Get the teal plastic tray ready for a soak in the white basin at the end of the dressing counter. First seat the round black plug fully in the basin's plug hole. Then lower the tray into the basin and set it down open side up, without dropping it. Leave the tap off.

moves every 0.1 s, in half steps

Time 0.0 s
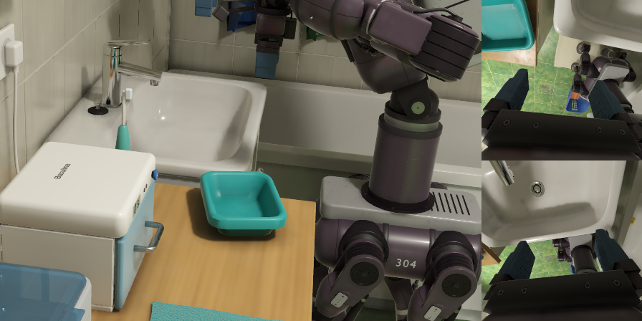C524 R489613725499600500511500599094e498581811 L523616629499600500510500599094e594587582

hold
R497510501e492520498 L497508501e492520498
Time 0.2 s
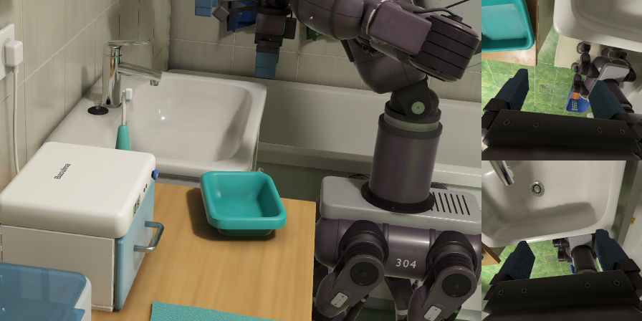C524 R489613725499600500511500599094e498581811 L523616629499600500510500599094e594587582

R496530500499500497500e476558498 L496526500499500497500e479558497
R493554500500500496500e459596495 L493546500500500496500e470596496
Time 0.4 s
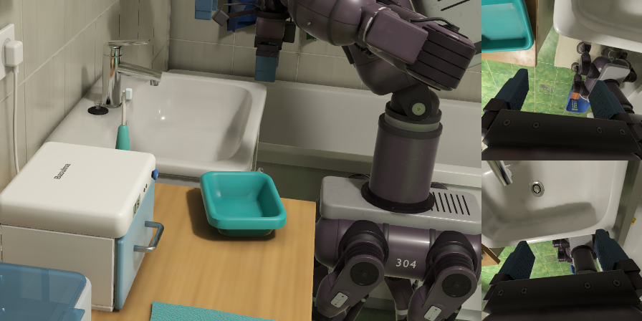C524 R489616725500600499511501599094e497585810 L522620629501600500510500599094e593591582

R491566499500500496500e453610494 L491558499500500496500e470612499
R497558501e457600491 L497558501e480608502
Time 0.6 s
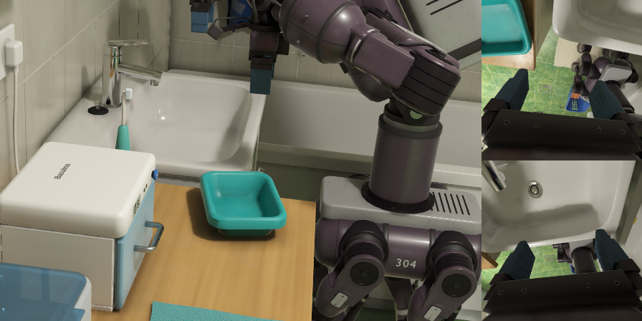C524 R487624725502600499511500599094e492597810 L521626629502600500510499599094e590602582

R504540500e462582490 L504546500e488592505
R507532500501500503500e463574488 L507538500499500502500e493582505
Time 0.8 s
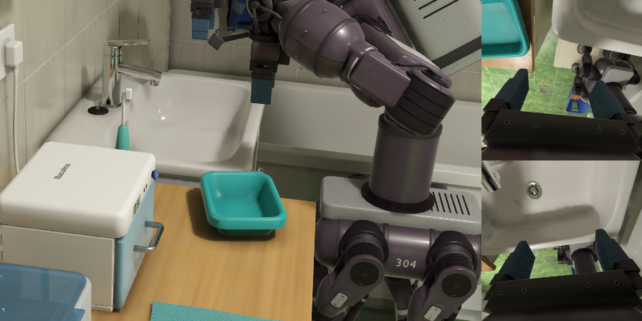C524 R488628725502600499511501599094e488605809 L522630629501600500510500599094e588612582

R503522499501500503500e463566483 L503526499501500503500e492576507
R504506500500500504500e475540483 L504512500500500504500e495554504
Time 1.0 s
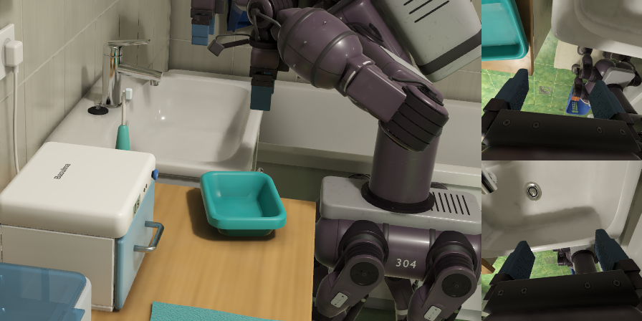C524 R488630725501600499511500599094e484613807 L522633629500600500510499599094e588620583

R505490499e492510491 L504498500
R505490499501500503500e502496497
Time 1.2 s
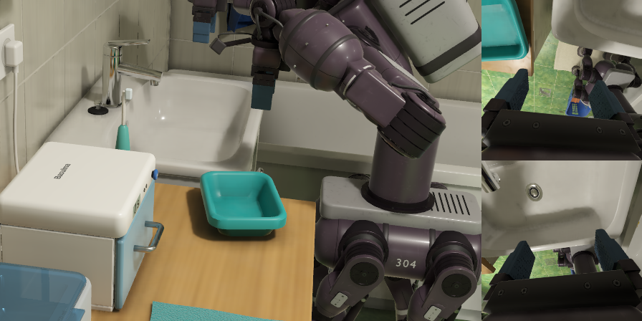C524 R489629725499600499511501599094e483614806 L522632629499600500510500599094e587623583

hold
hold
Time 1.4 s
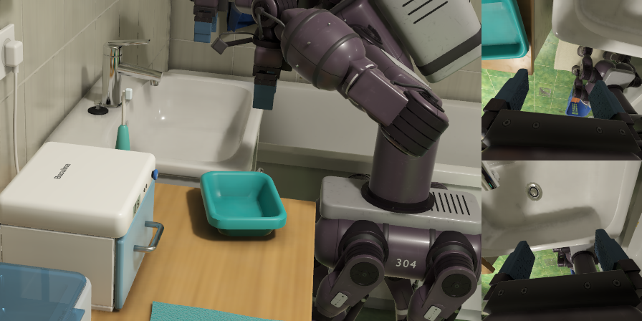C524 R489629725499600500511500599094e483614806 L523633629499600500510500599094e588622583

hold
L482502511502506504500e489486498
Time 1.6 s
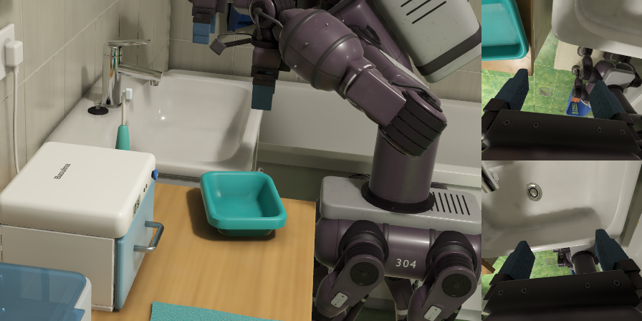C524 R489629725499600500511500599094e483614806 L522633629499600500510500599094e587622583

L460510521502514508494e480462498
L430518538502522513500e460440498
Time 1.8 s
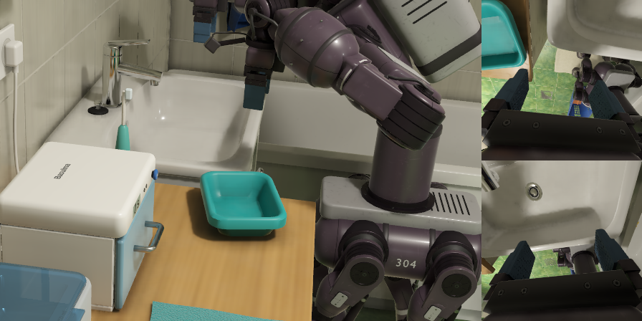C524 R489629725499600500511500599094e483614806 L517634632496600501516500599094e586619583

L412522548503528515484e437442498
L401524556505532519500
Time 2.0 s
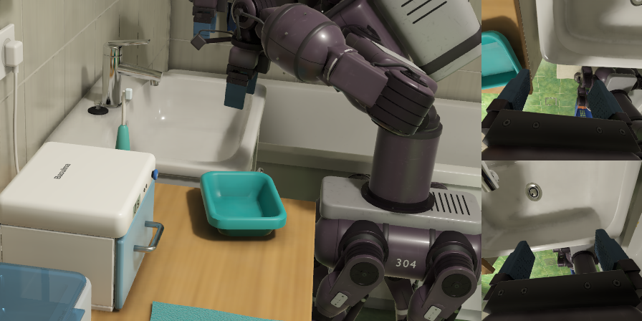C524 R489629725499600500511500599094e483614806 L508636637491600503526500597083e580613583

L397526558507534520477
L396524560510534519500
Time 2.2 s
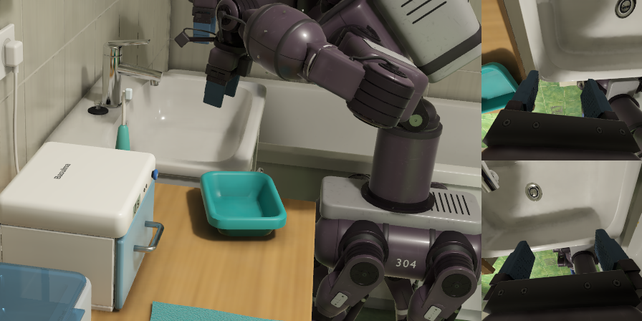C524 R489629725499600500511500599094e483614806 L498639643485599506537500593067e571610583

L398522561510534519489
L396524560510534519500
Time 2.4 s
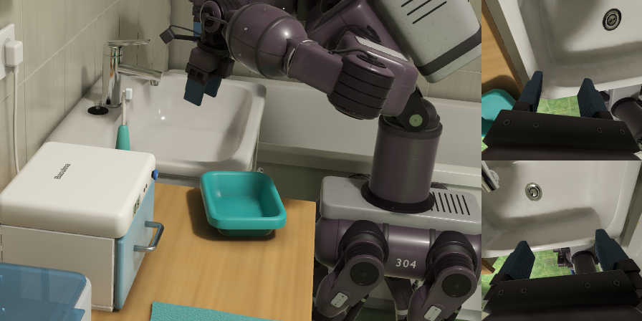C524 R489629725499600500511500599094e483614806 L488641649480597512548499588056e562607584

L396524560511532518491
L396524560513532517500
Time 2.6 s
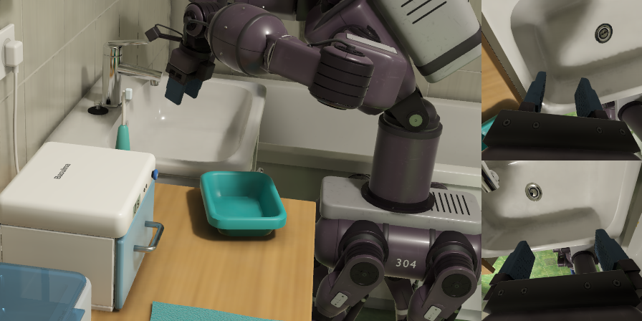C524 R489629725499600500511500599094e483614806 L477643654477596517557499582047e553604586

L398522561513534517493
L398524561513534517500
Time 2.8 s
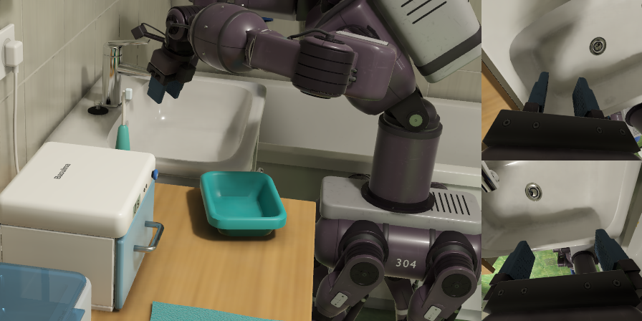C524 R489629725499600500511500599094e483614806 L467645660474593525566499575040e545601589

L398524561515534518497
L398524561516532516500
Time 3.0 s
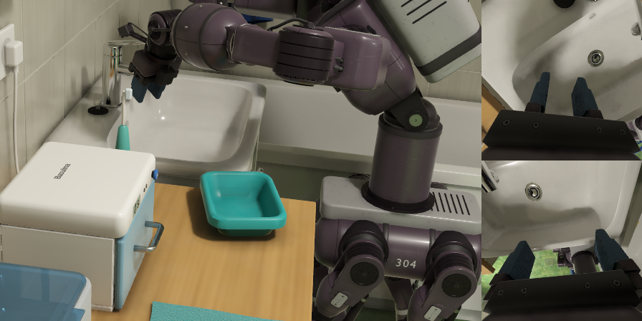C524 R489629725499600500511500599094e483614806 L457648667472590532575499567037e536598593

L400522560517532514500
L403520559516532512500e416488558
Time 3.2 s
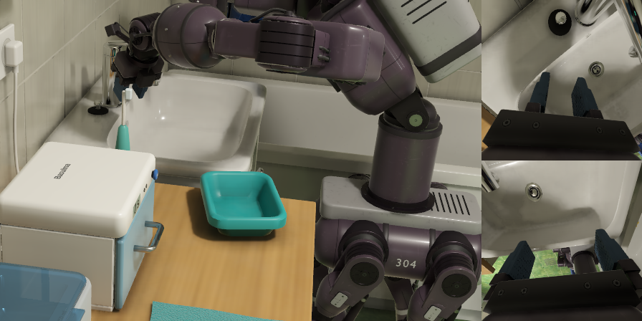C524 R489629725499600500511500599094e483614806 L448650673472587540582499558037e528595598

L408520555516532512500e421498556
L426518545514524508500e436506546
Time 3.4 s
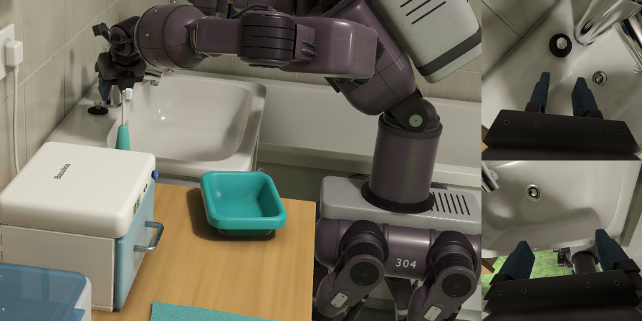C524 R489629725499600500511500599094e483615806 L438652678474584547587499549037e520595603

L446510533510516506500
L474504517507508504500
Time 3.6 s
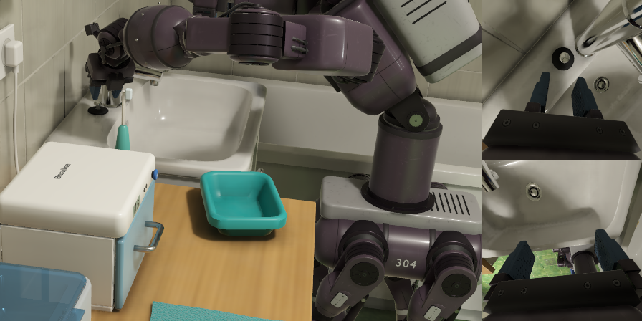C524 R489629725499600500511500599094e483614806 L434653681475582551589499545037e515595607

hold
hold
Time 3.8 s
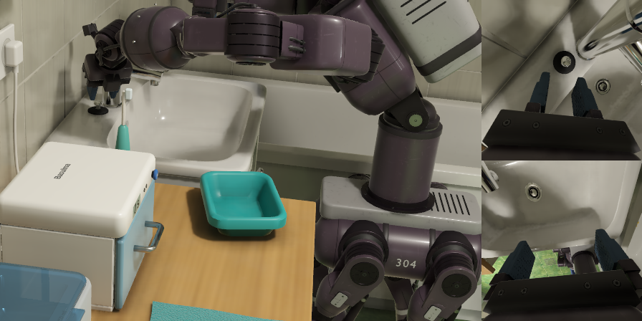C524 R489629725499600500511500599094e483614806 L433653681475582552590499544037e514595608

hold
hold
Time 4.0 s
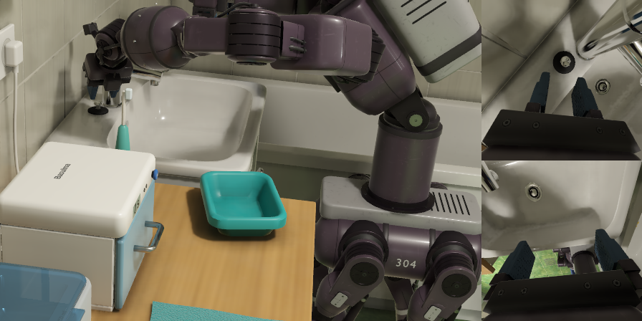C524 R489629725499600500511500599094e483614806 L434653681475582552590499544037e514595608

hold
hold
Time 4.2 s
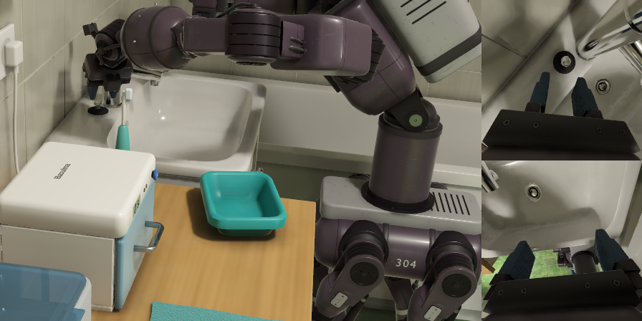C524 R489629725499600500511500599094e483614806 L434653681475582552590499544037e514595608

hold
L501500498
hold
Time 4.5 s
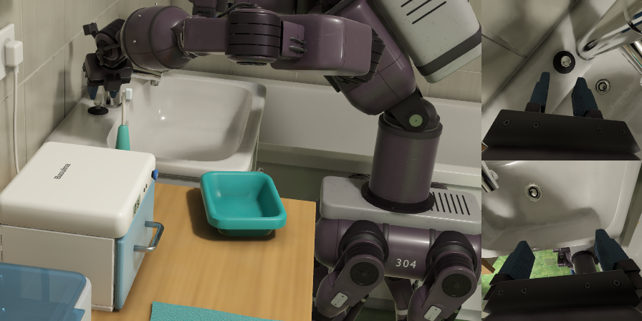C524 R489629725499600500511500599094e483614806 L434653681475582552590499544037e514595608

hold
hold
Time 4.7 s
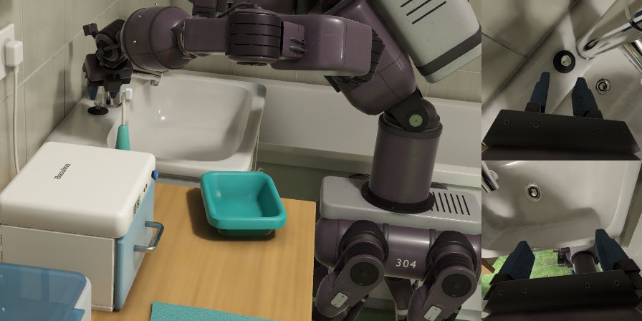C524 R489629725499600500511500599094e483614806 L434653681475582552590499544037e514595608

L496512511498504499497
L492524521498508499496
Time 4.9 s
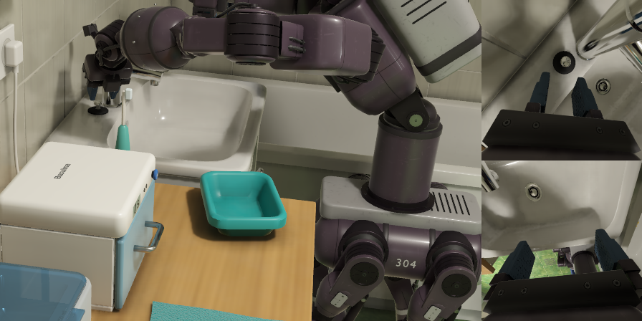C524 R489629725499600500511500599094e483614806 L433655682476582552590499543037e513595608

L491534532500510500500
L489536531499510502500
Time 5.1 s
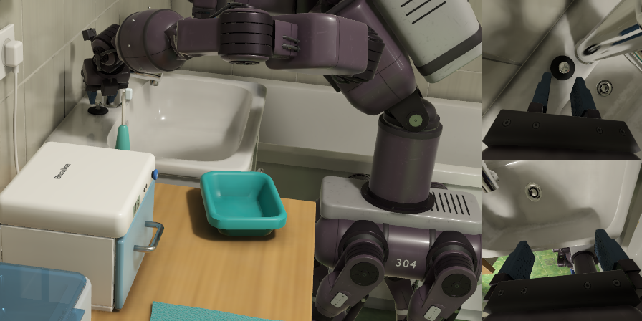C524 R489629725499600500511500599094e483614806 L432658685478582553592499540033e511596611

L491530527
L493524524500504500500
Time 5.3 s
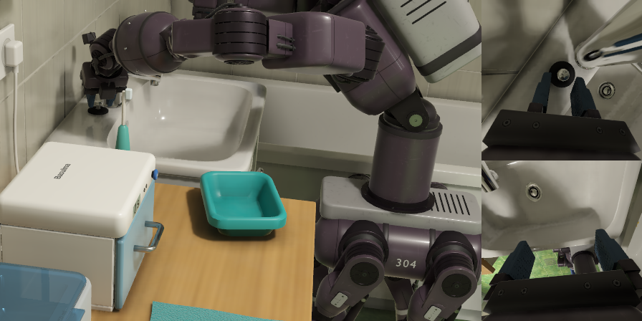C524 R489629725499600500511500599094e483614806 L431661688479582553593500538033e508597613

L494518518
L494514515
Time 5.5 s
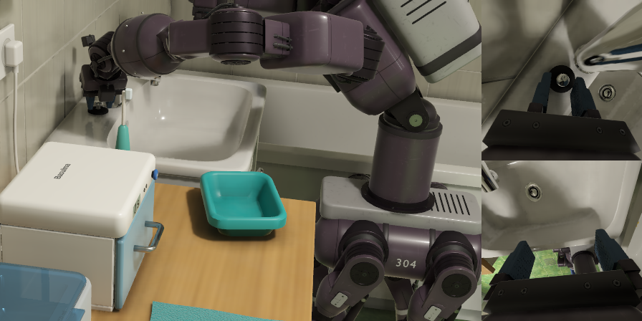C524 R489629725499600500511500599094e483614806 L431662689479582553593499537033e506597615

L497510510
hold
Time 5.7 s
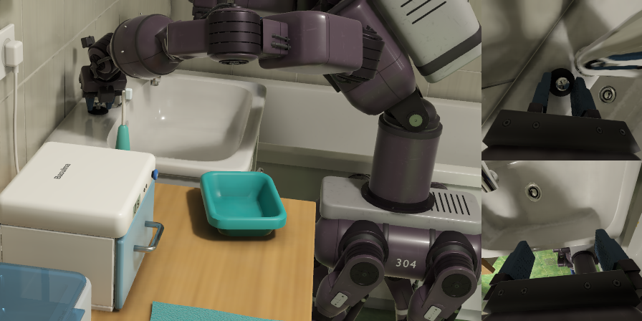C524 R489629725499600500511500599094e483614806 L430664691479582553593500537033e505598616

hold
L500500500500500500467
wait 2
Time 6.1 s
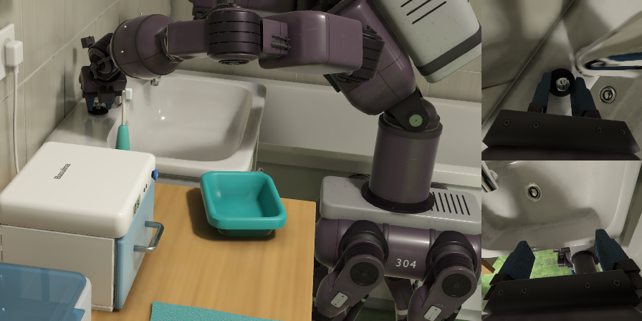C524 R489629725499600500511500599094e483614806 L430664691479582553593500537033e505598616

hold
hold
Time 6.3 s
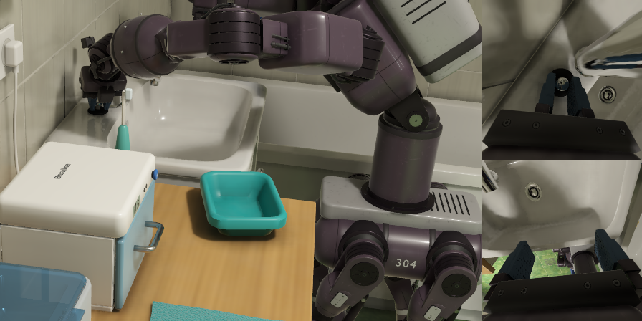C524 R489629725499600500511500599094e483614806 L430664691479582553593500537020e505598616

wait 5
L500498500
hold
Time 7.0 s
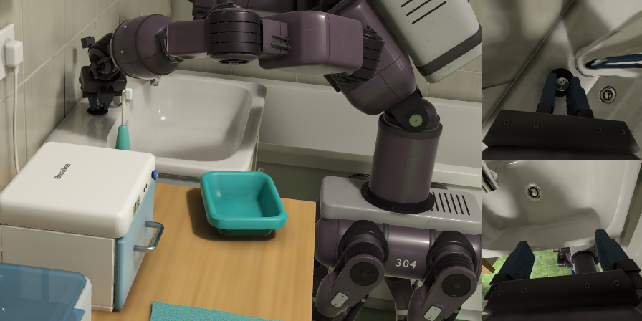C524 R489629725499600500511500599094e483614806 L430664691479582553593500537019e505598616

hold
hold
L509488489
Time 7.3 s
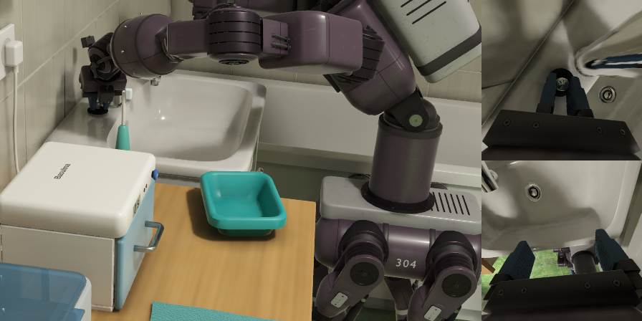C524 R489629725499600500511500599094e483614806 L430663691479582553593500537019e505598616

L526474476
L554464467500502500500
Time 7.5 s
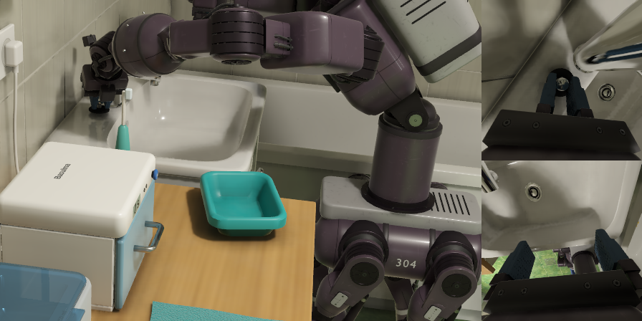C524 R489629725499600500511500599094e483614806 L432661688479582553593500537019e508597613

L582466471500506500500
L598488490500508500500
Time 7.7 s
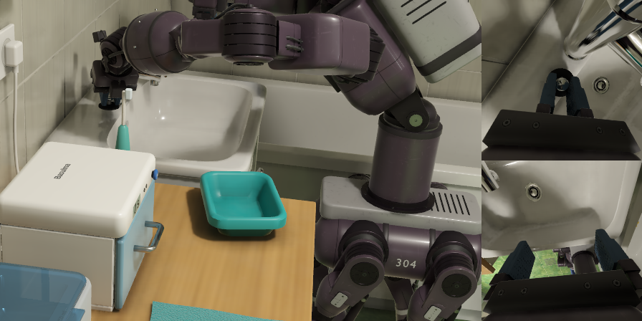C524 R489629725499600500511500599094e483614806 L438659686479582553593500537019e514596608

L602514508500510500500
L594548522500510500500
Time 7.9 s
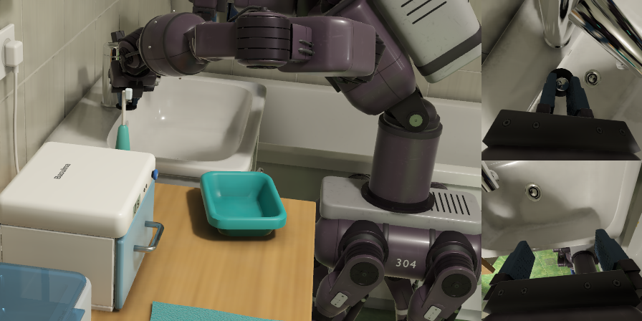C524 R489629725499600500511500599094e483614806 L450659686481582554594500533019e519596604

R500500500 L583570525500510500500
L572586523501508498500
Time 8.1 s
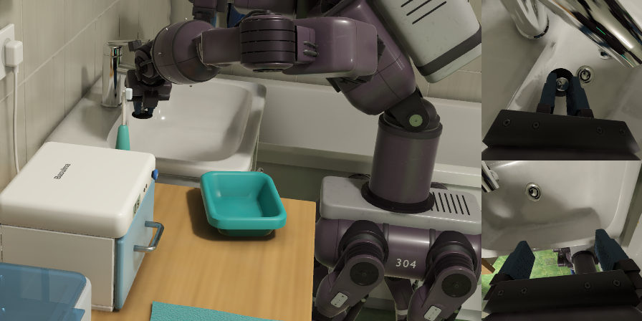C524 R489629725499600500511500599094e483614806 L458665688482582554595501530019e520596602

L567590520501506498500
L564590516500506500500e484518507
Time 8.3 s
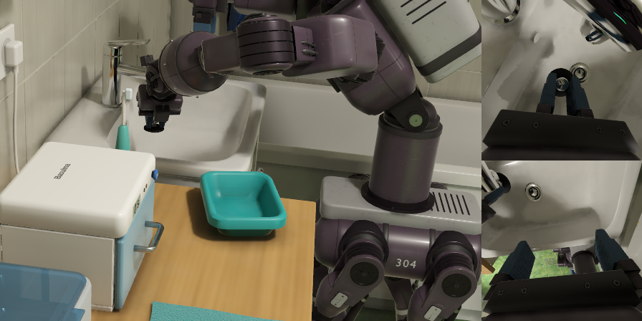C524 R489629725499600500511500599094e483614806 L465674690484582555596500528019e519598603

L564584514e484520507
L554564510500504500500
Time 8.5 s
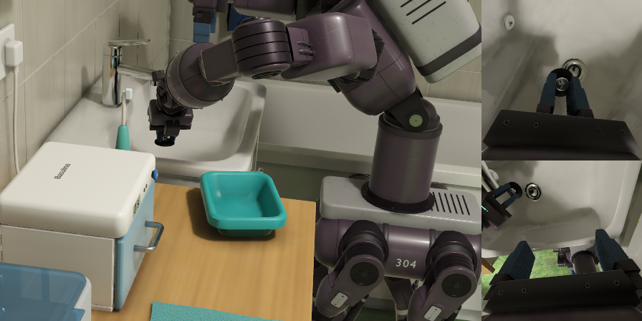C524 R489629725499600500511500599094e483615806 L471683692485582555597500526019e518600603

L540542507500504500500
L523520504
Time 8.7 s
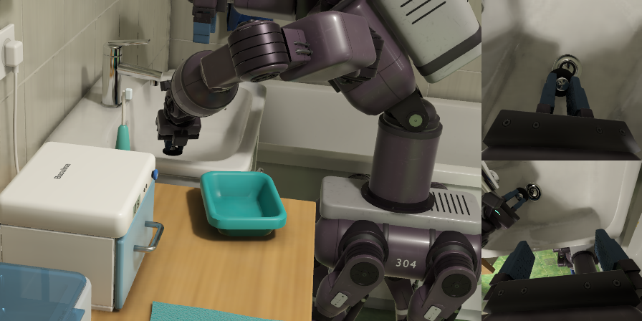C524 R489629725499600500511500599094e483614806 L476688693486582556597500525019e517601604

L508508502
hold
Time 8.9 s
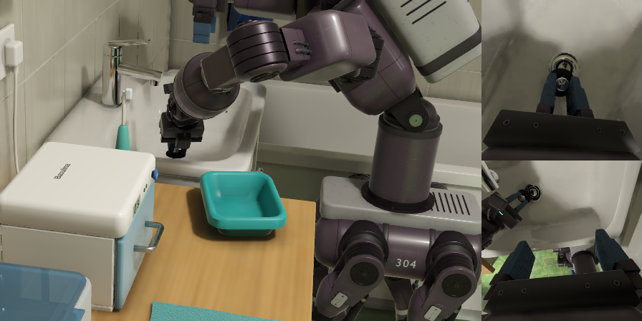C524 R489629725499600500511500599094e483614806 L477689693486582555597500524019e516601604

hold
hold
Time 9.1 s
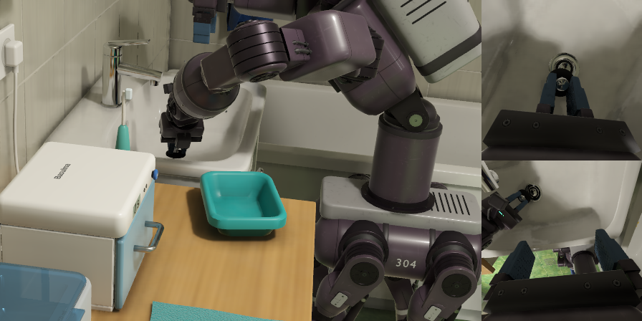C524 R489629725499600500511500599094e483614806 L477689693486582555597500524019e516601604

L501510514
L502522529
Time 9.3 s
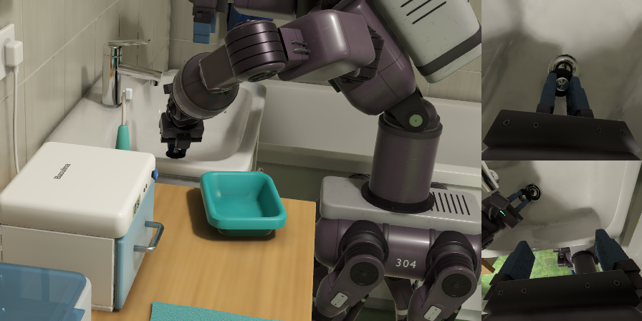C524 R489629725499600500511500599094e483614806 L477689694486582555597500524019e515601605

L503530534
L502530524
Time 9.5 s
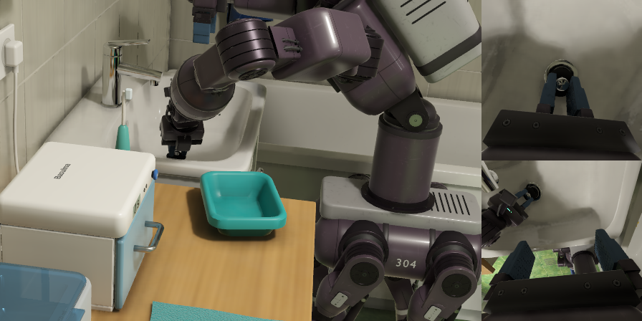C524 R489629725499600500511500599094e483614806 L477693698486582555597500524019e511602608

L504528514
L502526508
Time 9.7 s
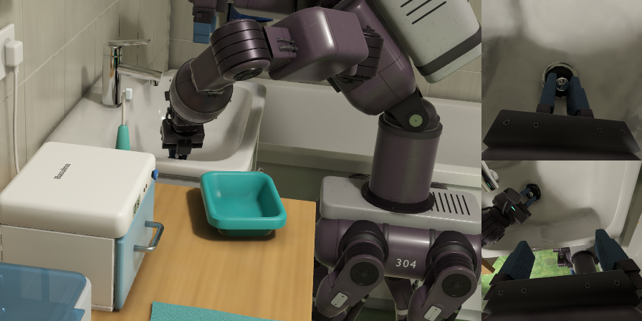C524 R489629725499600500511500599094e483614806 L478696699486582556597500524019e509603611

L501524503
L500522500
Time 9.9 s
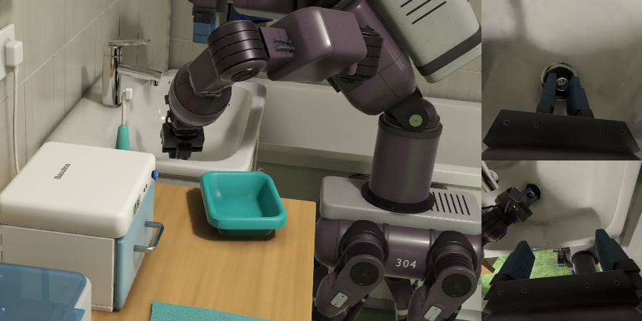C524 R489629725499600500511500599094e483614806 L478698699486582555597500524019e507604612

hold
L500504500
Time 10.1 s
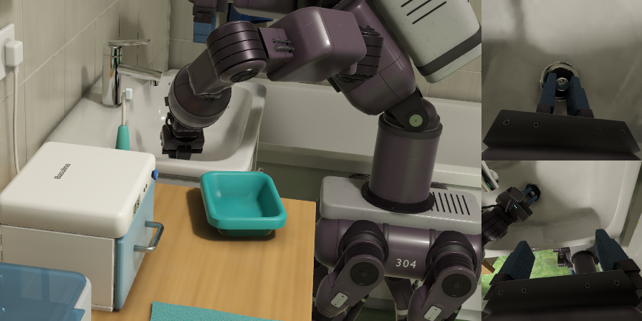C524 R489629725499600500511500599094e483614806 L478699699486582556597500524019e507604612

hold
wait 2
L499500502
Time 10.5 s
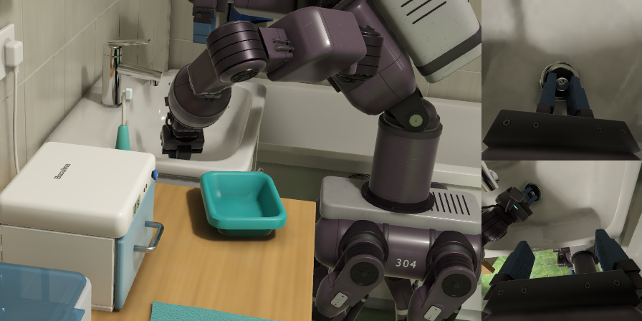C524 R489629725499600500511500599094e483614806 L478699700486582556597500524019e507604612

L498496503
L497496505
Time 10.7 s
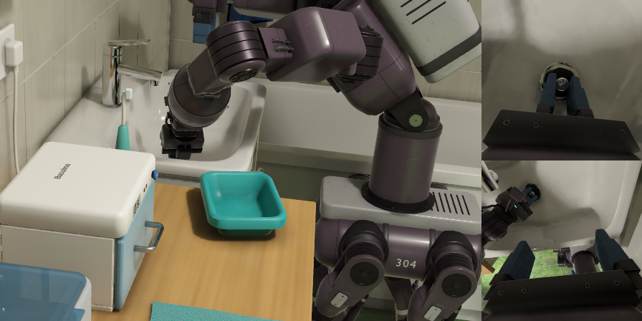C524 R489629725499600500511500599094e483614806 L477698700486582555597500524019e507604612

L498498508
L500504504
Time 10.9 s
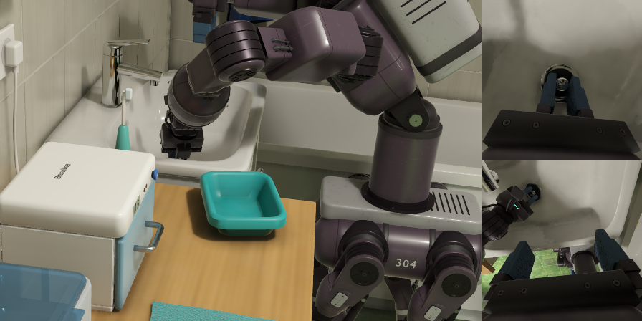C524 R489629725499600500511500599094e483614806 L477698701486582555597500524019e506604613

L499510502
hold
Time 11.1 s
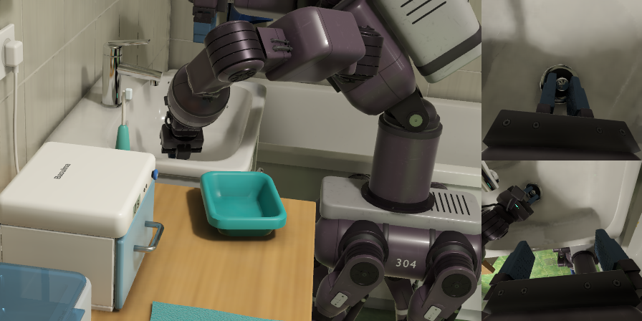C524 R489629725499600500511500599094e483614806 L477699701486582556597500524019e506604613

hold
hold
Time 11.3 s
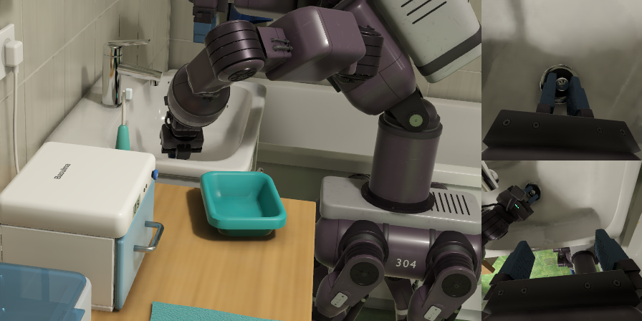C524 R489629725499600500511500599094e483614806 L477699701486582556597500524019e506604613

L499502497
L501500494
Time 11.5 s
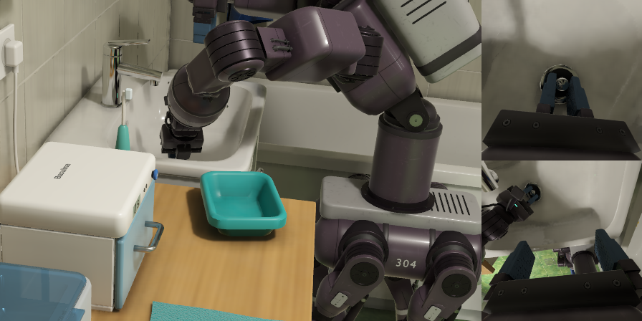C524 R489629725499600500511500599094e483614806 L477699701486582556597500524019e506604613

L501502494
L501506494
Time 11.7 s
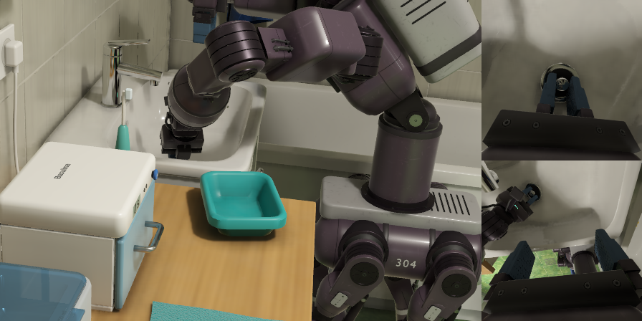C524 R489629725499600500511500599094e483614806 L477699700486582556597500524019e507604613

L502508497
hold
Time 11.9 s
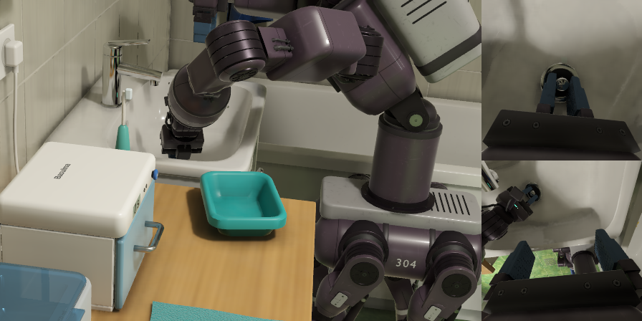C524 R489629725499600500511500599094e483614806 L477699700486582556597500524019e507604613

hold
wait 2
L501504498
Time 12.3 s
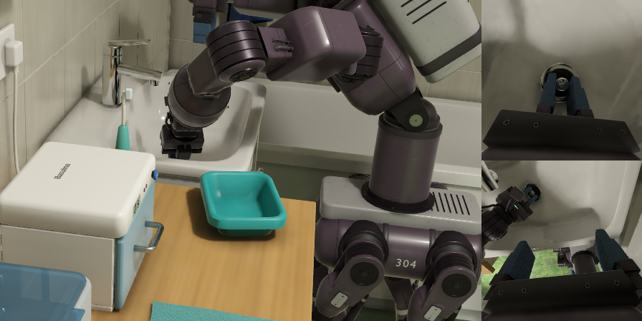C524 R489629725499600500511500599094e483614806 L477699700486582556597500524019e507604613

L501500498498500499523
hold
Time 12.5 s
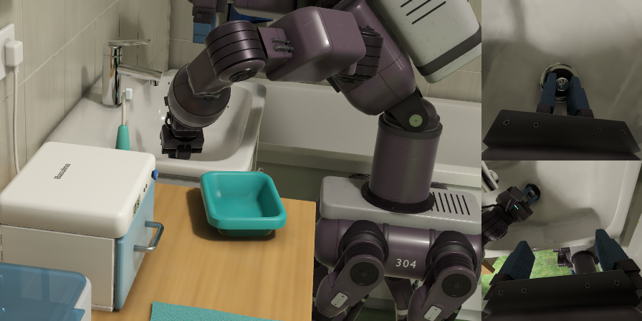C524 R489629725499600500511500599094e483615806 L477699700486582556597500524020e507604613

hold
hold
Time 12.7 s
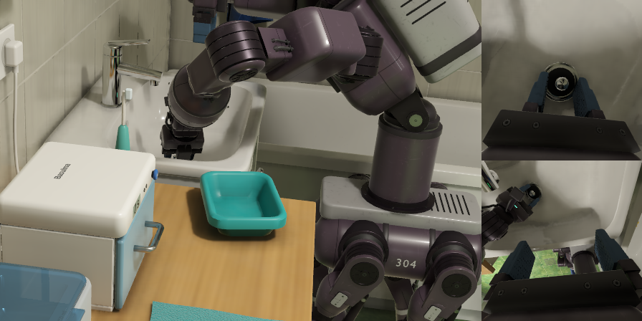C524 R489629725499600500511500599094e483614806 L478699700486582556597500524042e507604612

hold
hold
L499496497
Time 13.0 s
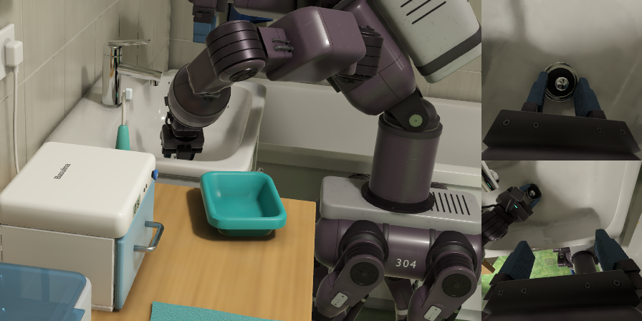C524 R489629725499600500511500599094e483614806 L477699700486582556597500524042e507604612

L500478496
L502454489e528482475
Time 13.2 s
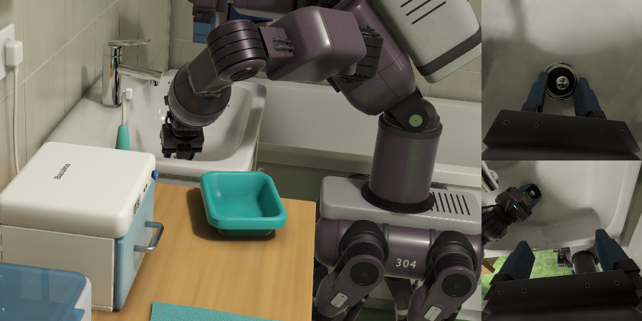C524 R489629725499600500511500599094e483614806 L477698699486582555597500524042e508603612

L504430470497500498500e555476453
L509416448495502497503
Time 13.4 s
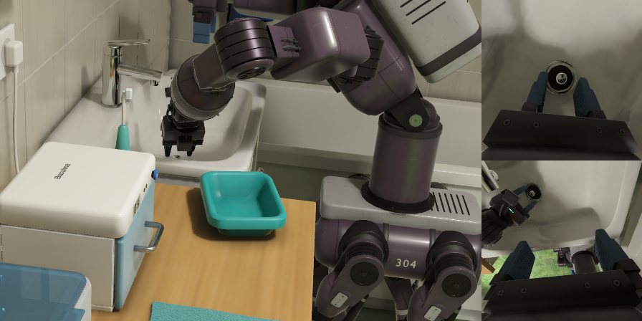C524 R489629725499600500511500599094e483614806 L478691697486583555597500524042e512601608

L514414425491502495500
L517424411491504492500
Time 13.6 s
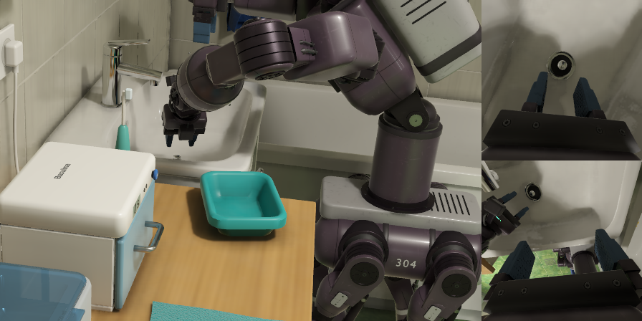C524 R489629725499600500511500599094e483614806 L479682690487584553597500524042e522599601

L516436401489504491500
L516442396487506490500
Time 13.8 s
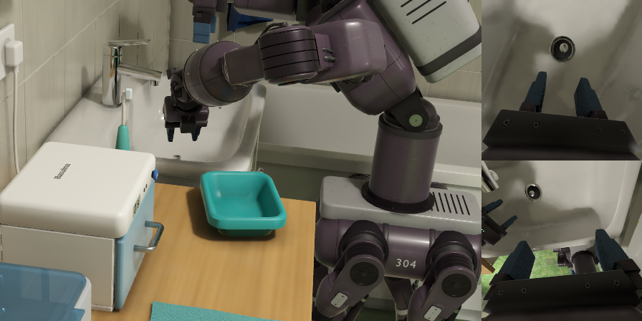C524 R489629725499600500511500599094e483614806 L480676683490586550597498523045e533599594

L518446393484506491500
L519450388483506490504e589514466
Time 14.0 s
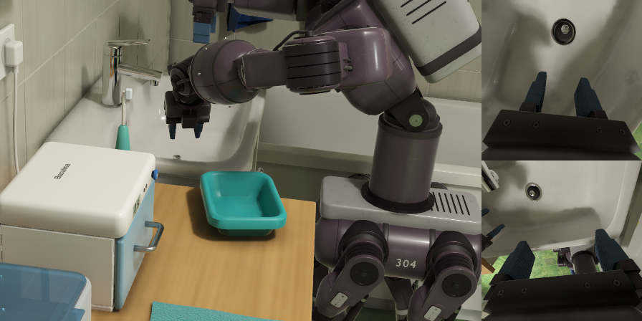C524 R489629725499600500511500599094e483614806 L483669670494589545598496521045e543601589

L518454385483506490500e583512472
L517458383483504490500e574510480
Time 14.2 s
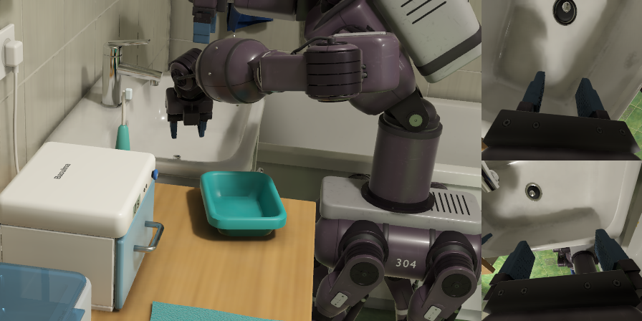C524 R489629725499600500511500599094e483614806 L484664658498591541598494519049e551603586

L517462383483504490500
L519468379482504487500
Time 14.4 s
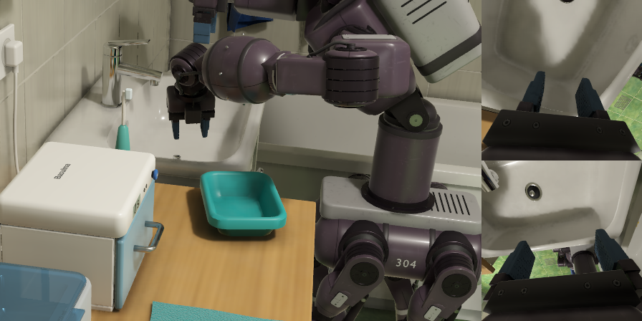C524 R489629725499600500511500599094e483614806 L486660647501593535598492518049e558604585

L519468379481506489500
L520472378483506490503
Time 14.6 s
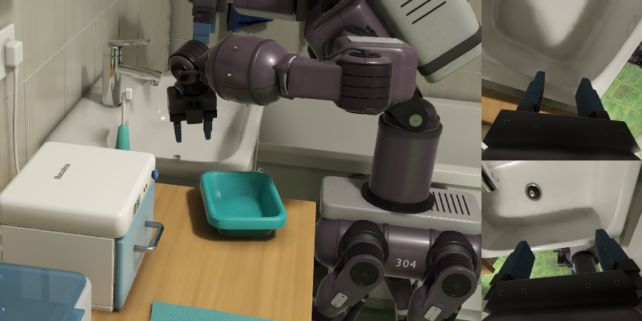C524 R489629725499600500511500599094e483614806 L488657635506595530598489517049e564606584

L517476378483504490500e539500497
L517482376483504490500
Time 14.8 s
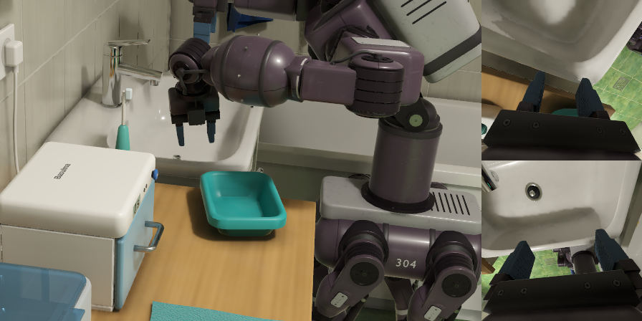C524 R489629725499600500511500599094e483614806 L490654623509596525598487516049e568606583

L517484376483504490500
L518484374484504491500
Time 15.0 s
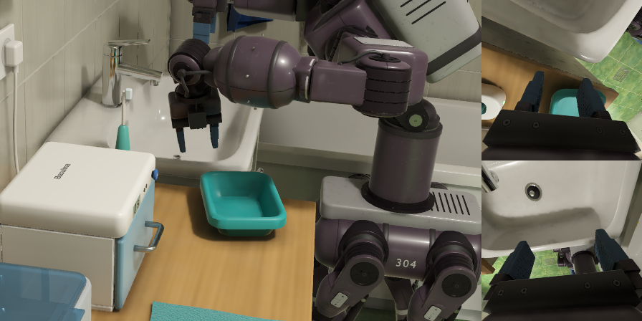C524 R489629725499600500511500599094e483614806 L492653611512597520598485515052e571606583

L518486374484504491500e516494500
L519486375484504491500e513490501
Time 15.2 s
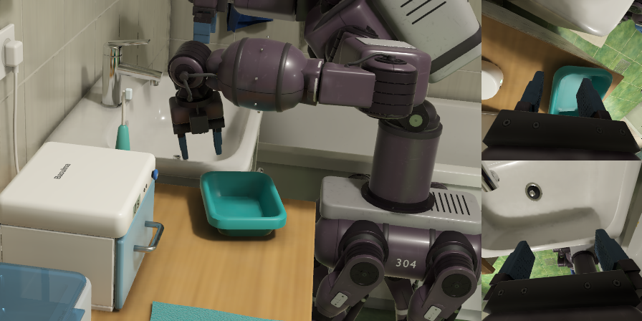C524 R489629725499600500511500599094e483614806 L494651599515598515597483514052e573606583

L518486377483502493500e509492501
L517486383483502493500e502492501
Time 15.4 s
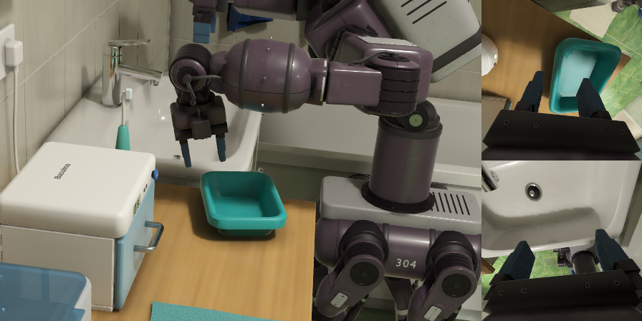C524 R489629725499600500511500599094e483614806 L496650590518598512597481514052e575606583

L513488406485502494500e497492501
L509490433490502494500e495492501
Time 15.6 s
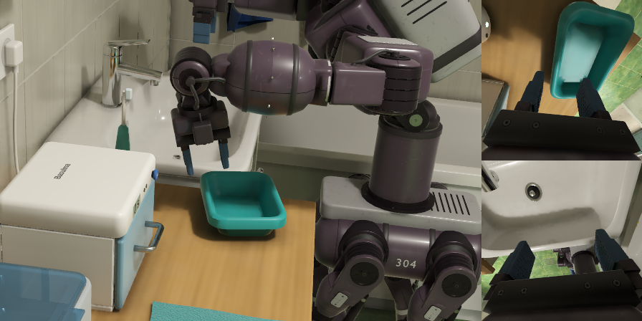C524 R489629725499600500511500599094e483614806 L498648577520598506597479514052e575605583

L505494464
hold
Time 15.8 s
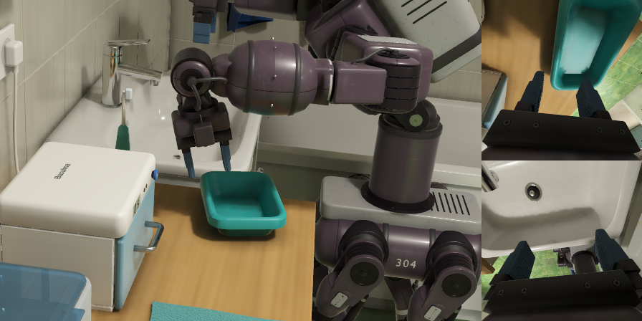C524 R489629725499600500511500599094e483614806 L498647573521598504597478514052e574604583

L499500497
hold
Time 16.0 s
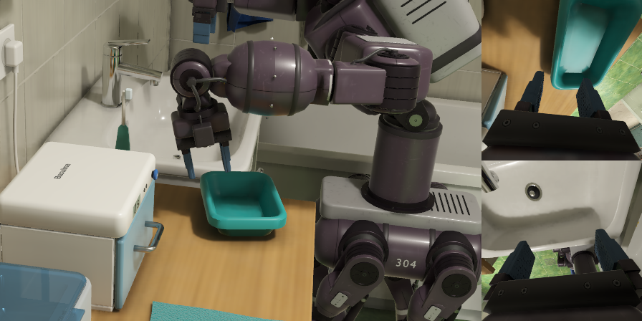C524 R489629725499600500511500599094e483614806 L498648572522598504597478514052e574604583

hold
L496518507
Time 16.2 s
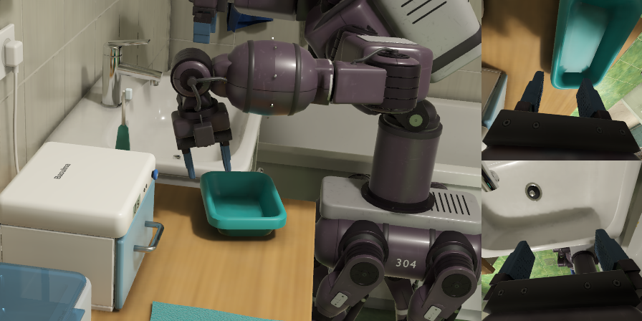C524 R489629725499600500511500599094e483614806 L498647572522598504597478514052e574604583

L494536518
L495552525
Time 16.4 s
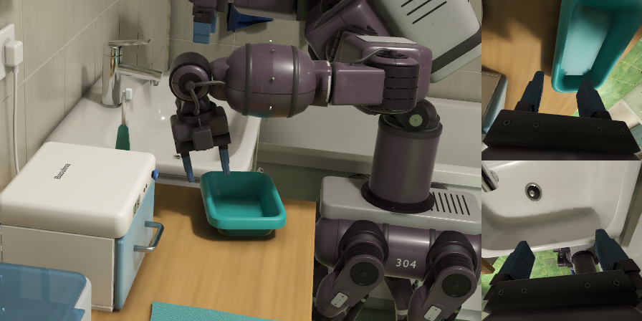C524 R489629725499600500511500599094e483614806 L498651574522598503597478514052e574605583

L494558527497498501500
L498556520
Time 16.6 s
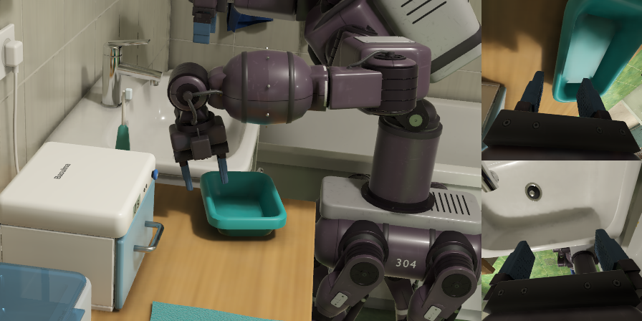C524 R489629725499600500511500599094e483614806 L497656576522598503596478515052e574605583

L505550512500500500500
L509544505e504498500
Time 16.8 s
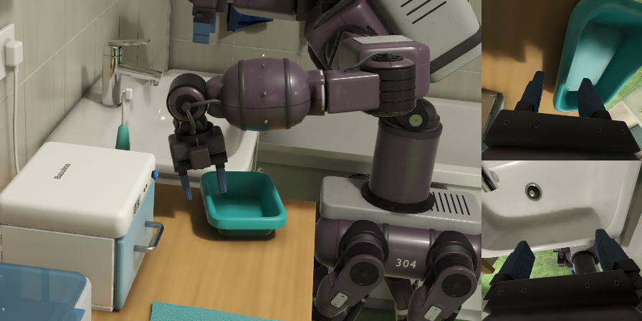C524 R489629725499600500511500599094e483614806 L498662578522598503596478515052e573606583

L508536502
L504522500
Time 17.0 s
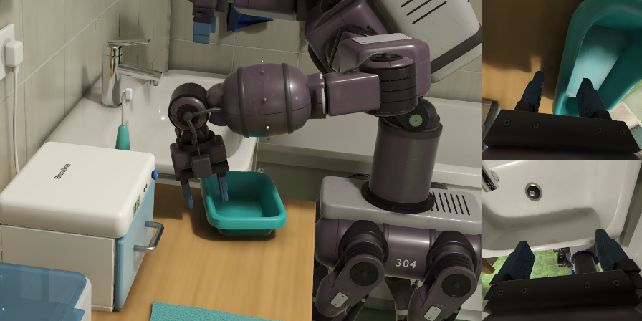C524 R489629725499600500511500599094e483614806 L498666578522598503596478515052e574605583

hold
hold
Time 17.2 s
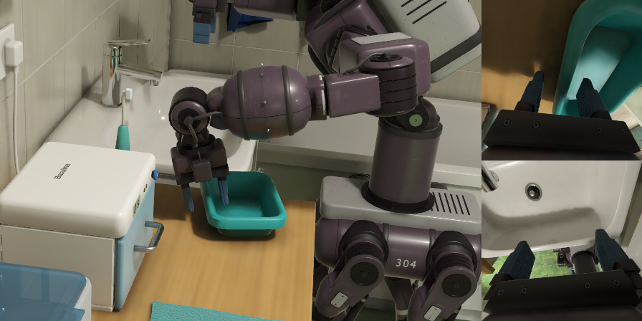C524 R489629725499600500511500599094e483614806 L499667578522598503596478515052e574606583

L500500500500500500460
L500500500500500500460
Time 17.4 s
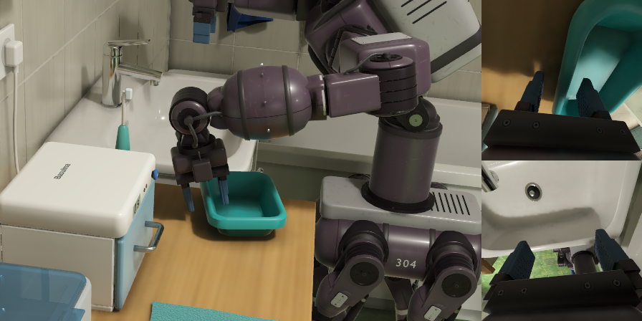C524 R489629725499600500511500599094e483614806 L499667578522598503596478515052e574606583

L500500500500500500460
L500500500500500500460
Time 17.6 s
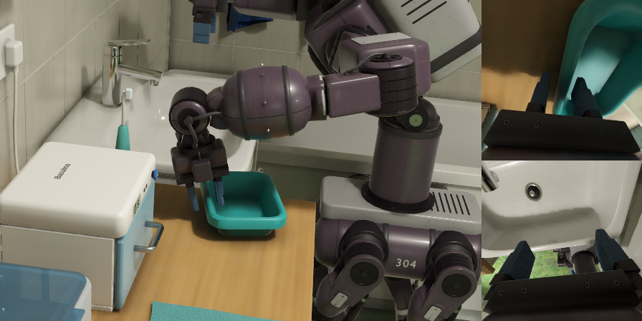C524 R489629725499600500511500599094e483614806 L499667578522598503596478515028e574606583

L500500500500500500465
hold
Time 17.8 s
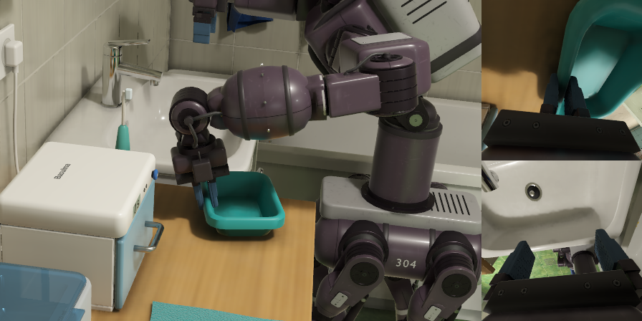C524 R489629725499600500511500599094e483614806 L499667578522598503596478515013e574606583

hold
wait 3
L499480506500496500500
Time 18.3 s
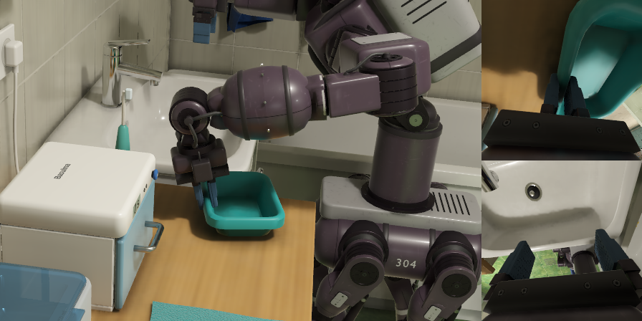C524 R489629725499600500511500599094e483614806 L499667578522598503596478515012e574606583

L495460516500490500500
L487446539499480502500
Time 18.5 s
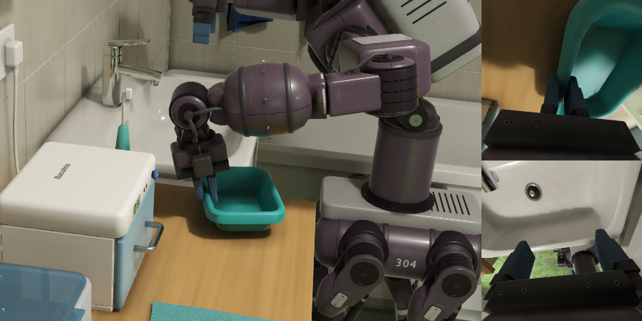C524 R489629725499600500511500599094e483614806 L498663579521598504596478518012e574606583

L480450558500470500500
L475460571500462500500
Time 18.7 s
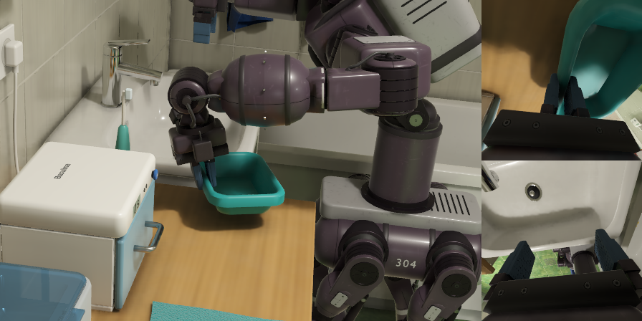C524 R489629725499600500511500599094e483614806 L497659583520598505595479524012e574605583

L474472577500460500500e480488502
L474482580499460502500
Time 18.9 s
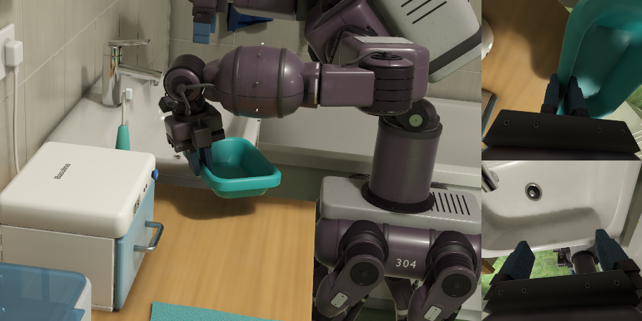C524 R489629725499600500511500599094e483614806 L494655590519598507591479537012e572605583

L473488582500460500500
L472492583500460500500
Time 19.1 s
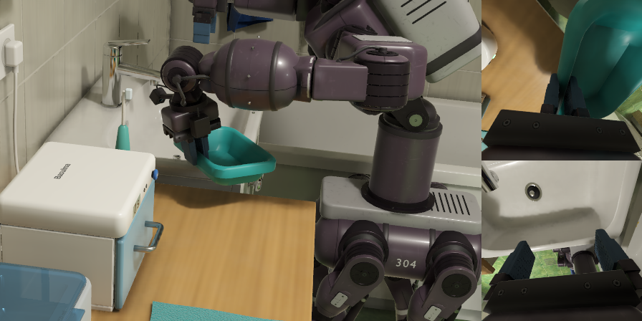C524 R489629725499600500511500599094e483614806 L491654600517598510583480552012e569604584

L472494588499460502500
L473498591499460502500
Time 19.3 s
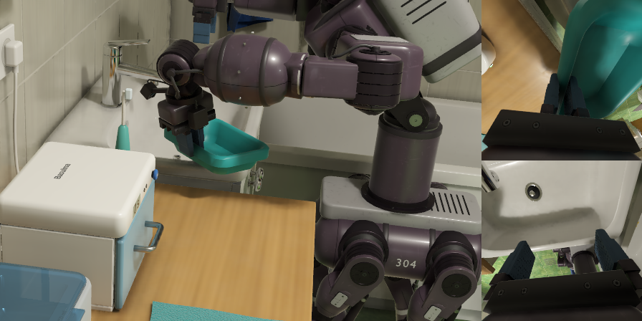C524 R489629725499600500511500599094e483614806 L488653609515598512575480563012e566604584

L473500591499460502500
L473502591500460500500
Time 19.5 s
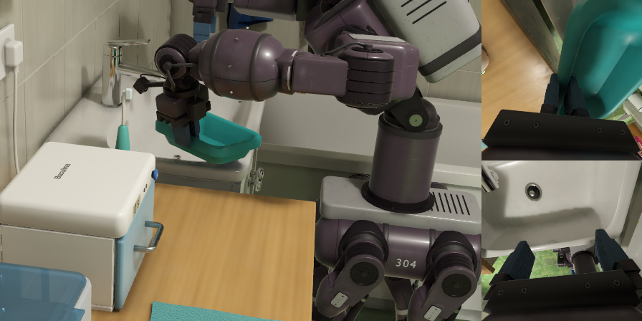C524 R489629725499600500511500599094e483614806 L486653616513598513568481571012e562603584

L473502591499460502500
L475504592499460502500
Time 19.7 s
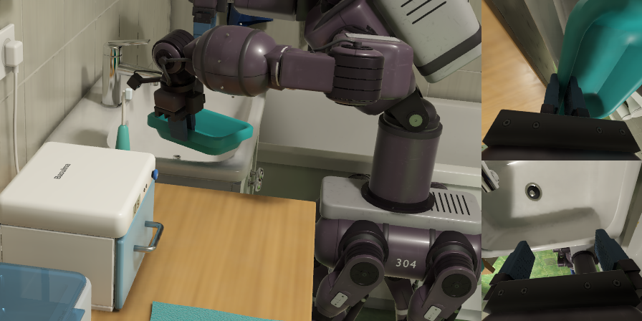C524 R489629725499600500511500599094e483614806 L483653627511598515555482582012e557602585

L476506590499460502500
L477508588500460500500
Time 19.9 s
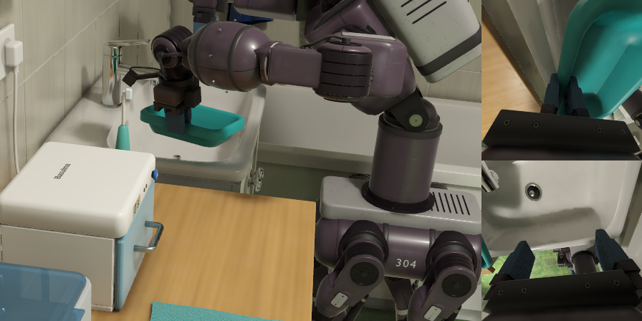C524 R489629725499600500511500599094e483614806 L480654636508598516543483589012e552601586

L476512585499460502500
L476520581499462502500
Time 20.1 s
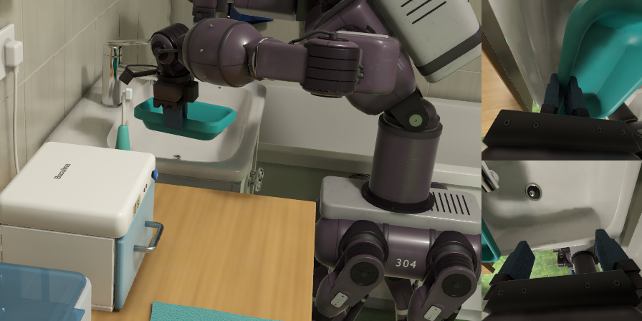C524 R489629725499600500511500599094e483614806 L479655643507598516533483593012e547600588

L478526573501464503500
L485534554502472501500
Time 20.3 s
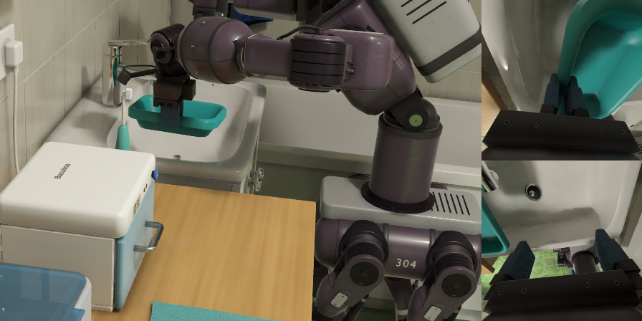C524 R489629725499600500511500599094e483614806 L476658653503599516518483597012e541599590

L491534532502482501500
L496524514
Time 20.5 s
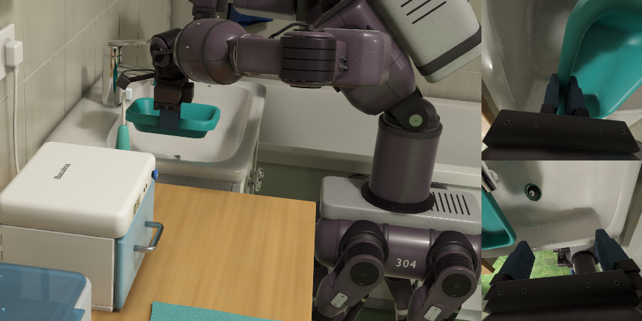C524 R489629725499600500511500599094e483614806 L475661656502599517511483598012e538599592

L498510503500498500500
hold
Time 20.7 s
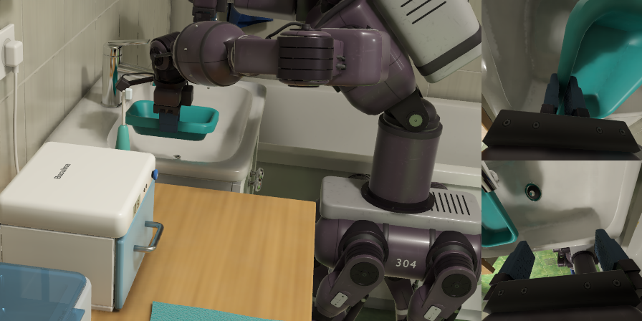C524 R489629725499600500511500599094e483614806 L475663657501599517510483598012e537599592

hold
hold
L500518500
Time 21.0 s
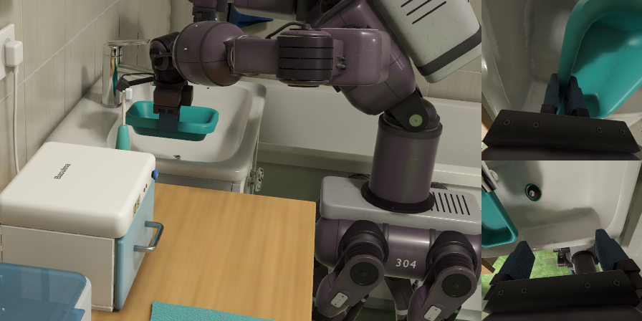C524 R489629725499600500511500599094e483614806 L475663657502599517510483598012e537599592

L500538500
L502568501
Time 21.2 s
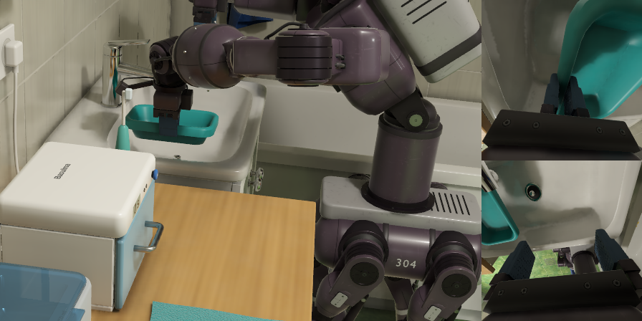C524 R489629725499600500511500599094e483614806 L475665657502599517510483598012e536599593

L501584503
L502596501
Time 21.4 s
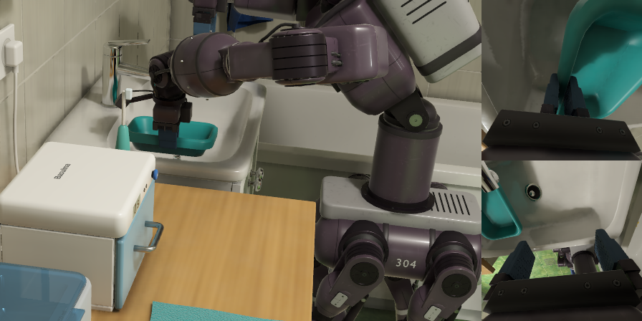C524 R489629725499600500511500599094e483614806 L475675657502599517510483598012e533599594

L500592500
L501576498
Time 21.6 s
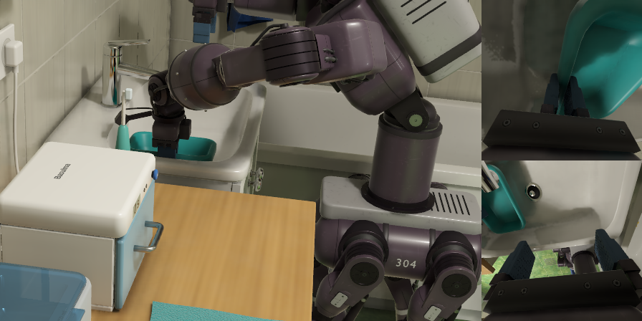C524 R489629725499600500511500599094e483614806 L475684657502599517510483598012e530600596

L500554500502500501500
L500534500
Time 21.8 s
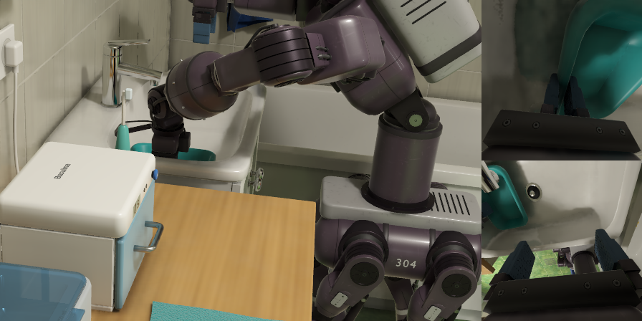C524 R489629725499600500511500599094e483614806 L475690657502599517510483598012e527600597

L502526501
L502520501
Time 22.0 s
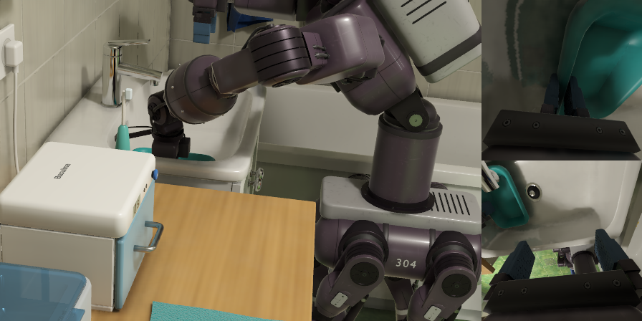C524 R489629725499600500511500599094e483614806 L475693657501599517510483598012e526600598

L500518500
L500510500
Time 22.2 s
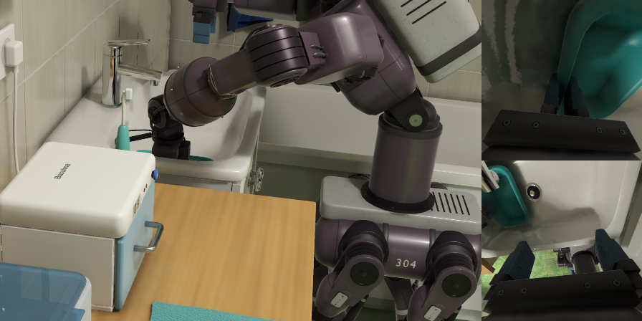C524 R489629725499600500511500599094e483614806 L475695657501598518510482598012e525601598

L500506500
hold
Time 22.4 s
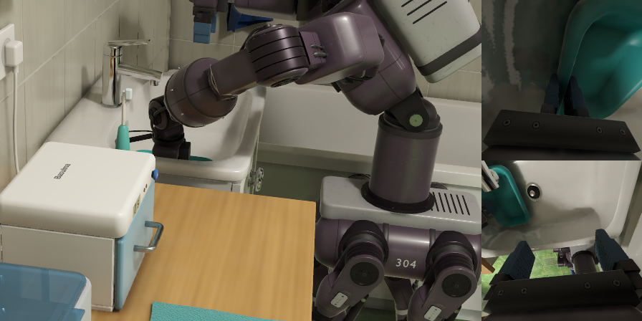C524 R489629725499600500511500599094e483614806 L475695657500598518510482598012e525601598

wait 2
L500502500
L500500500499500497528
hold
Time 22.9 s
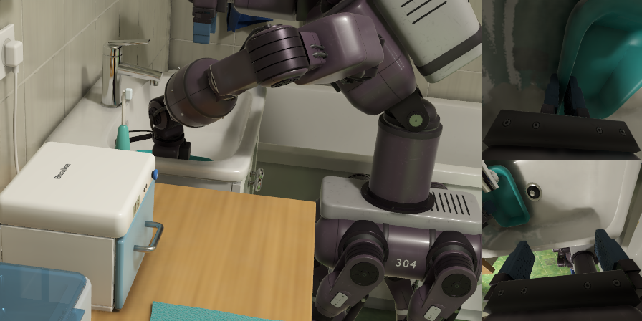C524 R489629725499600500511500599094e483614806 L475695657501598518510482598012e525601598

hold
hold
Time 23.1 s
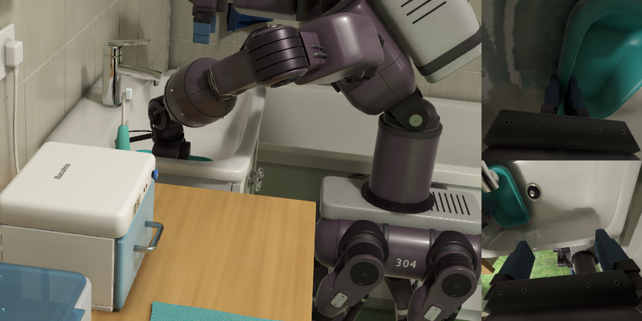C524 R489629725499600500511500599094e483614806 L475695657501598518510482598012e525601598

hold
hold
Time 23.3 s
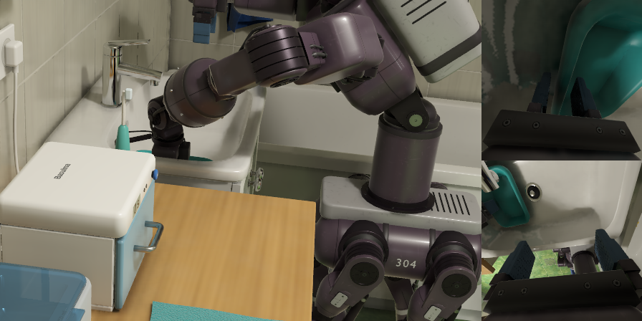C524 R489629725499600500511500599094e483614806 L475695657501598518510482598034e525601598

hold
hold
L500498500
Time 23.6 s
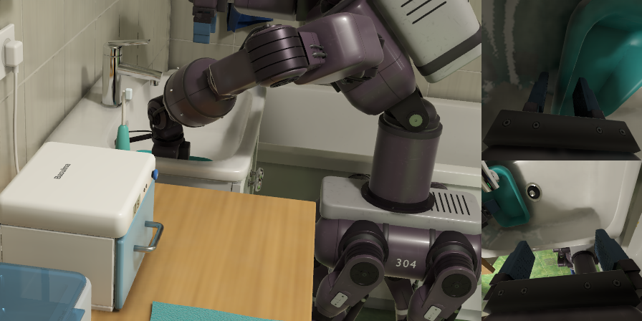C524 R489629725499600500511500599094e483614806 L475695657502598518510482598040e525601598

L499482497
L500462496
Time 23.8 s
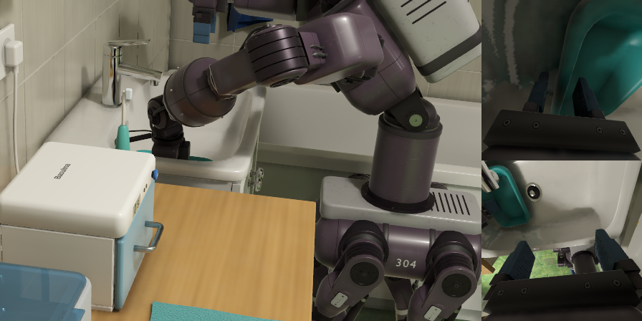C524 R489629725499600500511500599094e483614806 L475695657502598518510482598040e525601598

L502436492
L508418491
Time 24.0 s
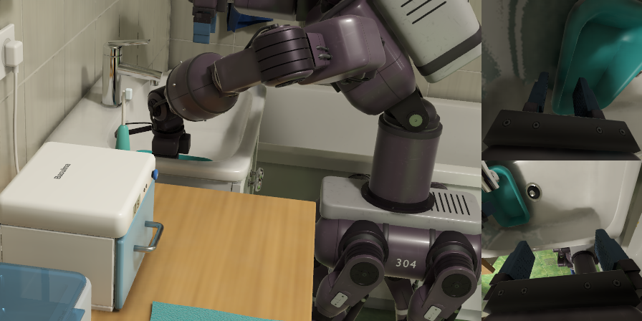C524 R489629725499600500511500599094e483614806 L475688656501598518510482598040e529600596

L516404493
L525402496
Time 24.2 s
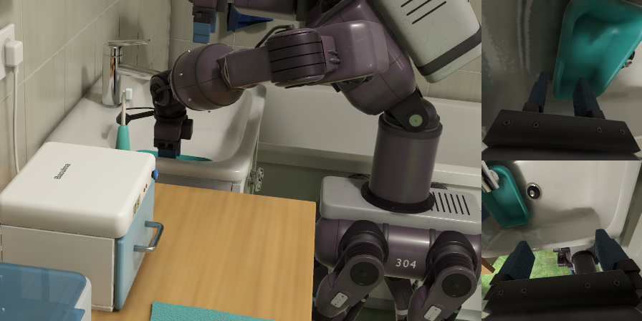C524 R489629725499600500511500599094e483614806 L476679655501598518510482598040e535599593

L532402497
L536404498e553504480
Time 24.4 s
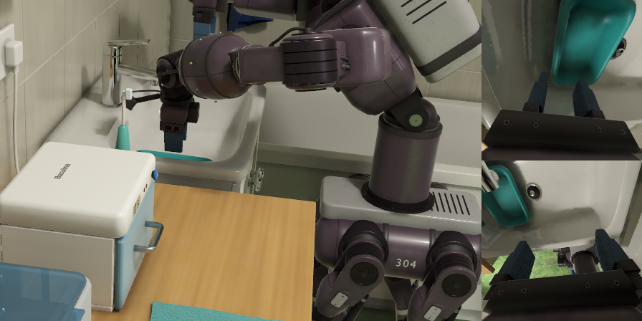C524 R489629725499600500511500599094e483614806 L479669655501598518510482598040e540600590

L536408498e549500482
L534416497
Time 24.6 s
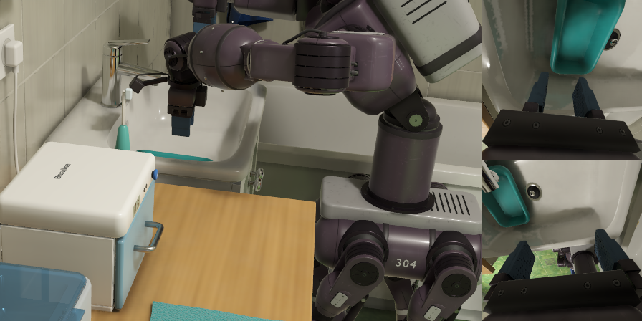C524 R489629725499600500511500599094e483614806 L483659655501598518510482598040e546600589

L526434499
L518454501
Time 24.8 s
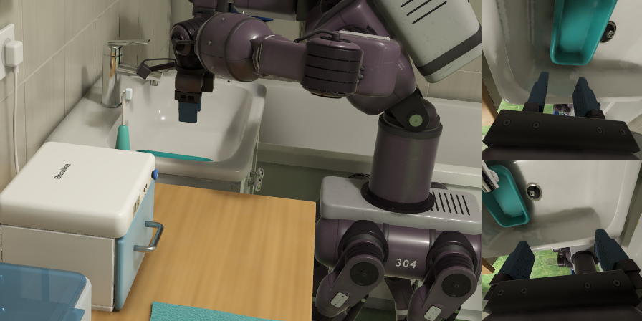C524 R489629725499600500511500599094e483614806 L486652655501598518510482598040e549601587

L509476501
hold
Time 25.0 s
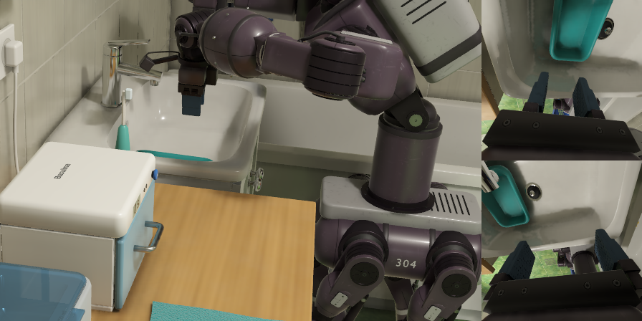C524 R489629725499600500511500599094e483614806 L487649655501598518510482598040e550601587

hold
hold
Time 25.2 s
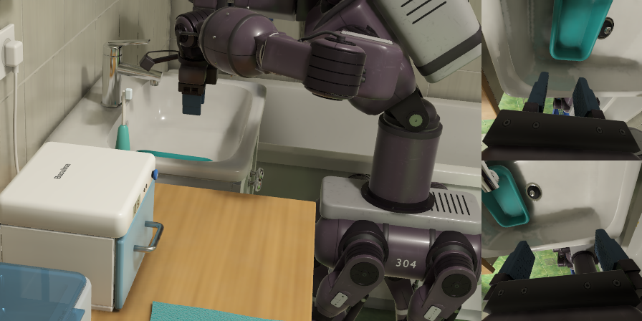C524 R489629725499600500511500599094e483614806 L487649655502598518510482598040e550601587

hold
L500500500
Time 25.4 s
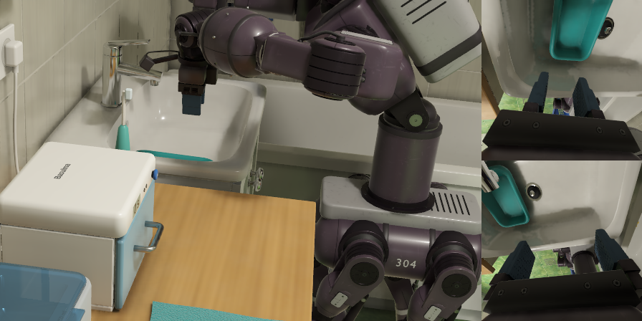C524 R489629725499600500511500599094e483614806 L487649655502598518510482598040e550601587

hold
hold
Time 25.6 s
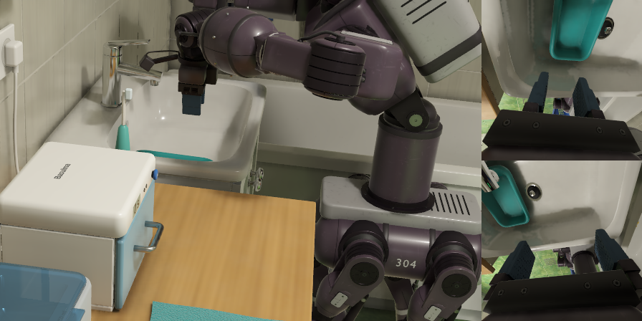C524 R489629725499600500511500599094e483614806 L487649655502598518510482598040e550601587

hold
hold
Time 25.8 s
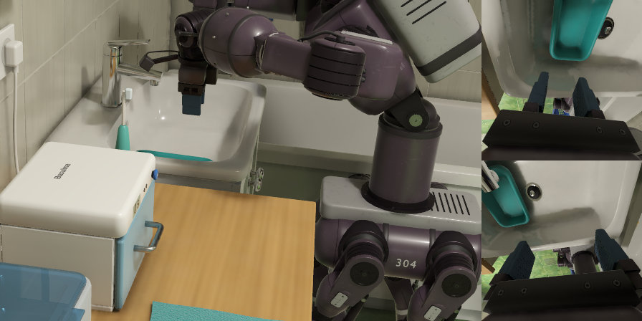C524 R489629725499600500511500599094e483614806 L487649655502598518510482598040e550601587

done
